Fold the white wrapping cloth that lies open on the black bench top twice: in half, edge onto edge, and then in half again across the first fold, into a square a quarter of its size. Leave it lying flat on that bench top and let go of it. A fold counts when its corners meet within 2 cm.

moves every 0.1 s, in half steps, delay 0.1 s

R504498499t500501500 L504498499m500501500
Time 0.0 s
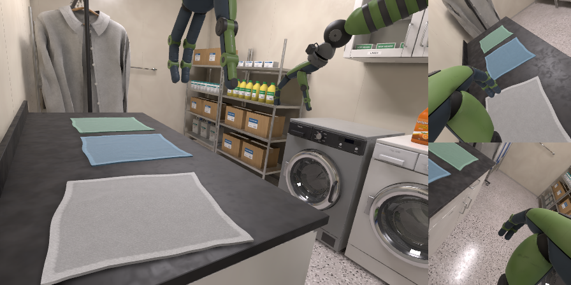C516 R568518467500600500445500583118t515472641i523610644m506610644e653429390 L495502340500600500555500417118t515527641i523390644m506390644e586410280

R495500485t500506502i500494500m500494500 L497502496500502500500t500495502i500506500m500506500
R483504462500498500500t500511502i500488500m500488500 L489512494498506502500t500489502i500512500m500512500
R467510431500496500500t500511504i500488500m500488500 L478522490498510502500t500489502i500512500m500512500
R455516407t500512501i500488500m500488500 L469532487498512502500t500491503i500512500m500512500
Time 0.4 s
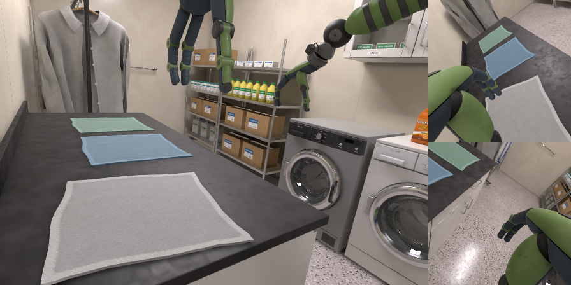C516 R567519464500600500444500583107t515480643i523602644m506602644e653429388 L493503339500600499554500416107t515520643i523398644m506398644e585410280

R450518391498496498500t500510500i500488500m500488500 L465536484498512500500t500491501i500512500m500512500
R445518386t500506498i500488500m500488500 L463540484498512500500t500491500i500512500m500512500
R447518386498496500500t500505499i500488500m500488500 L465540484498512502500t500495498i500512500m500512500
R445520384500496500500t500506501i500488500m500488500 L465540484498512502500t500498498i500512500m500512500
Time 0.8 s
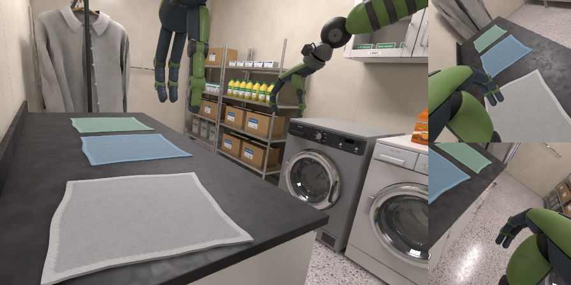C516 R557523445501600499443501582081t515491644i523587644m506587644e648430378 L487510337499600498547499412081t515509645i523413644m506413644e577412283

R447520384500496500500i500488500m500488500 L464540482498510502500i500512500m500512500
R445520384500496498500t500508499i500488500m500488500 L462540482498510502500t500492499i500512500m500512500
R445520386498496500500t500506500i500488500m500488500 L463542484498510502500t500490502i500512500m500512500
R445522386498496500500t500509501i500495500m500495500 L465540484498512502500t500488502i500505500m500505500
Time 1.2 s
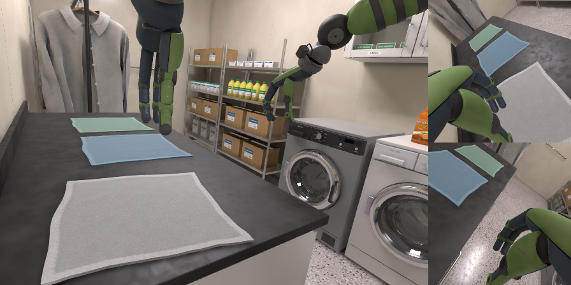C516 R548526424501600499440502580060t515497645i523572644m506573644e643433365 L480518333498600497541498409063t515506644i523428644m506428644e569416285

R445522386498496500500t500512502i500495500m500495500 L465542486498512502500t500488502i500505500m500505500
R445524386t500512501m500497500 L465542484498512502500t500488501
R447524386500496498500t500512501 L465542484498512502500t500488501
R447524386500496498500t500504500i500496499m500497499 L467542484498512502500t500497500i500503499m500502499
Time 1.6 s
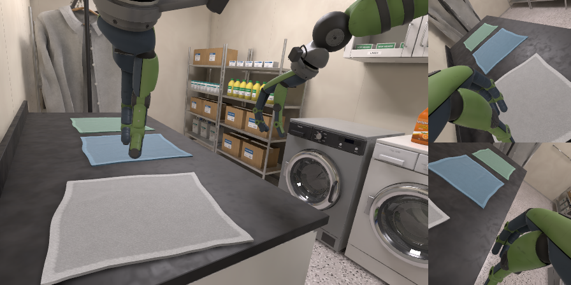C516 R538531404502600498439503579041t515510646i523566644m506566644e638439355 L473526331497600496534498406042t515491646i523434644m506434644e561421287

R447524386498496500500t500513501i499491497m500495498 L467542486498512502500t500487501i499509497m500505498
R445526386498496500500t500502500i500499500m500499500 L467544486498510502500t499497500i500499500m501500500
R445528386498496500500i500503501m500502501 L469546487498510500500t500490501i500503499m500502500
R445530386 L469546487498512500500t500502500i501495502m500497501
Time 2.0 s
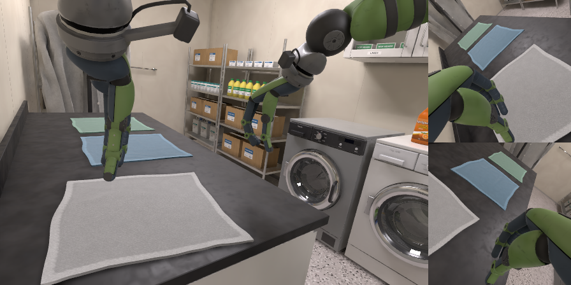C516 R528535383502600497437504577028t515519647i523561643m506563643e634447345 L466534328496600496528497404029t515482647i523438643m506437643e553427288

R447534388498496500500 L471548487498512502500
R447536388498496500500i500501500 L474548488498512502500
R450538393498496500500 L478548490498512502500
R454542403500496500500 L480546491498512502500
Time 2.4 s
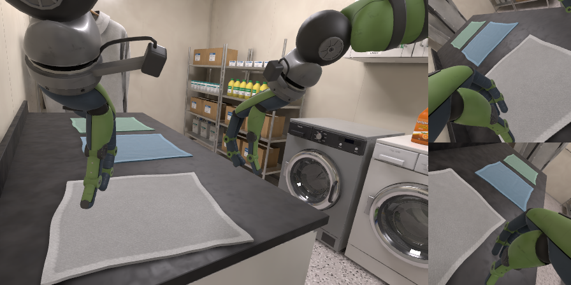C516 R518542363503600497435505576033t515517647i523565644m506565644e628459338 L461543326495600495521496402033t515483647i523435644m506435643e545434289

R463544421500496500500 L489542494498510502500
R474544444 L493534495498508502500
R486534466498498500500 L500522498
hold
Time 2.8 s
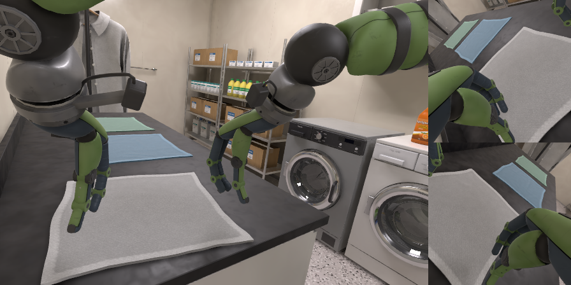C516 R512550350504600497434505575033t515517647i523565644m506565644e623473336 L458550325494600494515495401033t515483647i523435644m506435643e540440289

hold
hold
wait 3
R504496499 L504494499
R506494499
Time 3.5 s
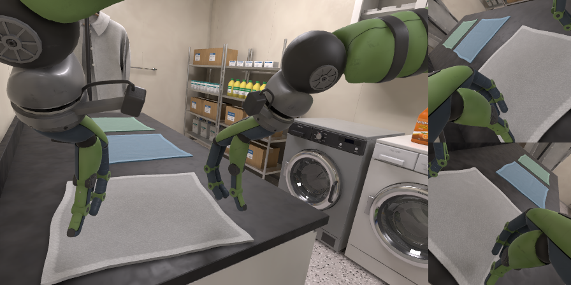C516 R511551349504600496433505574033t515517647i523565644m506565644e623476336 L458551325494600494514495401033t515483647i523435644m506435643e539440289

hold
hold
hold
R513512494 L491512483
R520528486 L478526469500502500500
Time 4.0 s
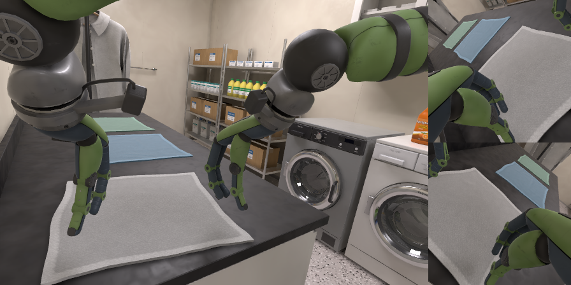C516 R512551348504600496433505574033t515517647i523565644m506565644e623475335 L458551325494600494514495401033t515483647i523435644m506435643e539440289

R523542484 L475540464
R518546487 L481544471
R513546494 L491546485
R508544497 L499544492
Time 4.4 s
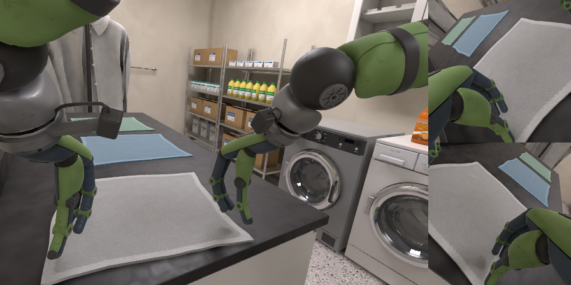C516 R514557346504600496433505574033t515517647i523565644m506565644e624475332 L454557320494600494513495401033t515483647i523435644m506435643e535446288

R504530499 L502530498
R504514499
hold
hold
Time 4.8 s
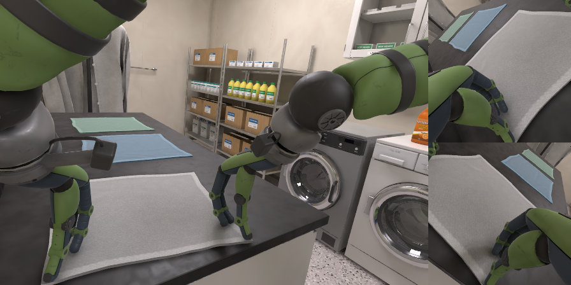C516 R515563346503600496433505574033t515517647i523565644m506565644e624477331 L454563319494600494513495401033t515483647i523435644m506435643e533449287

Rt499500500
R502500500t499503500i500498500m500497500 L504498501t500498500i500503500m500502501
R496500503t500505500i500496500m500495500 L505498507t500496500i500506500m500504501
R491498506i500496500m500495500 L506498513m500505500
R487498508t500505500i500496500m500495500 L509498517t500496500i500506500m500506500
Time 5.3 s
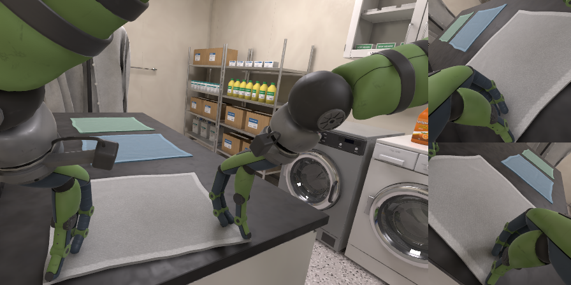C516 R514563346503600496433505574028t515519647i523562644m506562644e623478331 L454563319494600494513495401028t515482647i524439644m506437644e533449287

R485500509t500505500i500496500m500495500 L509498519t500496500i500506500m500506500
R487500506t500505500i500496500m500495500 L509496517t500496500i500505500m500505500
R489500506t500505500i500496500m500495500 L507496515t500496500i500506500m500506500
R491500506t500505500i500496500m500495500 L506498511t500496500i500506500m500506500
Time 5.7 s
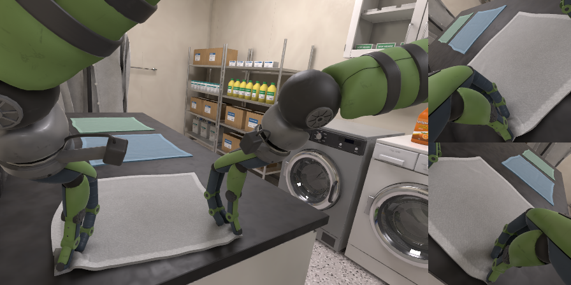C516 R511563347504600496433505574018t515524646i523557643m506556644e622481334 L455563322494600494514495401018t515478647i523446644m506444644e533449288

R493498505t500505500i500496500m500495500 L506498511t500496500i500506500m500506500
R495498505t501505500i500496500m500495500 L503498508t500496500i500506500m500506500
R497500505t501505500i500496500m500495500 L503498508t500496500i500506500m500506500
R501500504t501505500i500496501m500495500 Lt500496500i500506500m500506500
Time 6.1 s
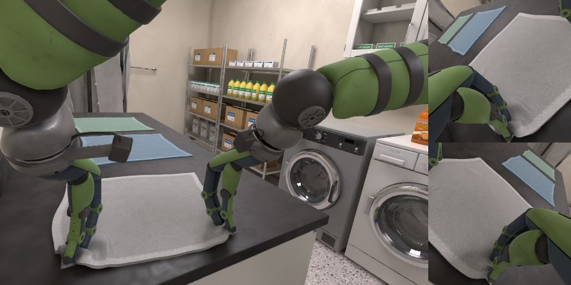C516 R510563348504600496433505574009t515527646i523552643m506550644e620484336 L455563324494600494513495401007t515474647i524454644m506451644e533448289

Ri500496500m500494499 L503498504i499505499m500506499
R502498502t500505499i500495500m500494499 Lt500499500i499502499m500502499
R502496502500502502500i500494499m500494499 L500494502t501491500i498506497m500504497
R500476510501504508500t499500500m500494499 L497474509500496500500t501483499i497510495m500505496
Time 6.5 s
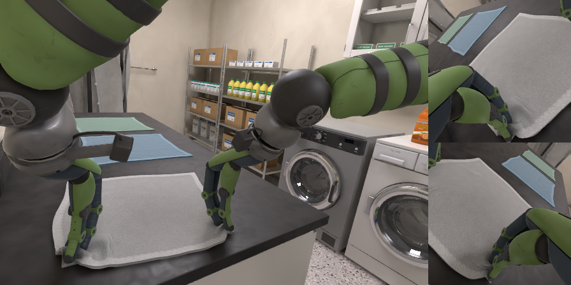C516 R509563349504600496433505574003t515529646i523548644m506546645e620485337 L455563325494600494513495401005t515475647i523457644m506455645e533449289

R497454519501506514500i500494499m500499499 L493452519500494498500t501477499i496513494m499507496
R493430530501506518500t500505500i499496498m500497498 L487430531502492498500i496512494
R492426536501508518500t500515499i498494496m500495496 L486428535502492498500
R495446527t501522498i497491494m499492495 L489446528
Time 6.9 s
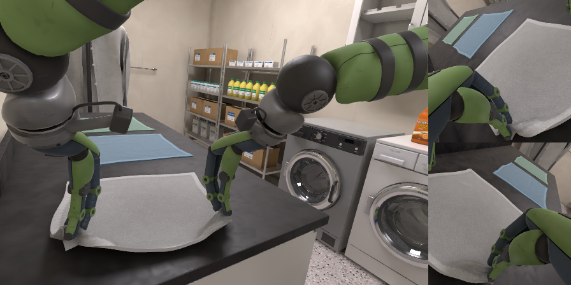C516 R507555352496600496436500577003t515527646i524544644m506545645e622479336 L453555329495600494517495402002t514473647i524458644m506455644e535446291

R499472514t501523498i497489494
R501492504500500502500
L502498498
Ri496491496
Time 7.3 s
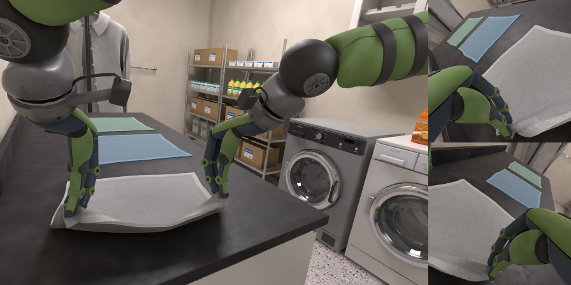C516 R506551355492600497437497578000t514529646i524544643m505545644e623475336 L452551331496600495519495402001t514473647i524458644m505456644e536444293

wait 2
Ri498490495
Ri498490495
R498484513501502504500 L496484513500498500500
R489458539500504510500 L482458538500496498500
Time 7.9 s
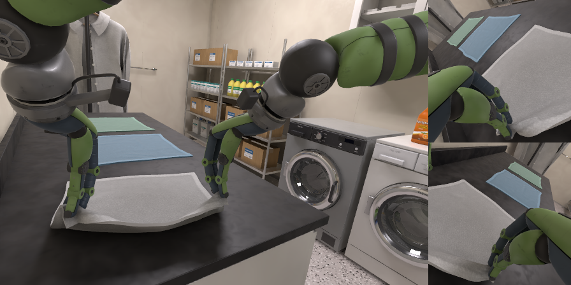C516 R506550355492600497437497578000t514530646i523544643m505545644e623475336 L452551331495600495519495402001t514473647i524458644m505456644e536444293

R476440569501508516500 L469440566500494498500
R467440589501508518500 L459442589500492498500
R463462600502508520500 L456462597500490498500
R461488602502508520500 L453490602502490498500
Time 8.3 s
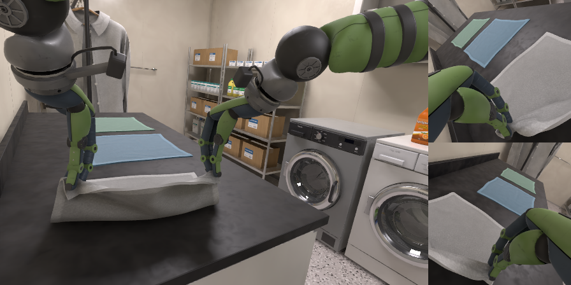C516 R502542365484599497441492580000t514530646i523544643m505546644e622473341 L447543341497600494522495402001t514473647i524458644m505456644e535445299

R463516598502508520500 L455516598502492498500
R467540589502508520500 L459540589502492498500
R473554574500508520500 L466556573500492498500
R480564560500508520500 L474562560502492500500
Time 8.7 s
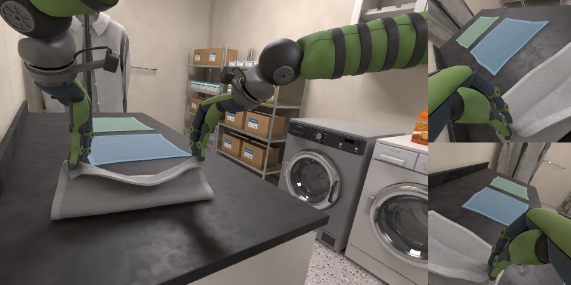C516 R493544382472596499446485583000t514530646i523544643m505546644e619478350 L438545358500600495527495404001t514473647i524458644m505456644e529457310

R486566547502508520500 L480564544502492500500
R492564534502508520500 L484562535502492500500
R496550523501508516500 L490550524500492500500
hold
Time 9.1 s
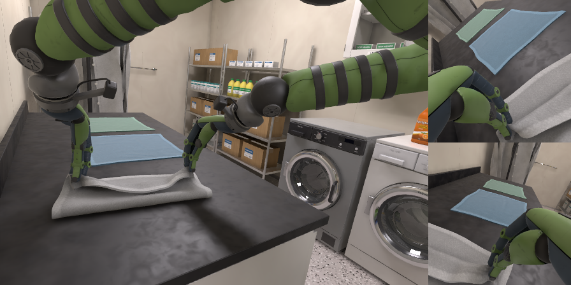C516 R489555392461592501452479585000t514530646i523544643m505546644e617488352 L434556367501600495532495405001t514473647i524458644m505456644e524470317

R503508504 L501506504
R504498499500500502500
L504498499
hold
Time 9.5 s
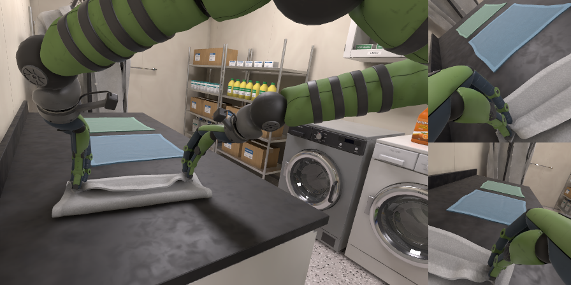C516 R488559393458591501455478586000t514530646i523544643m505546644e616491351 L433560369501600495534495406001t514473647i524458644m505456644e523472318

hold
Rt502516499i498495497m500495497 Lt502482499i496509495m500504497
Rt501496501i501513501m501513500 Lt501495500i499496498m501493499
Rt501474500i501527502m501531501 Lt501508500i500482500m501486499
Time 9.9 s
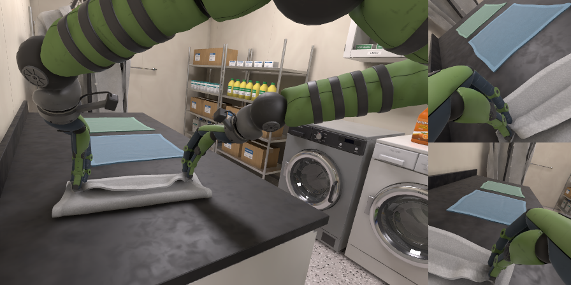C516 R488559393457590501455477586000t514530646i523545643m505547645e616490351 L433560369501600495534495406001t514472647i523457644m505455644e523472318

Rt501465498i501532501m500535500 Lt501514499i501482499m500480500
Rt500469497i499525500m500526499 Lt501516499i500479500m500482501
Rt500485497i499518499m500513498 Lt500508500i499489500m500490501
Lt500503500
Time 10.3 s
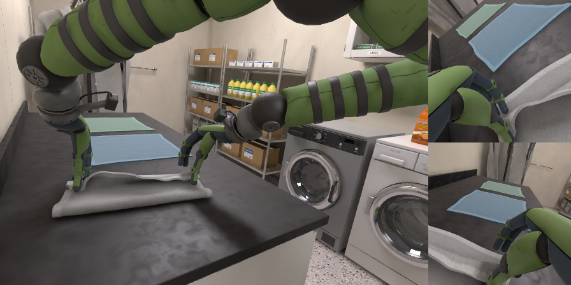C516 R488559393457590501455477586067t515498645i523578644m506582644e616490351 L433560369501600495534495406034t515484647i524435643m506434644e523472318

hold
hold
hold
hold
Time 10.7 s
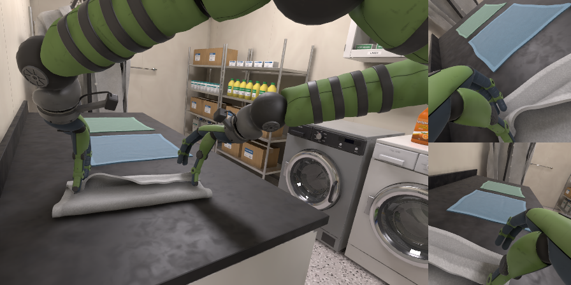C516 R488559393457590501455477586074t515496644i523585644m506585643e616490351 L433560369501600495534495406038t515486647i523433643m506433644e523472318

Le492512491
Le490514479
Le487516474
Le487516474
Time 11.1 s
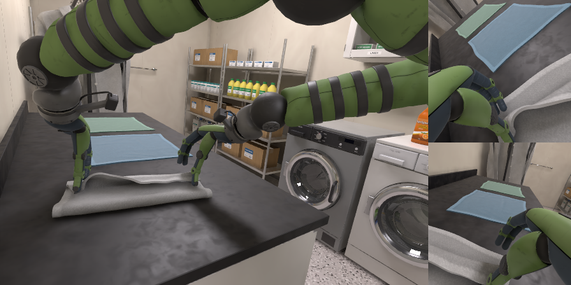C516 R488559393457590501455477586074t515496644i523585644m506585643e616491351 L433560369501600495534495406038t515485647i523433643m506433644e523473317

Le487518474
L504496499502500500500e487520474
Le489520474
Le489522474
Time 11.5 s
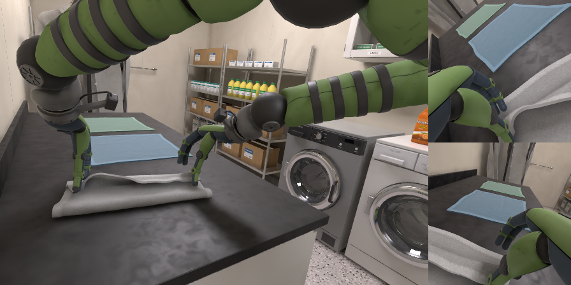C516 R488559393457590501455477586074t515496644i523585644m506585643e616490351 L433560369501600495534495406038t515485647i523433643m506433644e522474311

L502496500500500500500e492524477
Le493522483
R502494500 L502494500
R503492508502500502500 L501494504500500502500
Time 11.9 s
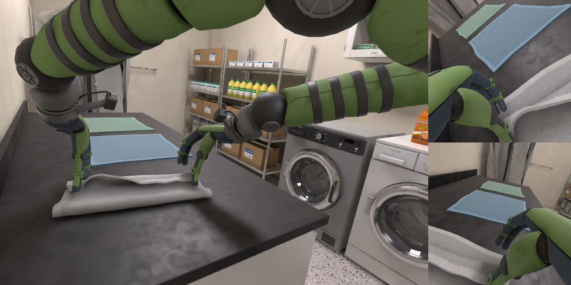C516 R488559393457590501455477586074t515496644i523585644m506585643e616490351 L433560369502600495534495406038t515485647i523433643m506433644e520477307

R501492518503500504500 L492494514503500506500
R502494532503500506500 L484494525504500511500
R500496543503502508500 L477494533507500515500
R501498551503502508500 L474494535507500517500
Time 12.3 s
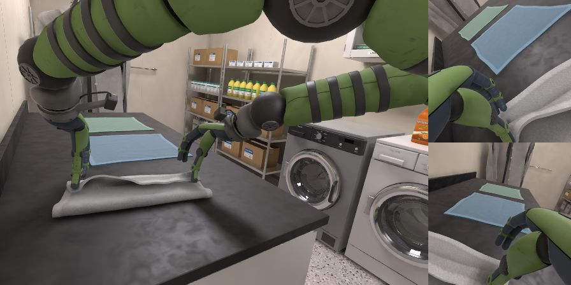C516 R488558397455589503455475586074t515496644i523585644m506585643e616491352 L430560372498600497534498406038t515485647i523433643m506433644e520478308

R501498551506500509500 L472494536507500517500
R501496551506500509500 L470494538507500517500
R501498551506500509500 L470494538507500517500
R500482543503502508500 L477478531507500515500
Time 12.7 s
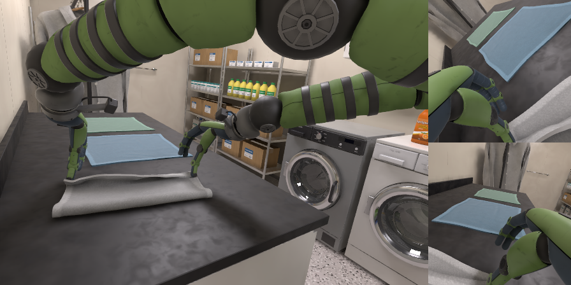C516 R487558406451587505457471585074t515496644i523585644m506585643e616492355 L424559378488599501534505406038t515485647i523433643m506433644e520482311

R501456526 L489454516
R514430510500500500500 L508434509503492504500
R539418503499500492500 L533436504502476500500
R565422502498502488500 L556454506503462495500
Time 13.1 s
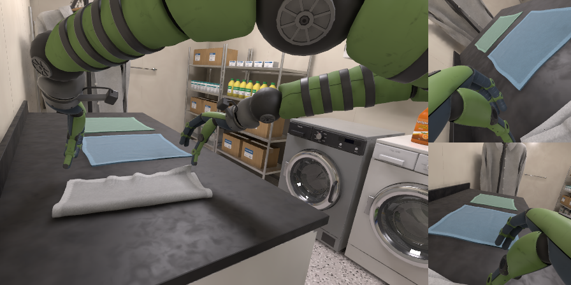C516 R487550411449586506458469585074t515496644i523585644m506585643e616489357 L422552382483598503536509407038t515485647i523433643m506433644e520481313

R586432505497502484500 L568468506503456493500
R596446503497502484500 L572478507503454493500
R600454504495502483500 L574484507503454493500
R603458506495502483500 L576486507503454493500
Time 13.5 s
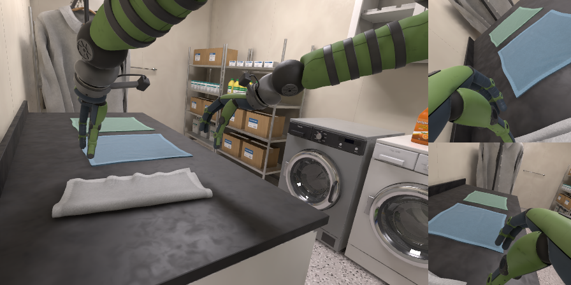C516 R502539412457590506457474586074t515496644i523585644m506585643e621469352 L433547384486599500559509420038t515485647i523433643m506433644e527460312

R605460506495502483500 L576488505503454493500
R605464506495502483500 L574490507501454494500
R602466504495502485500 L572490505501454496500
R601466506497502484500 L572492505501454496500
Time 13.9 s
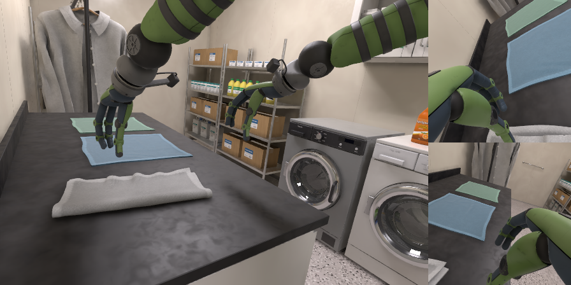C516 R520533414466594503455481587074t515496644i523585644m506585643e630451350 L446546385490600499579507440038t515485647i523433643m506433644e539444323

R603466506497502484500 L572492505501454496500
R605468508497502482500 L572494505501454494500
R605470508495502483500 L574496505501454494500
R605470508495502483500 L574498505501452494500
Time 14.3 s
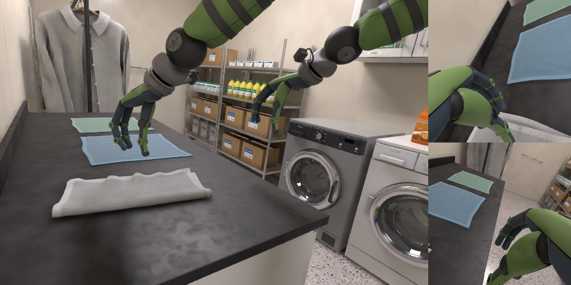C516 R539528415475597502455487588074t515496644i523585644m506585643e640438350 L459545386494600498593505464038t515485647i523433643m506433644e555436341

R607470507495502483500 L574500507501452494500
R607470507495502485500 L574502507501454494500
R607472505495502485500 L574504507501454494500
R605472506497502484500 L574506505501454494500
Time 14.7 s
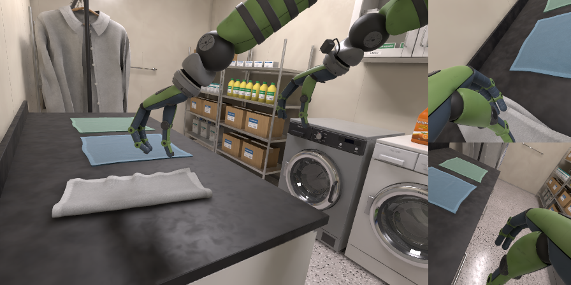C516 R560522417486599499455495589074t515496644i523585644m506585643e654424352 L474545388499600499600501496038t515485647i523433643m506433644e576436361

R605472506497502482500 L574510507501454494500
R603474506497502482500 L570514506501454494500
R599476507495500483500 L566522504501454494500e556532549
R587478507495500485500 L554526505501458496500e537528536
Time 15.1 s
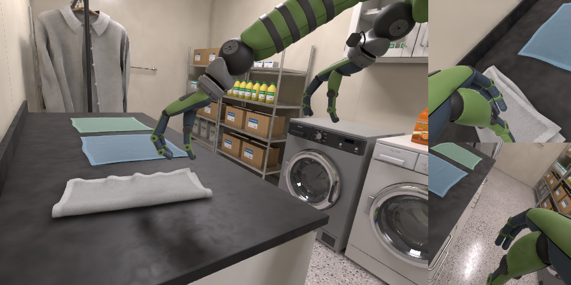C516 R576518418495600497455500590074t515496644i523585644m506585643e663418353 L485547389502600501598498521038t515485647i523433643m506433644e586440370

R572482505496502487500 L537528502501464496500e519528527
R551488503 L522524500499474496500e508526521
Le502518514
R512496500500500498500
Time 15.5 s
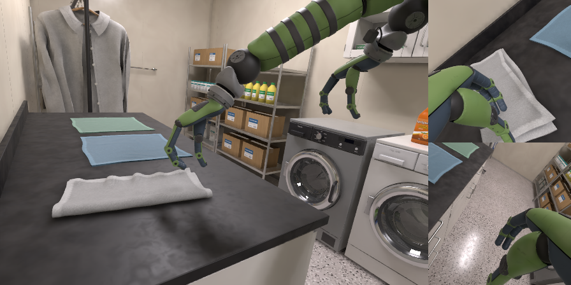C516 R588516419501600495456505590074t515496644i523585644m506585643e672413355 L491552390504600502591495540038t515485647i523433643m506433644e592445376

hold
hold
L502498500
L498510500
L491536497500498500500e472516503
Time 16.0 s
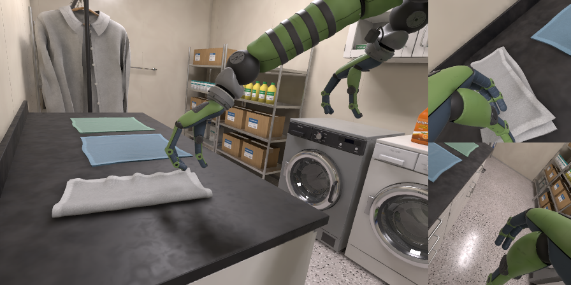C516 R589516419502600495456505590074t515496644i523585644m506585643e672413355 L491553390505600502591495541038t515485647i523433643m506433644e592445376

L487554496e465526506
L491554496
L498538498
L502520502502500502500
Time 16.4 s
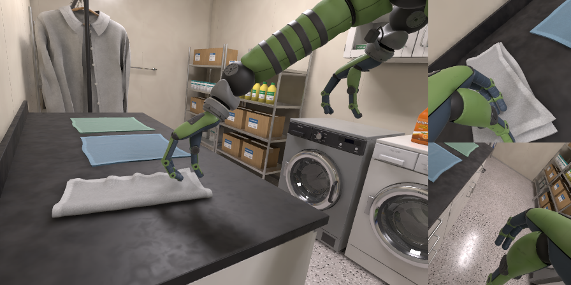C516 R589516419502600495456505590074t515496644i523585644m506585643e672413355 L489560389505600501591495542038t515485647i523433643m506433644e587449377

L502506500
Li500501500
hold
hold
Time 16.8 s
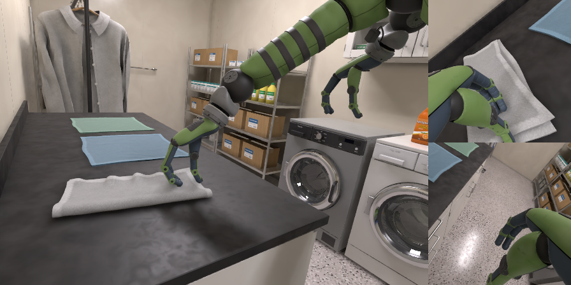C516 R589516419502600495456505590074t515496644i523585644m506585643e672413355 L489563389504600502591495542038t515486646i523433643m506433643e587450378

L497498496t500495500i500504500m500505500
L491498496
L488498492t500495500i500504500
R502498498 L489498494t500495500i500504500m500505500
L491498494t500495500i501503501m500504501
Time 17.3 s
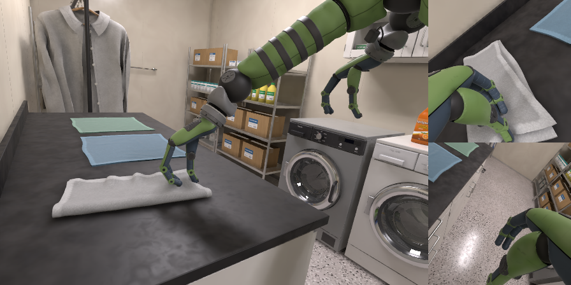C516 R589516419502600495456505590074t515496644i523585644m506585643e672413355 L487563388504600502591495542026t515480647i523439643m506439643e585451377

L491498494t500495500i500503501m500504501
L493498493t500495500i500504501m500504501
L493498495t500495500i500505500m500505500
L495498497t500495500i500505500m500505500
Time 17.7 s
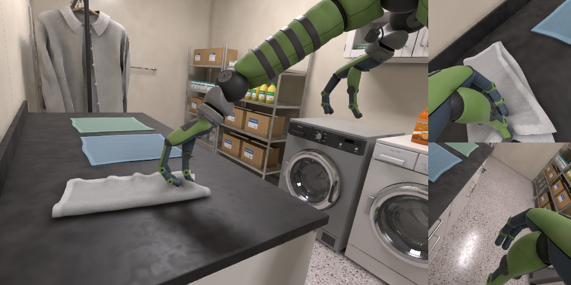C516 R589516419502600495456505590074t515496644i523585644m506585643e672413355 L485563388504600502591495542017t515475647i523443644m506444644e584451377

L495498497t500495500i500505500m500506500
Li500505500m500505500
L500498498t500495500i500505500m500506500
Li500506499m500506499
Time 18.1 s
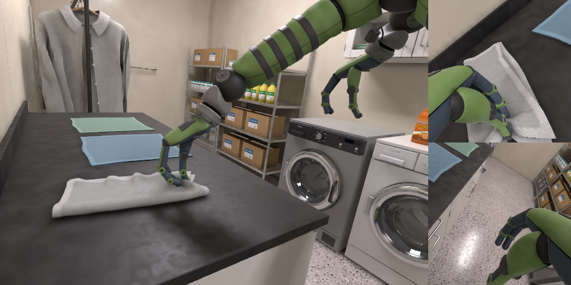C516 R589516419502600495456505590074t515496644i523585644m506585643e672413355 L484563387504600502591495542010t515473646i523448644m506450644e583451377

L500496498t500501500i500506499m500507499
L493484495t501500500i500507499m500507499
L482466491t500499500i500507499m500502499
L471450487t500499500i499507499
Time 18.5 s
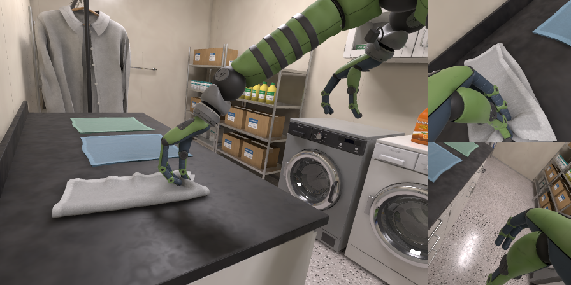C516 R589516419502600495456505590074t515496644i523585644m506585643e672413355 L483562387505600502591495542008t515476647i524453645m507454645e582451376

L462442480t500495500i498504498m499504498
L449440475t500487500i497507496m499507497
L435440467t501479499i496511493m499509496
L418446464t502478499i497512493m500509495
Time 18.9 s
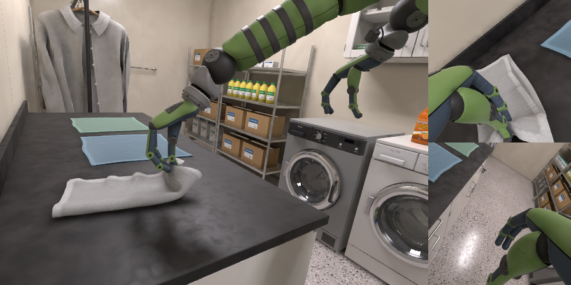C516 R589516419502600495456505590074t515496644i523585644m506585643e672413355 L476552383505600502591495542006t514475646i523455644m506455645e579447372

L409456457
L402474455i497512494
L402492455
L409514459
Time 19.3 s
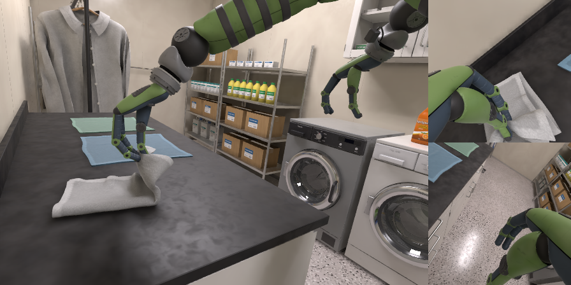C516 R589516419502600495456505590074t515496644i523585644m506585643e672413355 L460546376505600502591495542005t515475646i524456644m507455644e567447365

L420528464
L435538469
L449540475
L462540480
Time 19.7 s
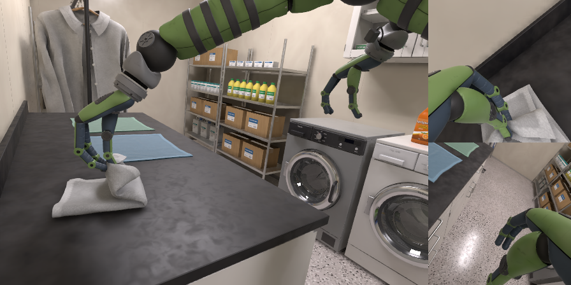C516 R589516419502600495456505590074t515496644i523585644m506585643e672413355 L446551369505600502591495542005t515475646i524456644m507455644e554454360

L473538487
L484526493
hold
hold
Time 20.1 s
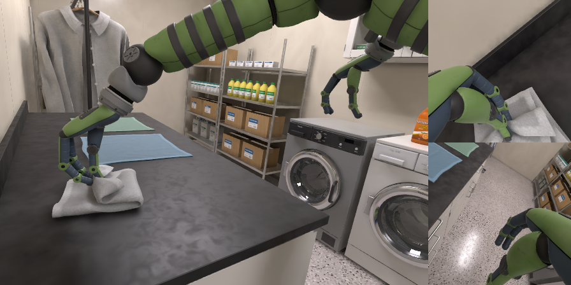C516 R589516419502600495456505590074t515496644i523585644m506585643e672413355 L440557367505600502591495542005t515475646i524456644m507455644e548461358

hold
L502484498
L502474500500502500500
L500468500
L498476500500504500500
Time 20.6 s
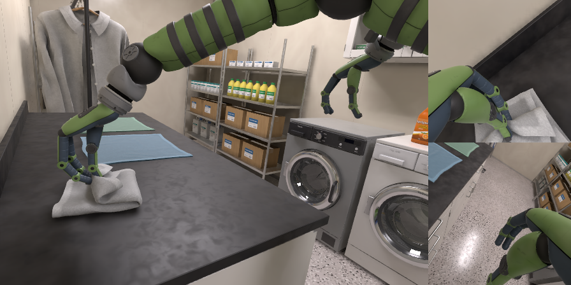C516 R589516419502600495456505590074t515496644i523585644m506585643e672413355 L440556367505600502591495542005t515475646i524456644m507455644e548460358

L496492499
L496506499500504500500
L498518500
L500522502
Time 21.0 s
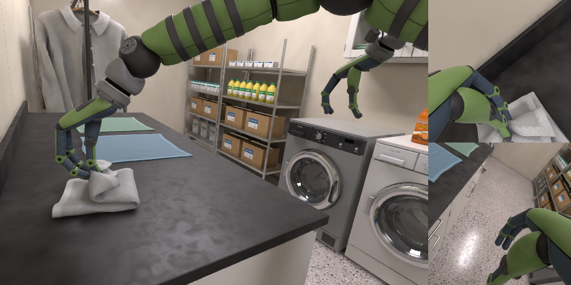C516 R589516419502600495456505590074t515496644i523585644m506585643e672413355 L439554367505600502592495540005t515475646i524456644m507455644e548460357

hold
L502506500
hold
hold
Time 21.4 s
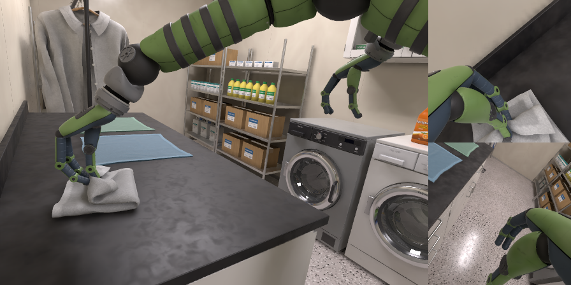C516 R589516419502600495456505590074t515496644i523585644m506585643e672413355 L439557367505600502592495539005t515475646i524456644m507455644e547461357

hold
L506496501m499509496
L508496501t501486500i498503497m499502498
Lt500500501i500489499m499488499
L504492501t500510500i500481500m499479500
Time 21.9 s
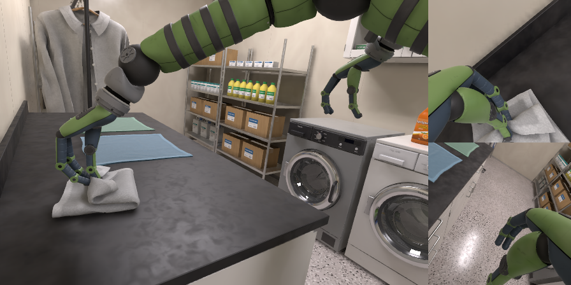C516 R589516419502600495456505590074t515496644i523585644m506585643e672413355 L439557367505600502592495539005t515474647i524454644m507454645e547461357

L504484501t500513499i500479500m500481499
L504472499t500512499i499485501m500487500
L504452499t500505499i499494500m500496499
L503440493t500502500
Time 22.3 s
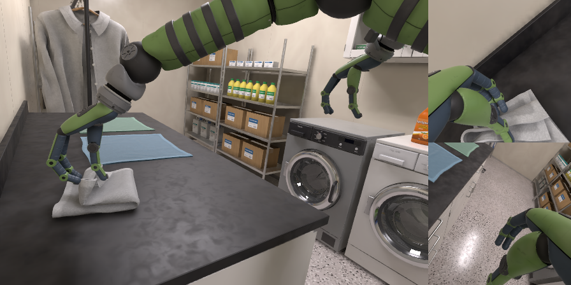C516 R589516419502600495456505590074t515496644i523585644m506585643e672413355 L440556368505600502592495539036t515484646i524433644m506433644e548460357

L510454468i500501500m500501500
L519482436
L525504414
L525514412
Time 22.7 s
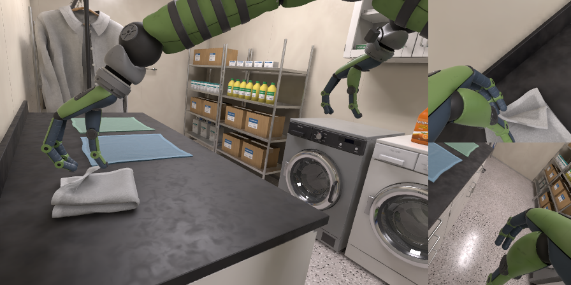C516 R589516419502600495456505590074t515496644i523585644m506585643e672413355 L441548363505600502592495539038t515486646i523433644m506433643e550454354

L519526438
L512538467
L506544491t500499500
L502542500
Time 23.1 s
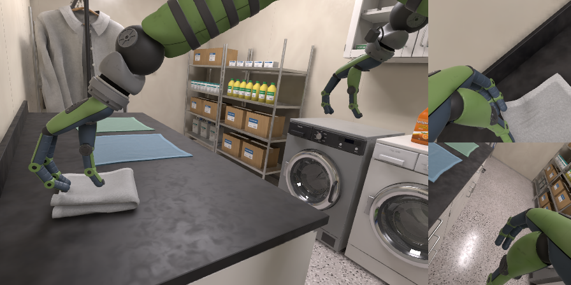C516 R589516419502600495456505590074t515496644i523585644m506585643e672413355 L444553351505600502592495539038t515486646i523433644m506433644e550450351

L502528500
hold
hold
hold
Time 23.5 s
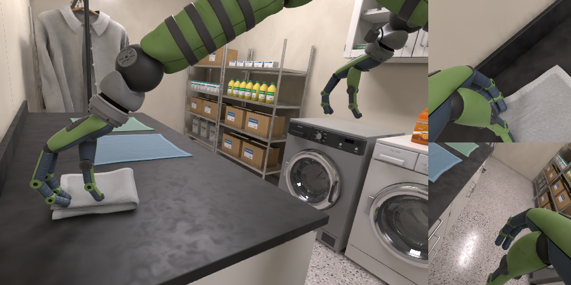C516 R589516419502600495456505590074t515496644i523585644m506585643e672413355 L444559351505600502592495539037t515485646i523433644m506433644e548453352

L502472500t500503500i500497500m500497500
L506446499500502500500t500509499i500492500m500491500
L517418495500508502500t500514498i500487500m500486500
L535406490500514500500t500516498i500485500m500484500
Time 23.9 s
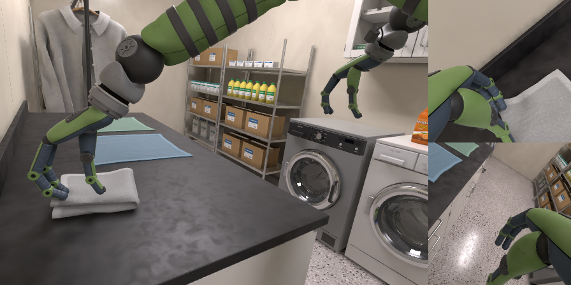C516 R589516419502600495456505590074t515496644i523585644m506585643e672413355 L444554351505600502592495539047t515490646i523428644m506428644e549451351

L556406482500520500500
L573414477500520500500
L588428472500520500500
L596436471500520500500
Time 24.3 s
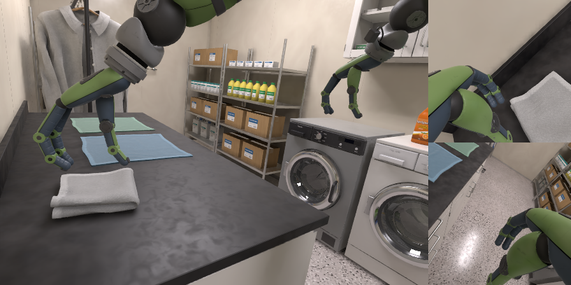C516 R589516419502600495456505590074t515496644i523585644m506585643e672413355 L454538348504600502596495528074t515503644i523415644m506414644e558436344

L600444468500522498500
L600448468500522498500
L596454469498520498500
L592462471498520500500
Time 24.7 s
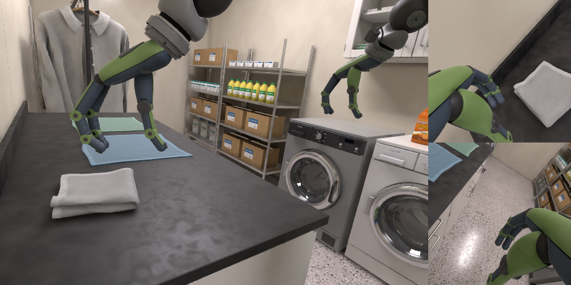C516 R589516419502600495456505590074t515496644i523585644m506585643e672413355 L471528343505600501599495515074t515504644i523415644m506414644e572420333

L577470478500516500500
L562478481500514498500
L536486487
hold
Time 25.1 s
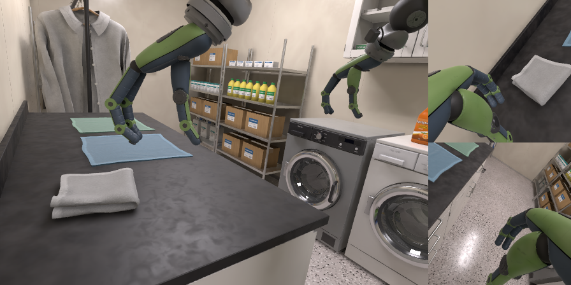C516 R589516419502600495456505590074t515496644i523585644m506585643e672413355 L484524339504600500600495505074t515504644i523415644m506414644e583412323

L506496499
hold
hold
L480504500500504500500
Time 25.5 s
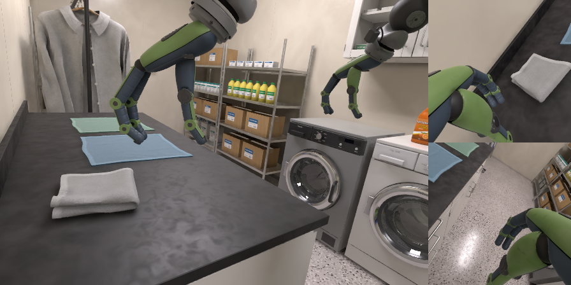C516 R589516419502600495456505590074t515496644i523585644m506585643e672413355 L485523339505600500600495505074t515504644i523415644m506414644e584411321

L453512500500508500500
L427520501500510502500e429530501
L413526503500510502500e421538512
L405530505500512502500e416548517
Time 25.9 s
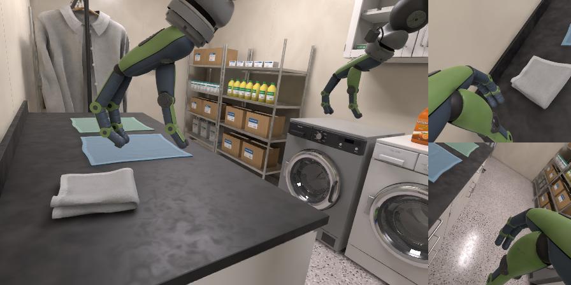C516 R589516419502600495456505590074t515496644i523585644m506585643e672413355 L476526339505600499600495500074t515504644i523415644m506414644e577414320

L401534504502512500500e408554508
L397540504502512502500e404562499
L397546504502512502500
L401556506500512502500
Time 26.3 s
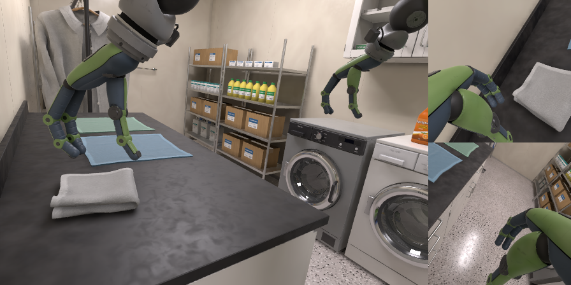C516 R589516419502600495456505590074t515496644i523585644m506585643e672413355 L456534339506600499600494492074t515504644i523415644m506414644e557426322

L407566504500512502500
L428578505500512502500
L450586503502512502500
L474582505502510502500
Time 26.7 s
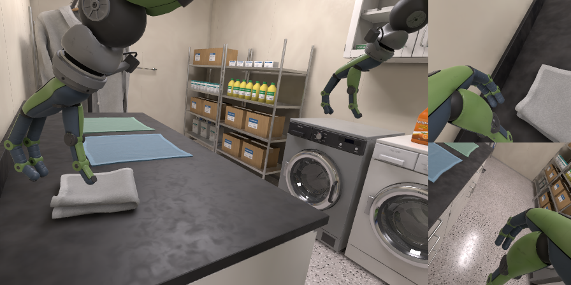C516 R589516419502600495456505590074t515496644i523585644m506585643e672413355 L442546340506600498599494486074t515504644i523415644m506414644e546436321

L492570503502508502500
L507546503500506502500
L518524501
L525504502
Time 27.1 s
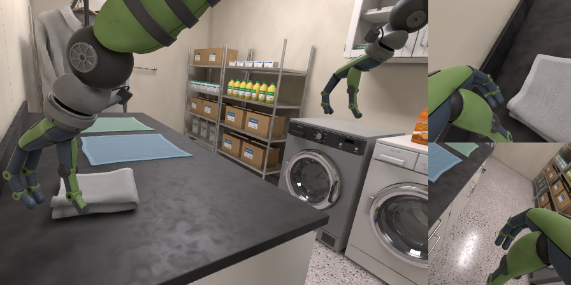C516 R589516419502600495456505590074t515496644i523585644m506585643e672413355 L440558340505600499598495481074t515504644i523415644m506414644e538444319

L527494501
L525492502
L523492502
L518492499
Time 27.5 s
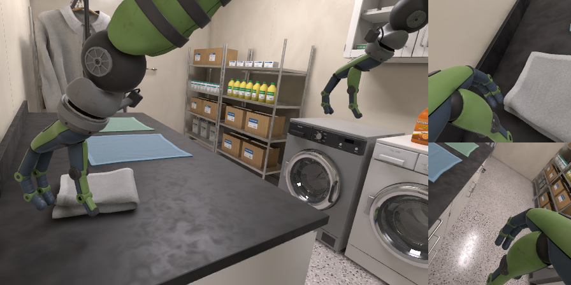C516 R589516419502600495456505590074t515496644i523585644m506585643e672413355 L444558341505600499598495480074t515504644i523415644m506414644e540442319

hold
hold
hold
L500498500i500501500
L479496498t500496501i500505500m500505500
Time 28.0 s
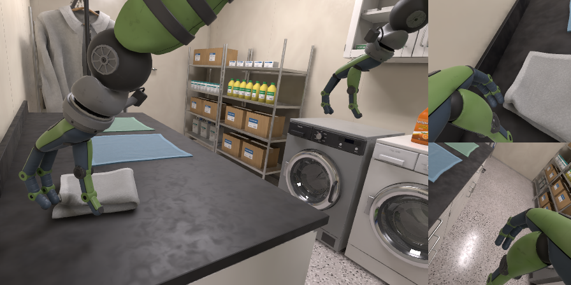C516 R589516419502600495456505590074t515496644i523585644m506585643e672413355 L446557341505600499598495481074t515504644i523415644m506414644e541441319

L461490499502498500500
L457468508503488493500i500505500m500505500
L467446522506476487500t500496500i500503500m500504500
L476440545507468484500
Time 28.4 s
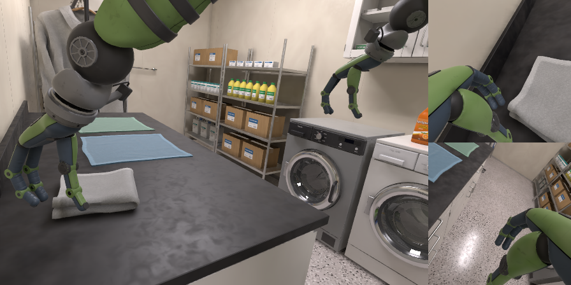C516 R589516419502600495456505590074t515496644i523585644m506585643e672413355 L440555341507600500599493484066t515500645i523420644m506419644e539444319

L476450559507464482500t501500500m500501500
L474472572507464482500t500494501i500506499m500503499
L471490574505464483500t500499500i500501500m500501500
L473512574507464482500
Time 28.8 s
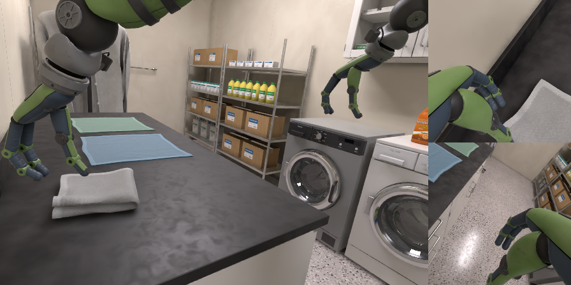C516 R589516419502600495456505590074t515496644i523585644m506585643e672413355 L435547352518598508598482505058t515496646i523424643m506422643e538449330

L475530565507464482500
L482548548507464481500
L490558532507466482500i500499500
L496556513505472485500
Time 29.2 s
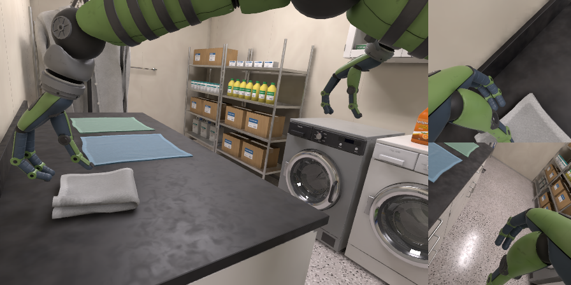C516 R589516419502600495456505590074t515496644i523585644m506585643e672413355 L431553363526595516592470525059t515496645i523423644m506422644e532466338

L499544504504478489500
L502524500503486493500
L502510500
hold
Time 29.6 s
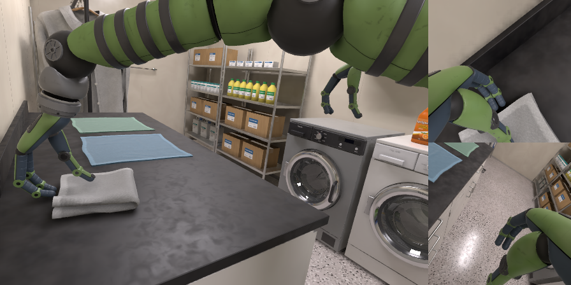C516 R589516419502600495456505590074t515496644i523585644m506585643e673413355 L430561365530593522586464536059t515496645i523422644m506422644e528478338

hold
hold
L513496504
L521496506
L521496506
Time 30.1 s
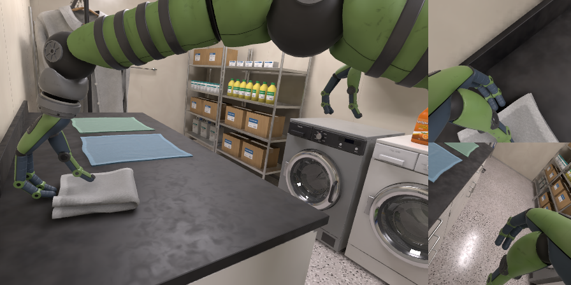C516 R589516419502600495456505590074t515496644i523585644m506585643e672413355 L431561365530593522586464536059t515496645i523422644m506422644e528478338

L515496503
L511494504495500507500
L511488506490500514500
L520484511485498521500
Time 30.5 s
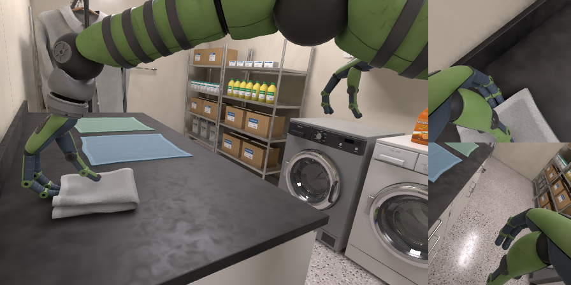C516 R589516419502600495456505590074t515496644i523585644m506585643e672413355 L433561366529593522586465537059t515496645i523422644m506422644e530474340

L524484512484498523500
L524488512485498519500
L522490508488500512500
L513494504493500507500
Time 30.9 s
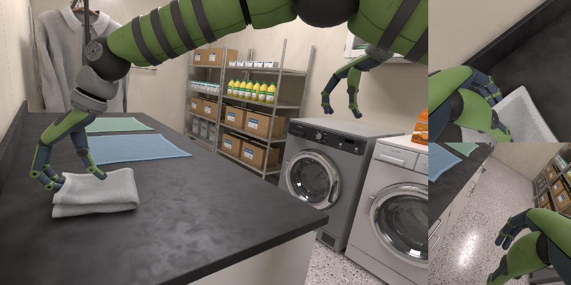C516 R589516419502600495456505590074t515496644i523585644m506585643e672413355 L436559368517598514589479540059t515496645i523422644m506422644e538466348

hold
hold
L504496499
hold
Lt500497500i500503500m500503500
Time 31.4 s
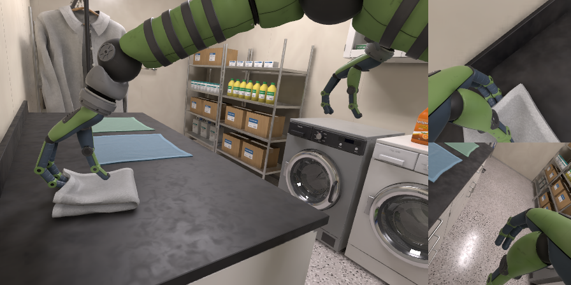C516 R589516419502600495456505590074t515496644i523585644m506585643e672413355 L437558368514598511590483540059t515496645i523422644m506422644e541465351

Lt500495501i500505500m500505500
L502494500t500495501m500505500
L500492498t500495500i500505500m500505500
Lt500496500i500505500m500505500
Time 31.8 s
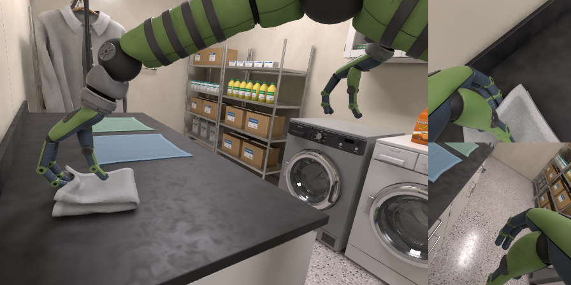C516 R589516419502600495456505590074t515496644i523585644m506585643e672413355 L437558368514598511590483540050t515491646i523426644m506427644e541465351

L500494498t500496500i500505500m500505500
L500494498t500495500i500505500m500505500
L498494498t500495500i500505500m500505500
L497494496t500495500i500505500m500505500
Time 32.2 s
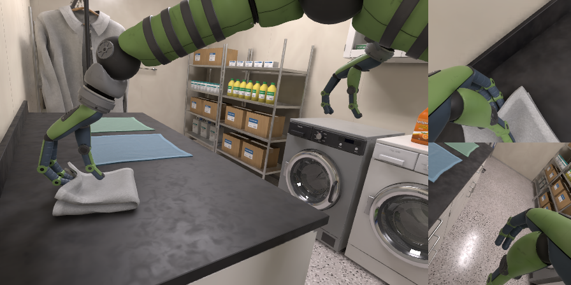C516 R589516419502600495456505590074t515496644i523585644m506585643e672413355 L436557368514598511590483541036t515484646i523433644m506434644e540465350

Lt500495500i500505500m500505500
L498494498t500495500i500505500m500505500
L498496498t500495500i500505500m500505500
Lt500495500i500505500m500505500
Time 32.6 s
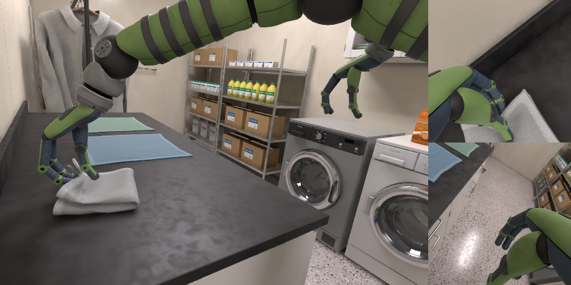C516 R589516419502600495456505590074t515496644i523585644m506585643e672413355 L435557368514598511590483540025t515479647i523439644m506439644e540465350

Lt500495500i500505500m500505500
L502496498t500495500i500505500m500505500
L502496498t500495500i500505500m500505500
Lt500496500i500505500m500505500
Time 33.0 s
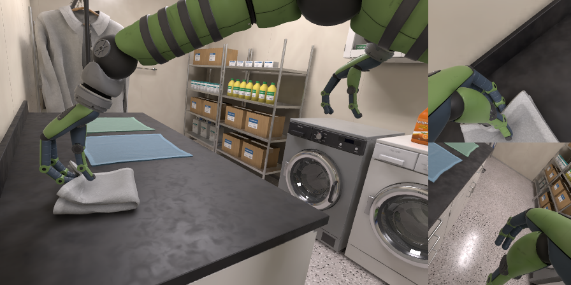C516 R589516419502600495456505590074t515496644i523585644m506585643e672413355 L435557368514598511590483540013t515473647i523445644m506445644e539466350

Lt500496500i500505500m500505500
Lt500496500i500505500m500505500
L506488501i500505500m500506500
L511476502t500496499i500506499m500506499
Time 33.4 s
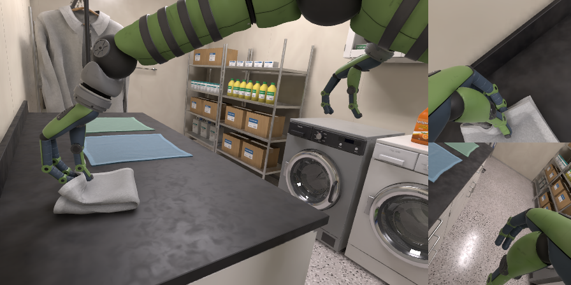C516 R589516419502600495456505590074t515496644i523585644m506585643e672413355 L435557367514598511590483540006t515471647i523450644m506450644e539466350

L519462507t500501500i500507499m500507499
L526456510i499507499m500507499
L522464508i499502499m500507499
L513480504t500490500i498504498m500502498
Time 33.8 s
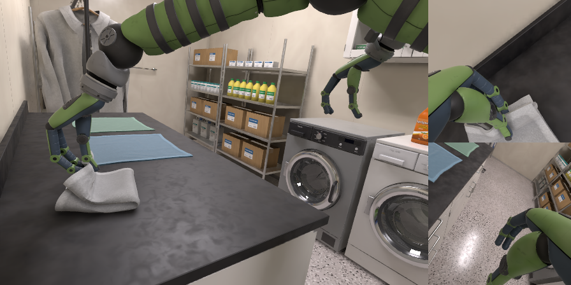C516 R589516419502600495456505590074t515496644i523585644m506585643e672413355 L438551369514598511590483540005t515475646i524455645m506455645e542461350

Lt501482499i497508495m499504496
Lt501475498i497512494m499505495
hold
hold
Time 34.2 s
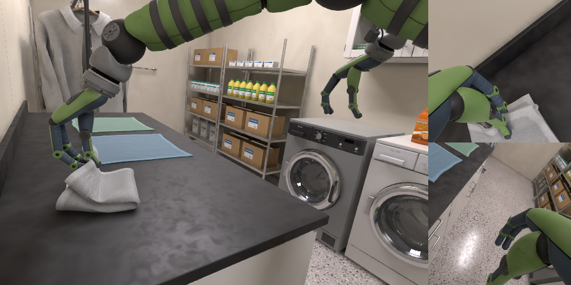C516 R589516419502600495456505590074t515496644i523585644m506585643e672413355 L438550369514598511590483541003t515472646i523454644m506454644e543460351

hold
L493514495
L482530491
L480538489
L486530492
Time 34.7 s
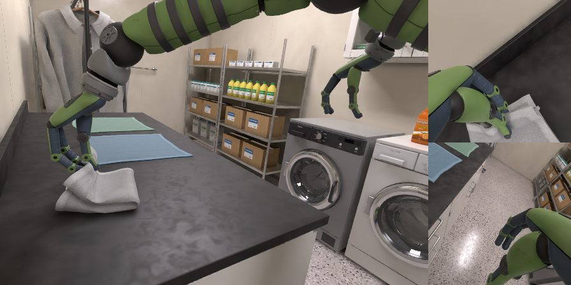C516 R589516419502600495456505590074t515496644i523585644m506585643e672413355 L437553368514598510590483541002t515471646i524455644m506454644e542462350

L495518495
hold
hold
hold
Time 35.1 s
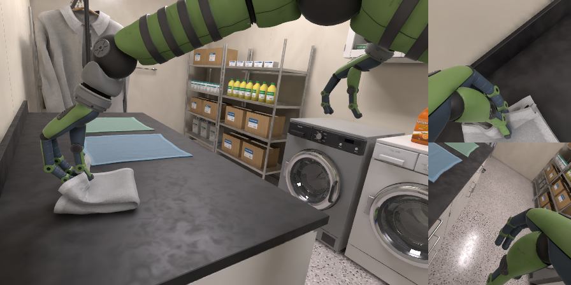C516 R589516419502600495456505590074t515496644i523585644m506585643e672413355 L435557367514598511590483541002t515471646i524455644m506454644e539466350

Lt501479498
Lt501490500i498501497m500498498
Lt500510501i500482500m501481500
Lt500524499i501473500m500475500
Lt500529498i500476500m500478499
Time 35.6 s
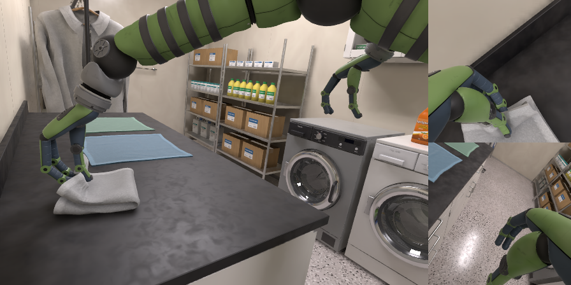C516 R589516419502600495456505590074t515496644i523585644m506585643e672413355 L435557367514598511590483541014t515473647i523445643m506443644e539466350

Lt500519498i499481500m500483500
Lt500507499i499491500m500491500
hold
hold
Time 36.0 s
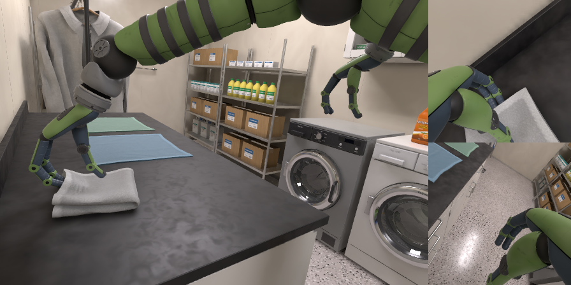C516 R589516419502600495456505590074t515496644i523585644m506585643e672413355 L435557367514598511590483541060t515497645i523422644m506422644e539466350

L502498500
L502500500
hold
L504500499
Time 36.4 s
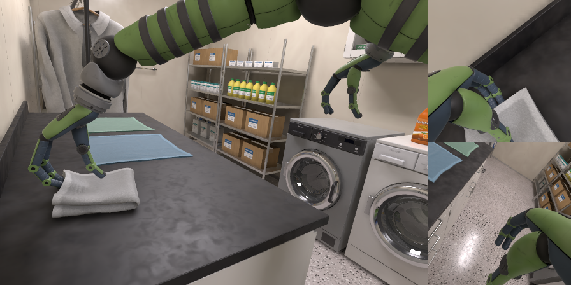C516 R589516419502600495456505590074t515496644i523585644m506585643e672413355 L435558367514598511590483541060t515497645i523422644m506422644e539466350

L504500499
hold
L502500500
L500500498
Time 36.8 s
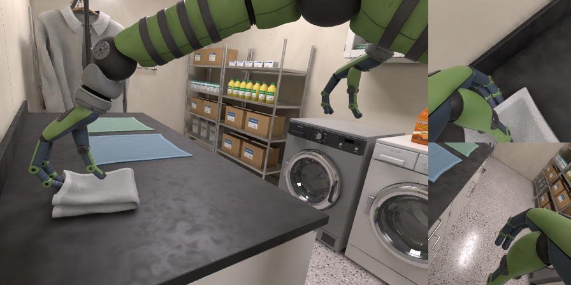C516 R589516419502600495456505590074t515496644i523585644m506585643e672413355 L435558367514598511590483541060t515497645i523422644m506422644e539466350

L491500496502500498500
L484500491505500495500
L477500486508500490500
L475500484510502490500
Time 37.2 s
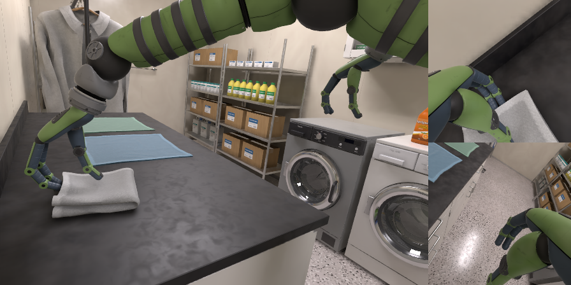C516 R589516419502600495456505590074t515496644i523585644m506585643e672413355 L433559367516598512589480540060t515497645i523422644m506422644e537468348

L484502489510502488500
L493502493508502490500
L501500496505500493500
hold
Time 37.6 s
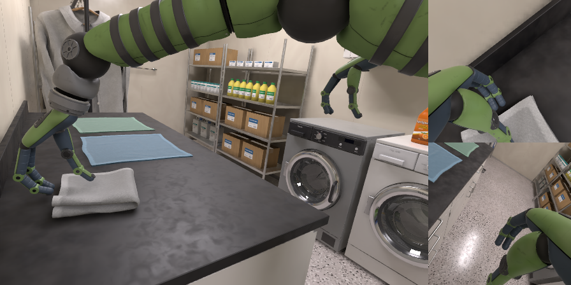C516 R589516419502600495456505590074t515496644i523585644m506585643e672413355 L430559365523596517588472538060t515497645i523422644m506422644e532473342

hold
hold
L513496506
L522496508
L522494508
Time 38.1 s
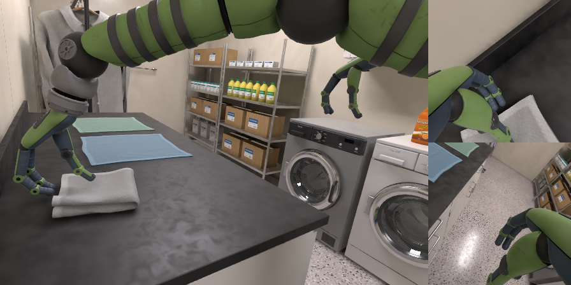C516 R589516419502600495456505590074t515496644i523585644m506585643e672413355 L431560365524595518588471538060t515497645i523422644m506422644e531473341

L515496503
L511496504495500505500
L511492506492500510500
L518490509488498514500
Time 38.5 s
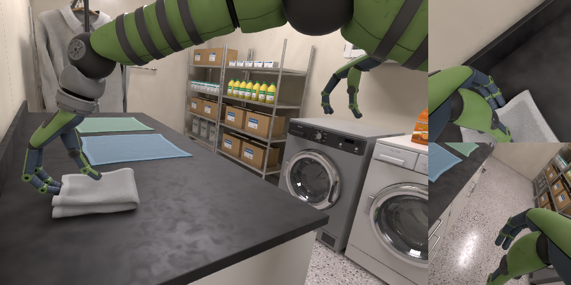C516 R589516419502600495456505590074t515496644i523585644m506585643e672413355 L433559366523596517588472538060t515497645i523421644m506422644e533470343

L520488509487498517500
L522492510488500514500
L522492510490500510500
L518494507493500505500
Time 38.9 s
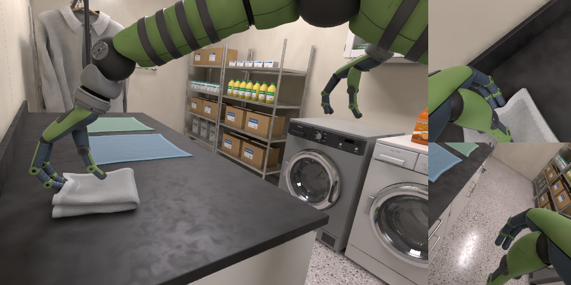C516 R589516419502600495456505590074t515496644i523585644m506585643e672413355 L435558368514598510590483541060t515497645i523421644m506422644e539466350

hold
L504498499
hold
hold
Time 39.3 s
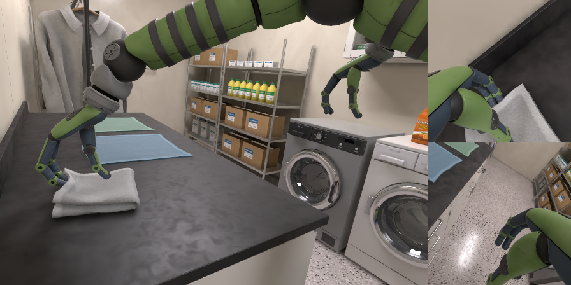C516 R589516419502600495456505590074t515496644i523585644m506585643e672413355 L437558368512599507590486541060t515497645i523421644m506422644e542465353

hold
L504496499t500497500i500503500m500503500
L502494500t500495501i500505500m500505500
Lt500495501m500505500
L502492498t500495500i500505500m500505500
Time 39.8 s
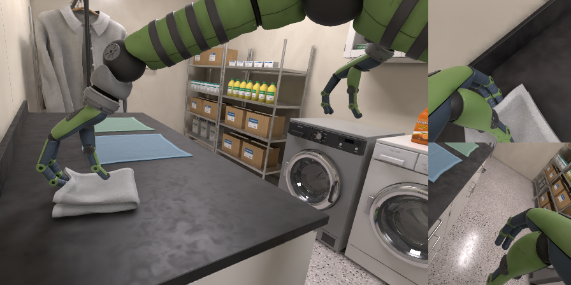C516 R589516419502600495456505590074t515496644i523585644m506585643e672413355 L437558368512599507590486541055t515494646i523424644m506424644e542465353

L502494498t500496500i500505500m500505500
L502494498t500496500i500505500m500505500
Lt500495500i500505500m500505500
L500496498t500495500i500505500m500505500
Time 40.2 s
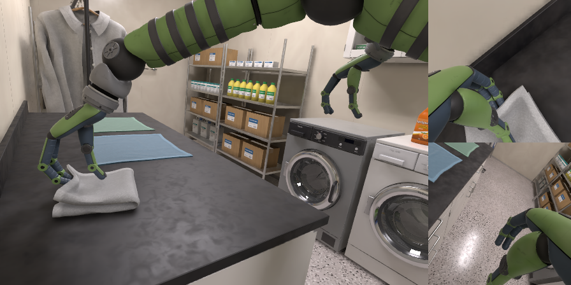C516 R589516419502600495456505590074t515496644i523585644m506585643e672413355 L437557368512599507590486541042t515488646i523431644m506431644e542465352

Lt500495500i500505500m500505500
Lt500495500i500505500m500505500
L502496500t500495500i500505500m500505500
Lt500495500i500505500m500505500
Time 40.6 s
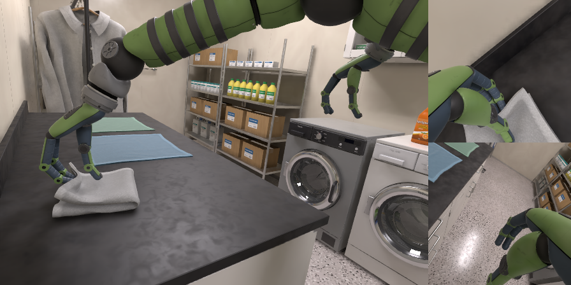C516 R589516419502600495456505590074t515496644i523585644m506585643e672413355 L436557368512599507590486541030t515482647i523436644m506436644e541465352

L502496498t500495500i500505500m500505500
L502496498t500495500i500505500m500505500
Lt500495500i500505500m500505500
Lt500495500i500505500m500505500
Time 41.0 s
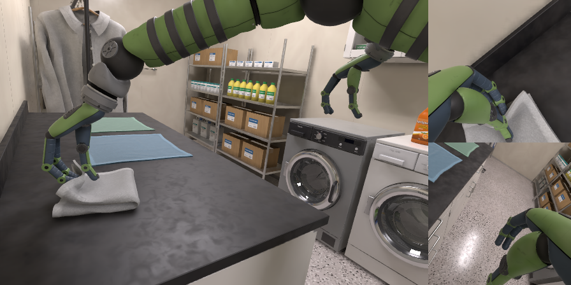C516 R589516419502600495456505590074t515496644i523585644m506585643e672413355 L436557368512599507590486541018t515476647i523442644m506442644e541465352

Lt500496500i500505500m500505500
Lt500496500i500505500m500505500
L506488501t500496499i500505500m500505500
L511476502i500505500m500505500
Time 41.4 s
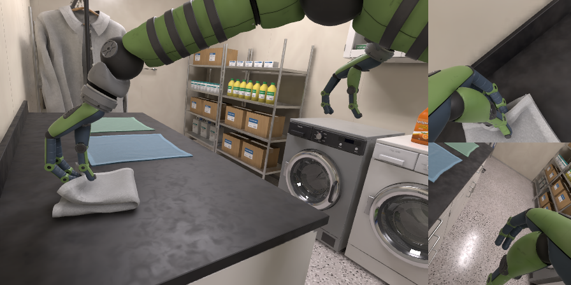C516 R589516419502600495456505590074t515496644i523585644m506585643e672413355 L436557368512599507590486541007t515471647i523448644m506449644e541465352

L519462507t500496500i500506500m500506500
L526454510t499495499i500506499m500506499
L522464508t499500500i499507499m500507499
Lt500496500i498504498m500503498
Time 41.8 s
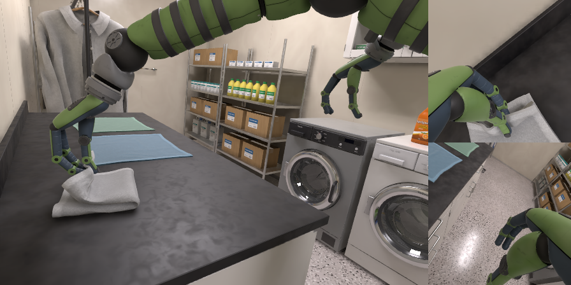C516 R589516419502600495456505590074t515496644i523585644m506585643e672413355 L438552369512599507590486541002t515470646i524453645m506453645e544461353

Lt500488499i497508496m500505497
Lt501479498i496512494m500506496
Lt502477498i496514493m499508495
hold
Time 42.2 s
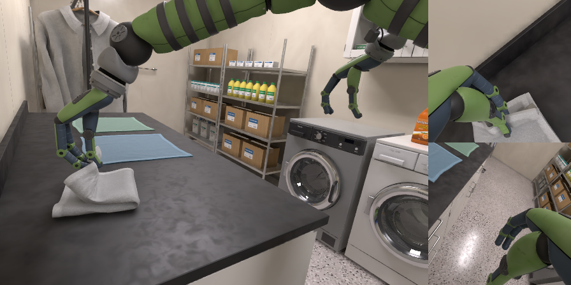C516 R589516419502600495456505590074t515496644i523585644m506585643e672413355 L440550370512599507590486541001t515469646i523454645m506454645e545459353

hold
Lt502478498
L502500498m500508496
L493512493
L486526488
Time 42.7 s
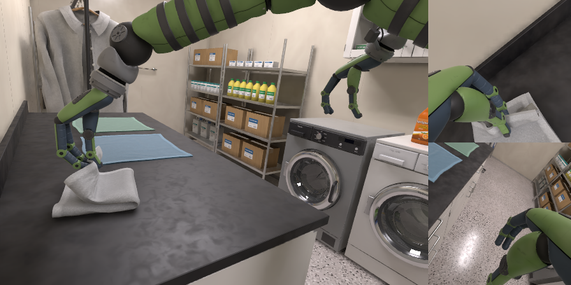C516 R589516419502600495456505590074t515496644i523585644m506585643e672413355 L440550370512599507590486541000t514469646i523453645m505454644e545459353

L483532487
L490528490
L497516494500500502500
hold
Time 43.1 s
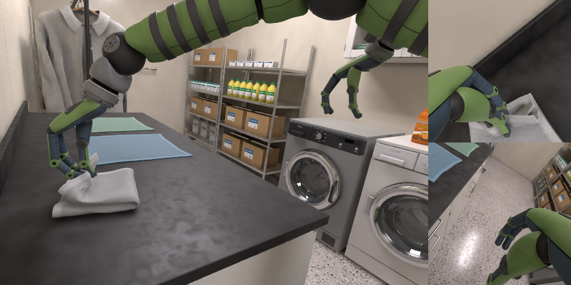C516 R589516419502600495456505590074t515496644i523585644m506585643e672413355 L437555367512599507590486541000t514469646i523453645m506454645e542463352

hold
hold
Lt502479498i498513494m500507496
Lt501492500i500501497m500496498
Lt501514501i501481500m500482500
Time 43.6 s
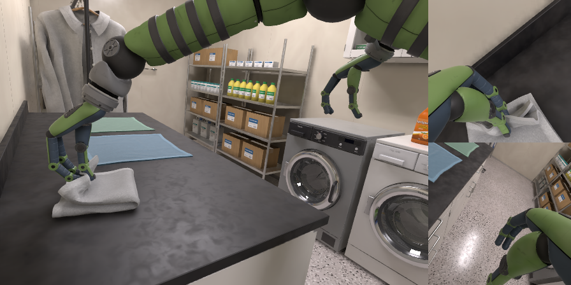C516 R589516419502600495456505590074t515496644i523585644m506585643e672413355 L437556367512599507590486541000t514469646i523454645m506454645e542464352

Lt500527500i499472500m500475500
Lt500532499i500476500m500472500
Lt500519498i499483499m500483499
Lt500506498
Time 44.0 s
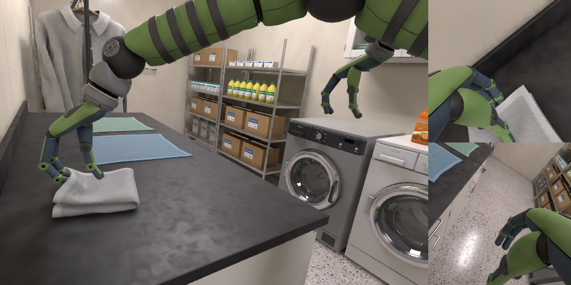C516 R589516419502600495456505590074t515496644i523585644m506585643e672413355 L437556367512599507590486541046t515491647i524429644m506429644e542464352

Lt500500499
L502498500t500499500i500499500
L502500500
L502504500
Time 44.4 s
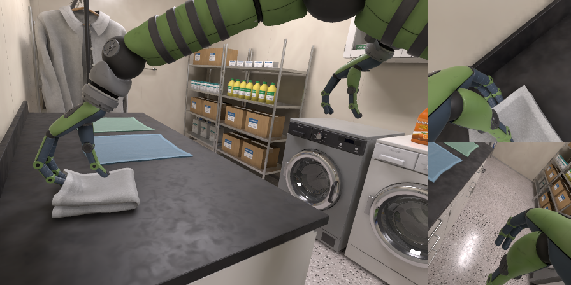C516 R589516419502600495456505590074t515496644i523585644m506585643e672413355 L437556367512599507590486541059t515496646i523421643m506422643e542464352

L504504499
L504502499
L502502498
L498500498
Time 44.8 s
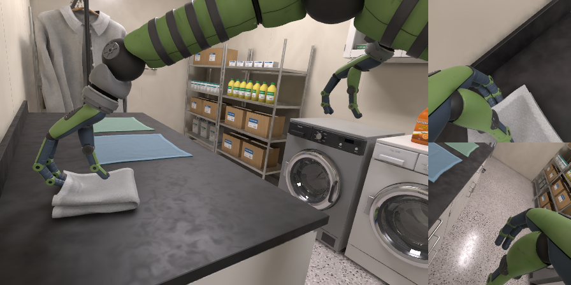C516 R589516419502600495456505590074t515496644i523585644m506585643e672413355 L437558367512599507590486541060t515496645i523421643m506422643e542464352

L493500495502500498500
L491500494503500495500
L484500489505500493500
L481500487507500495500
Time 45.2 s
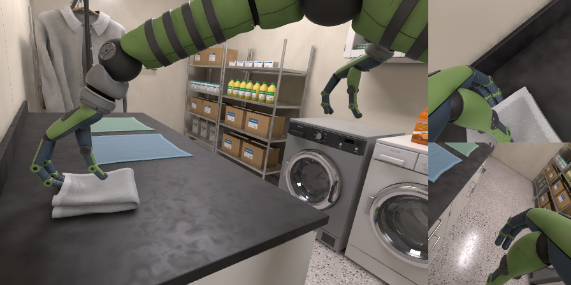C516 R589516419502600495456505590074t515496644i523585644m506585643e672413355 L435558367513599508590485541060t515496645i523422643m506422643e540465351

L477498486
L480490489502500500500
L484470493496500503500
L495446495495502505500
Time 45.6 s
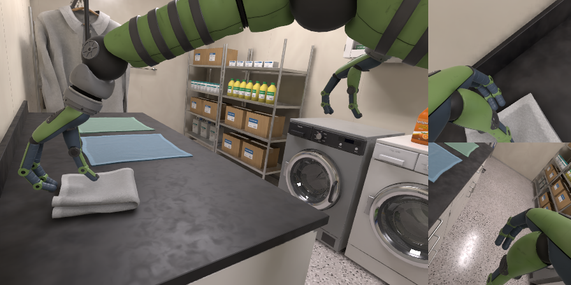C516 R589516419502600495456505590074t515496644i523585644m506585643e672413355 L431558365515598511590482541060t515496645i523422643m506422643e536469347

L515420493495508507500e528448507
L534406488495514507500
L558406482497518507500
L576416472497520507500
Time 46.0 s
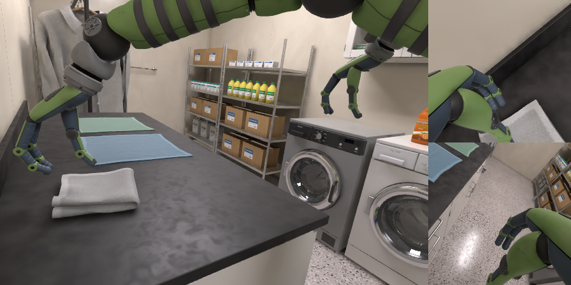C516 R589516419502600495456505590074t515496644i523585644m506585643e672413355 L433545363512599507592486536060t515496645i523422643m506422643e543456347

L590428468497520505500
L596438467497522505500
L600446466497522505500
L599450464497522505500
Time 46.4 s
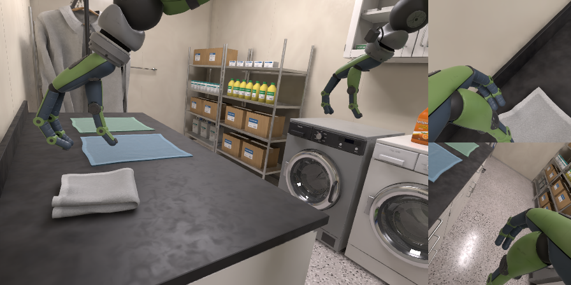C516 R589516419502600495456505590074t515496644i523585644m506585643e672413355 L446534359509599504596490526060t515496645i523422643m506422643e554440344

L597454464497520505500
L590462468497520505500
L577472474499516504500
L560480481498512502500
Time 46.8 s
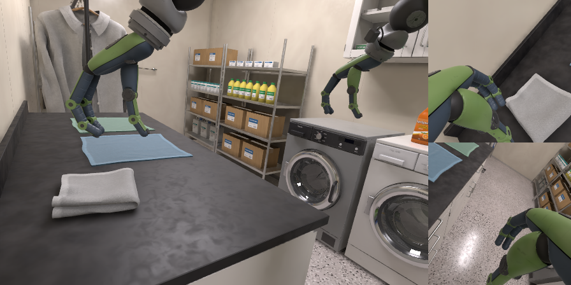C516 R589516419502600495456505590074t515496644i523585644m506585643e672413355 L463526353506600502599494513060t515496645i523422643m506422643e568424336

L535486490
L515492495
hold
hold
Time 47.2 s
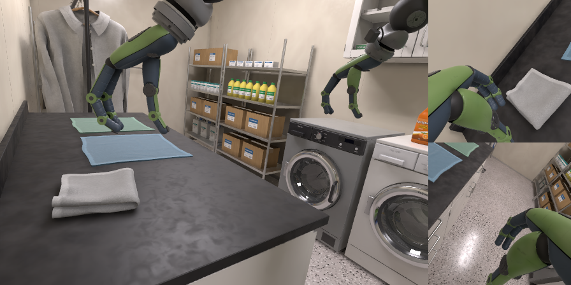C516 R589516419502600495456505590074t515496644i523585644m506585643e672413355 L470523350505600501600495508060t515496645i523422643m506422643e574419331

hold
hold
hold
hold
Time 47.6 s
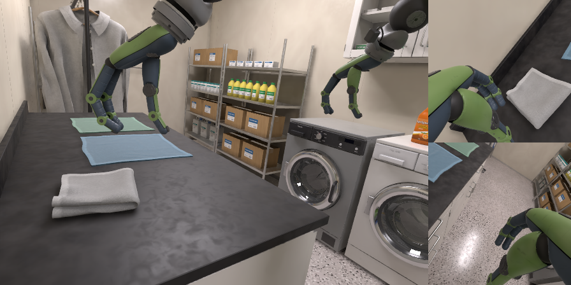C516 R589516419502600495456505590074t515496644i523585644m506585643e672413355 L470523350505600501600495508060t515496645i523422643m506422643e574419331

hold
hold
hold
hold
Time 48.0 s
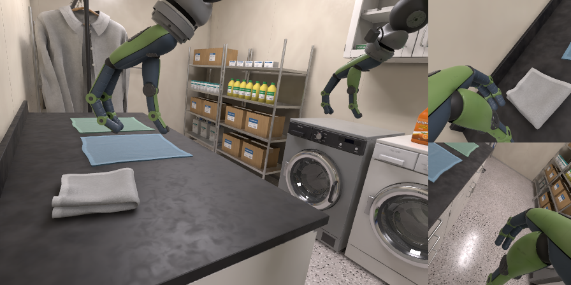C516 R589516419502600495456505590074t515496644i523585644m506585643e672413355 L470523350505600501600495508060t515496645i523422643m506422643e574419331

done
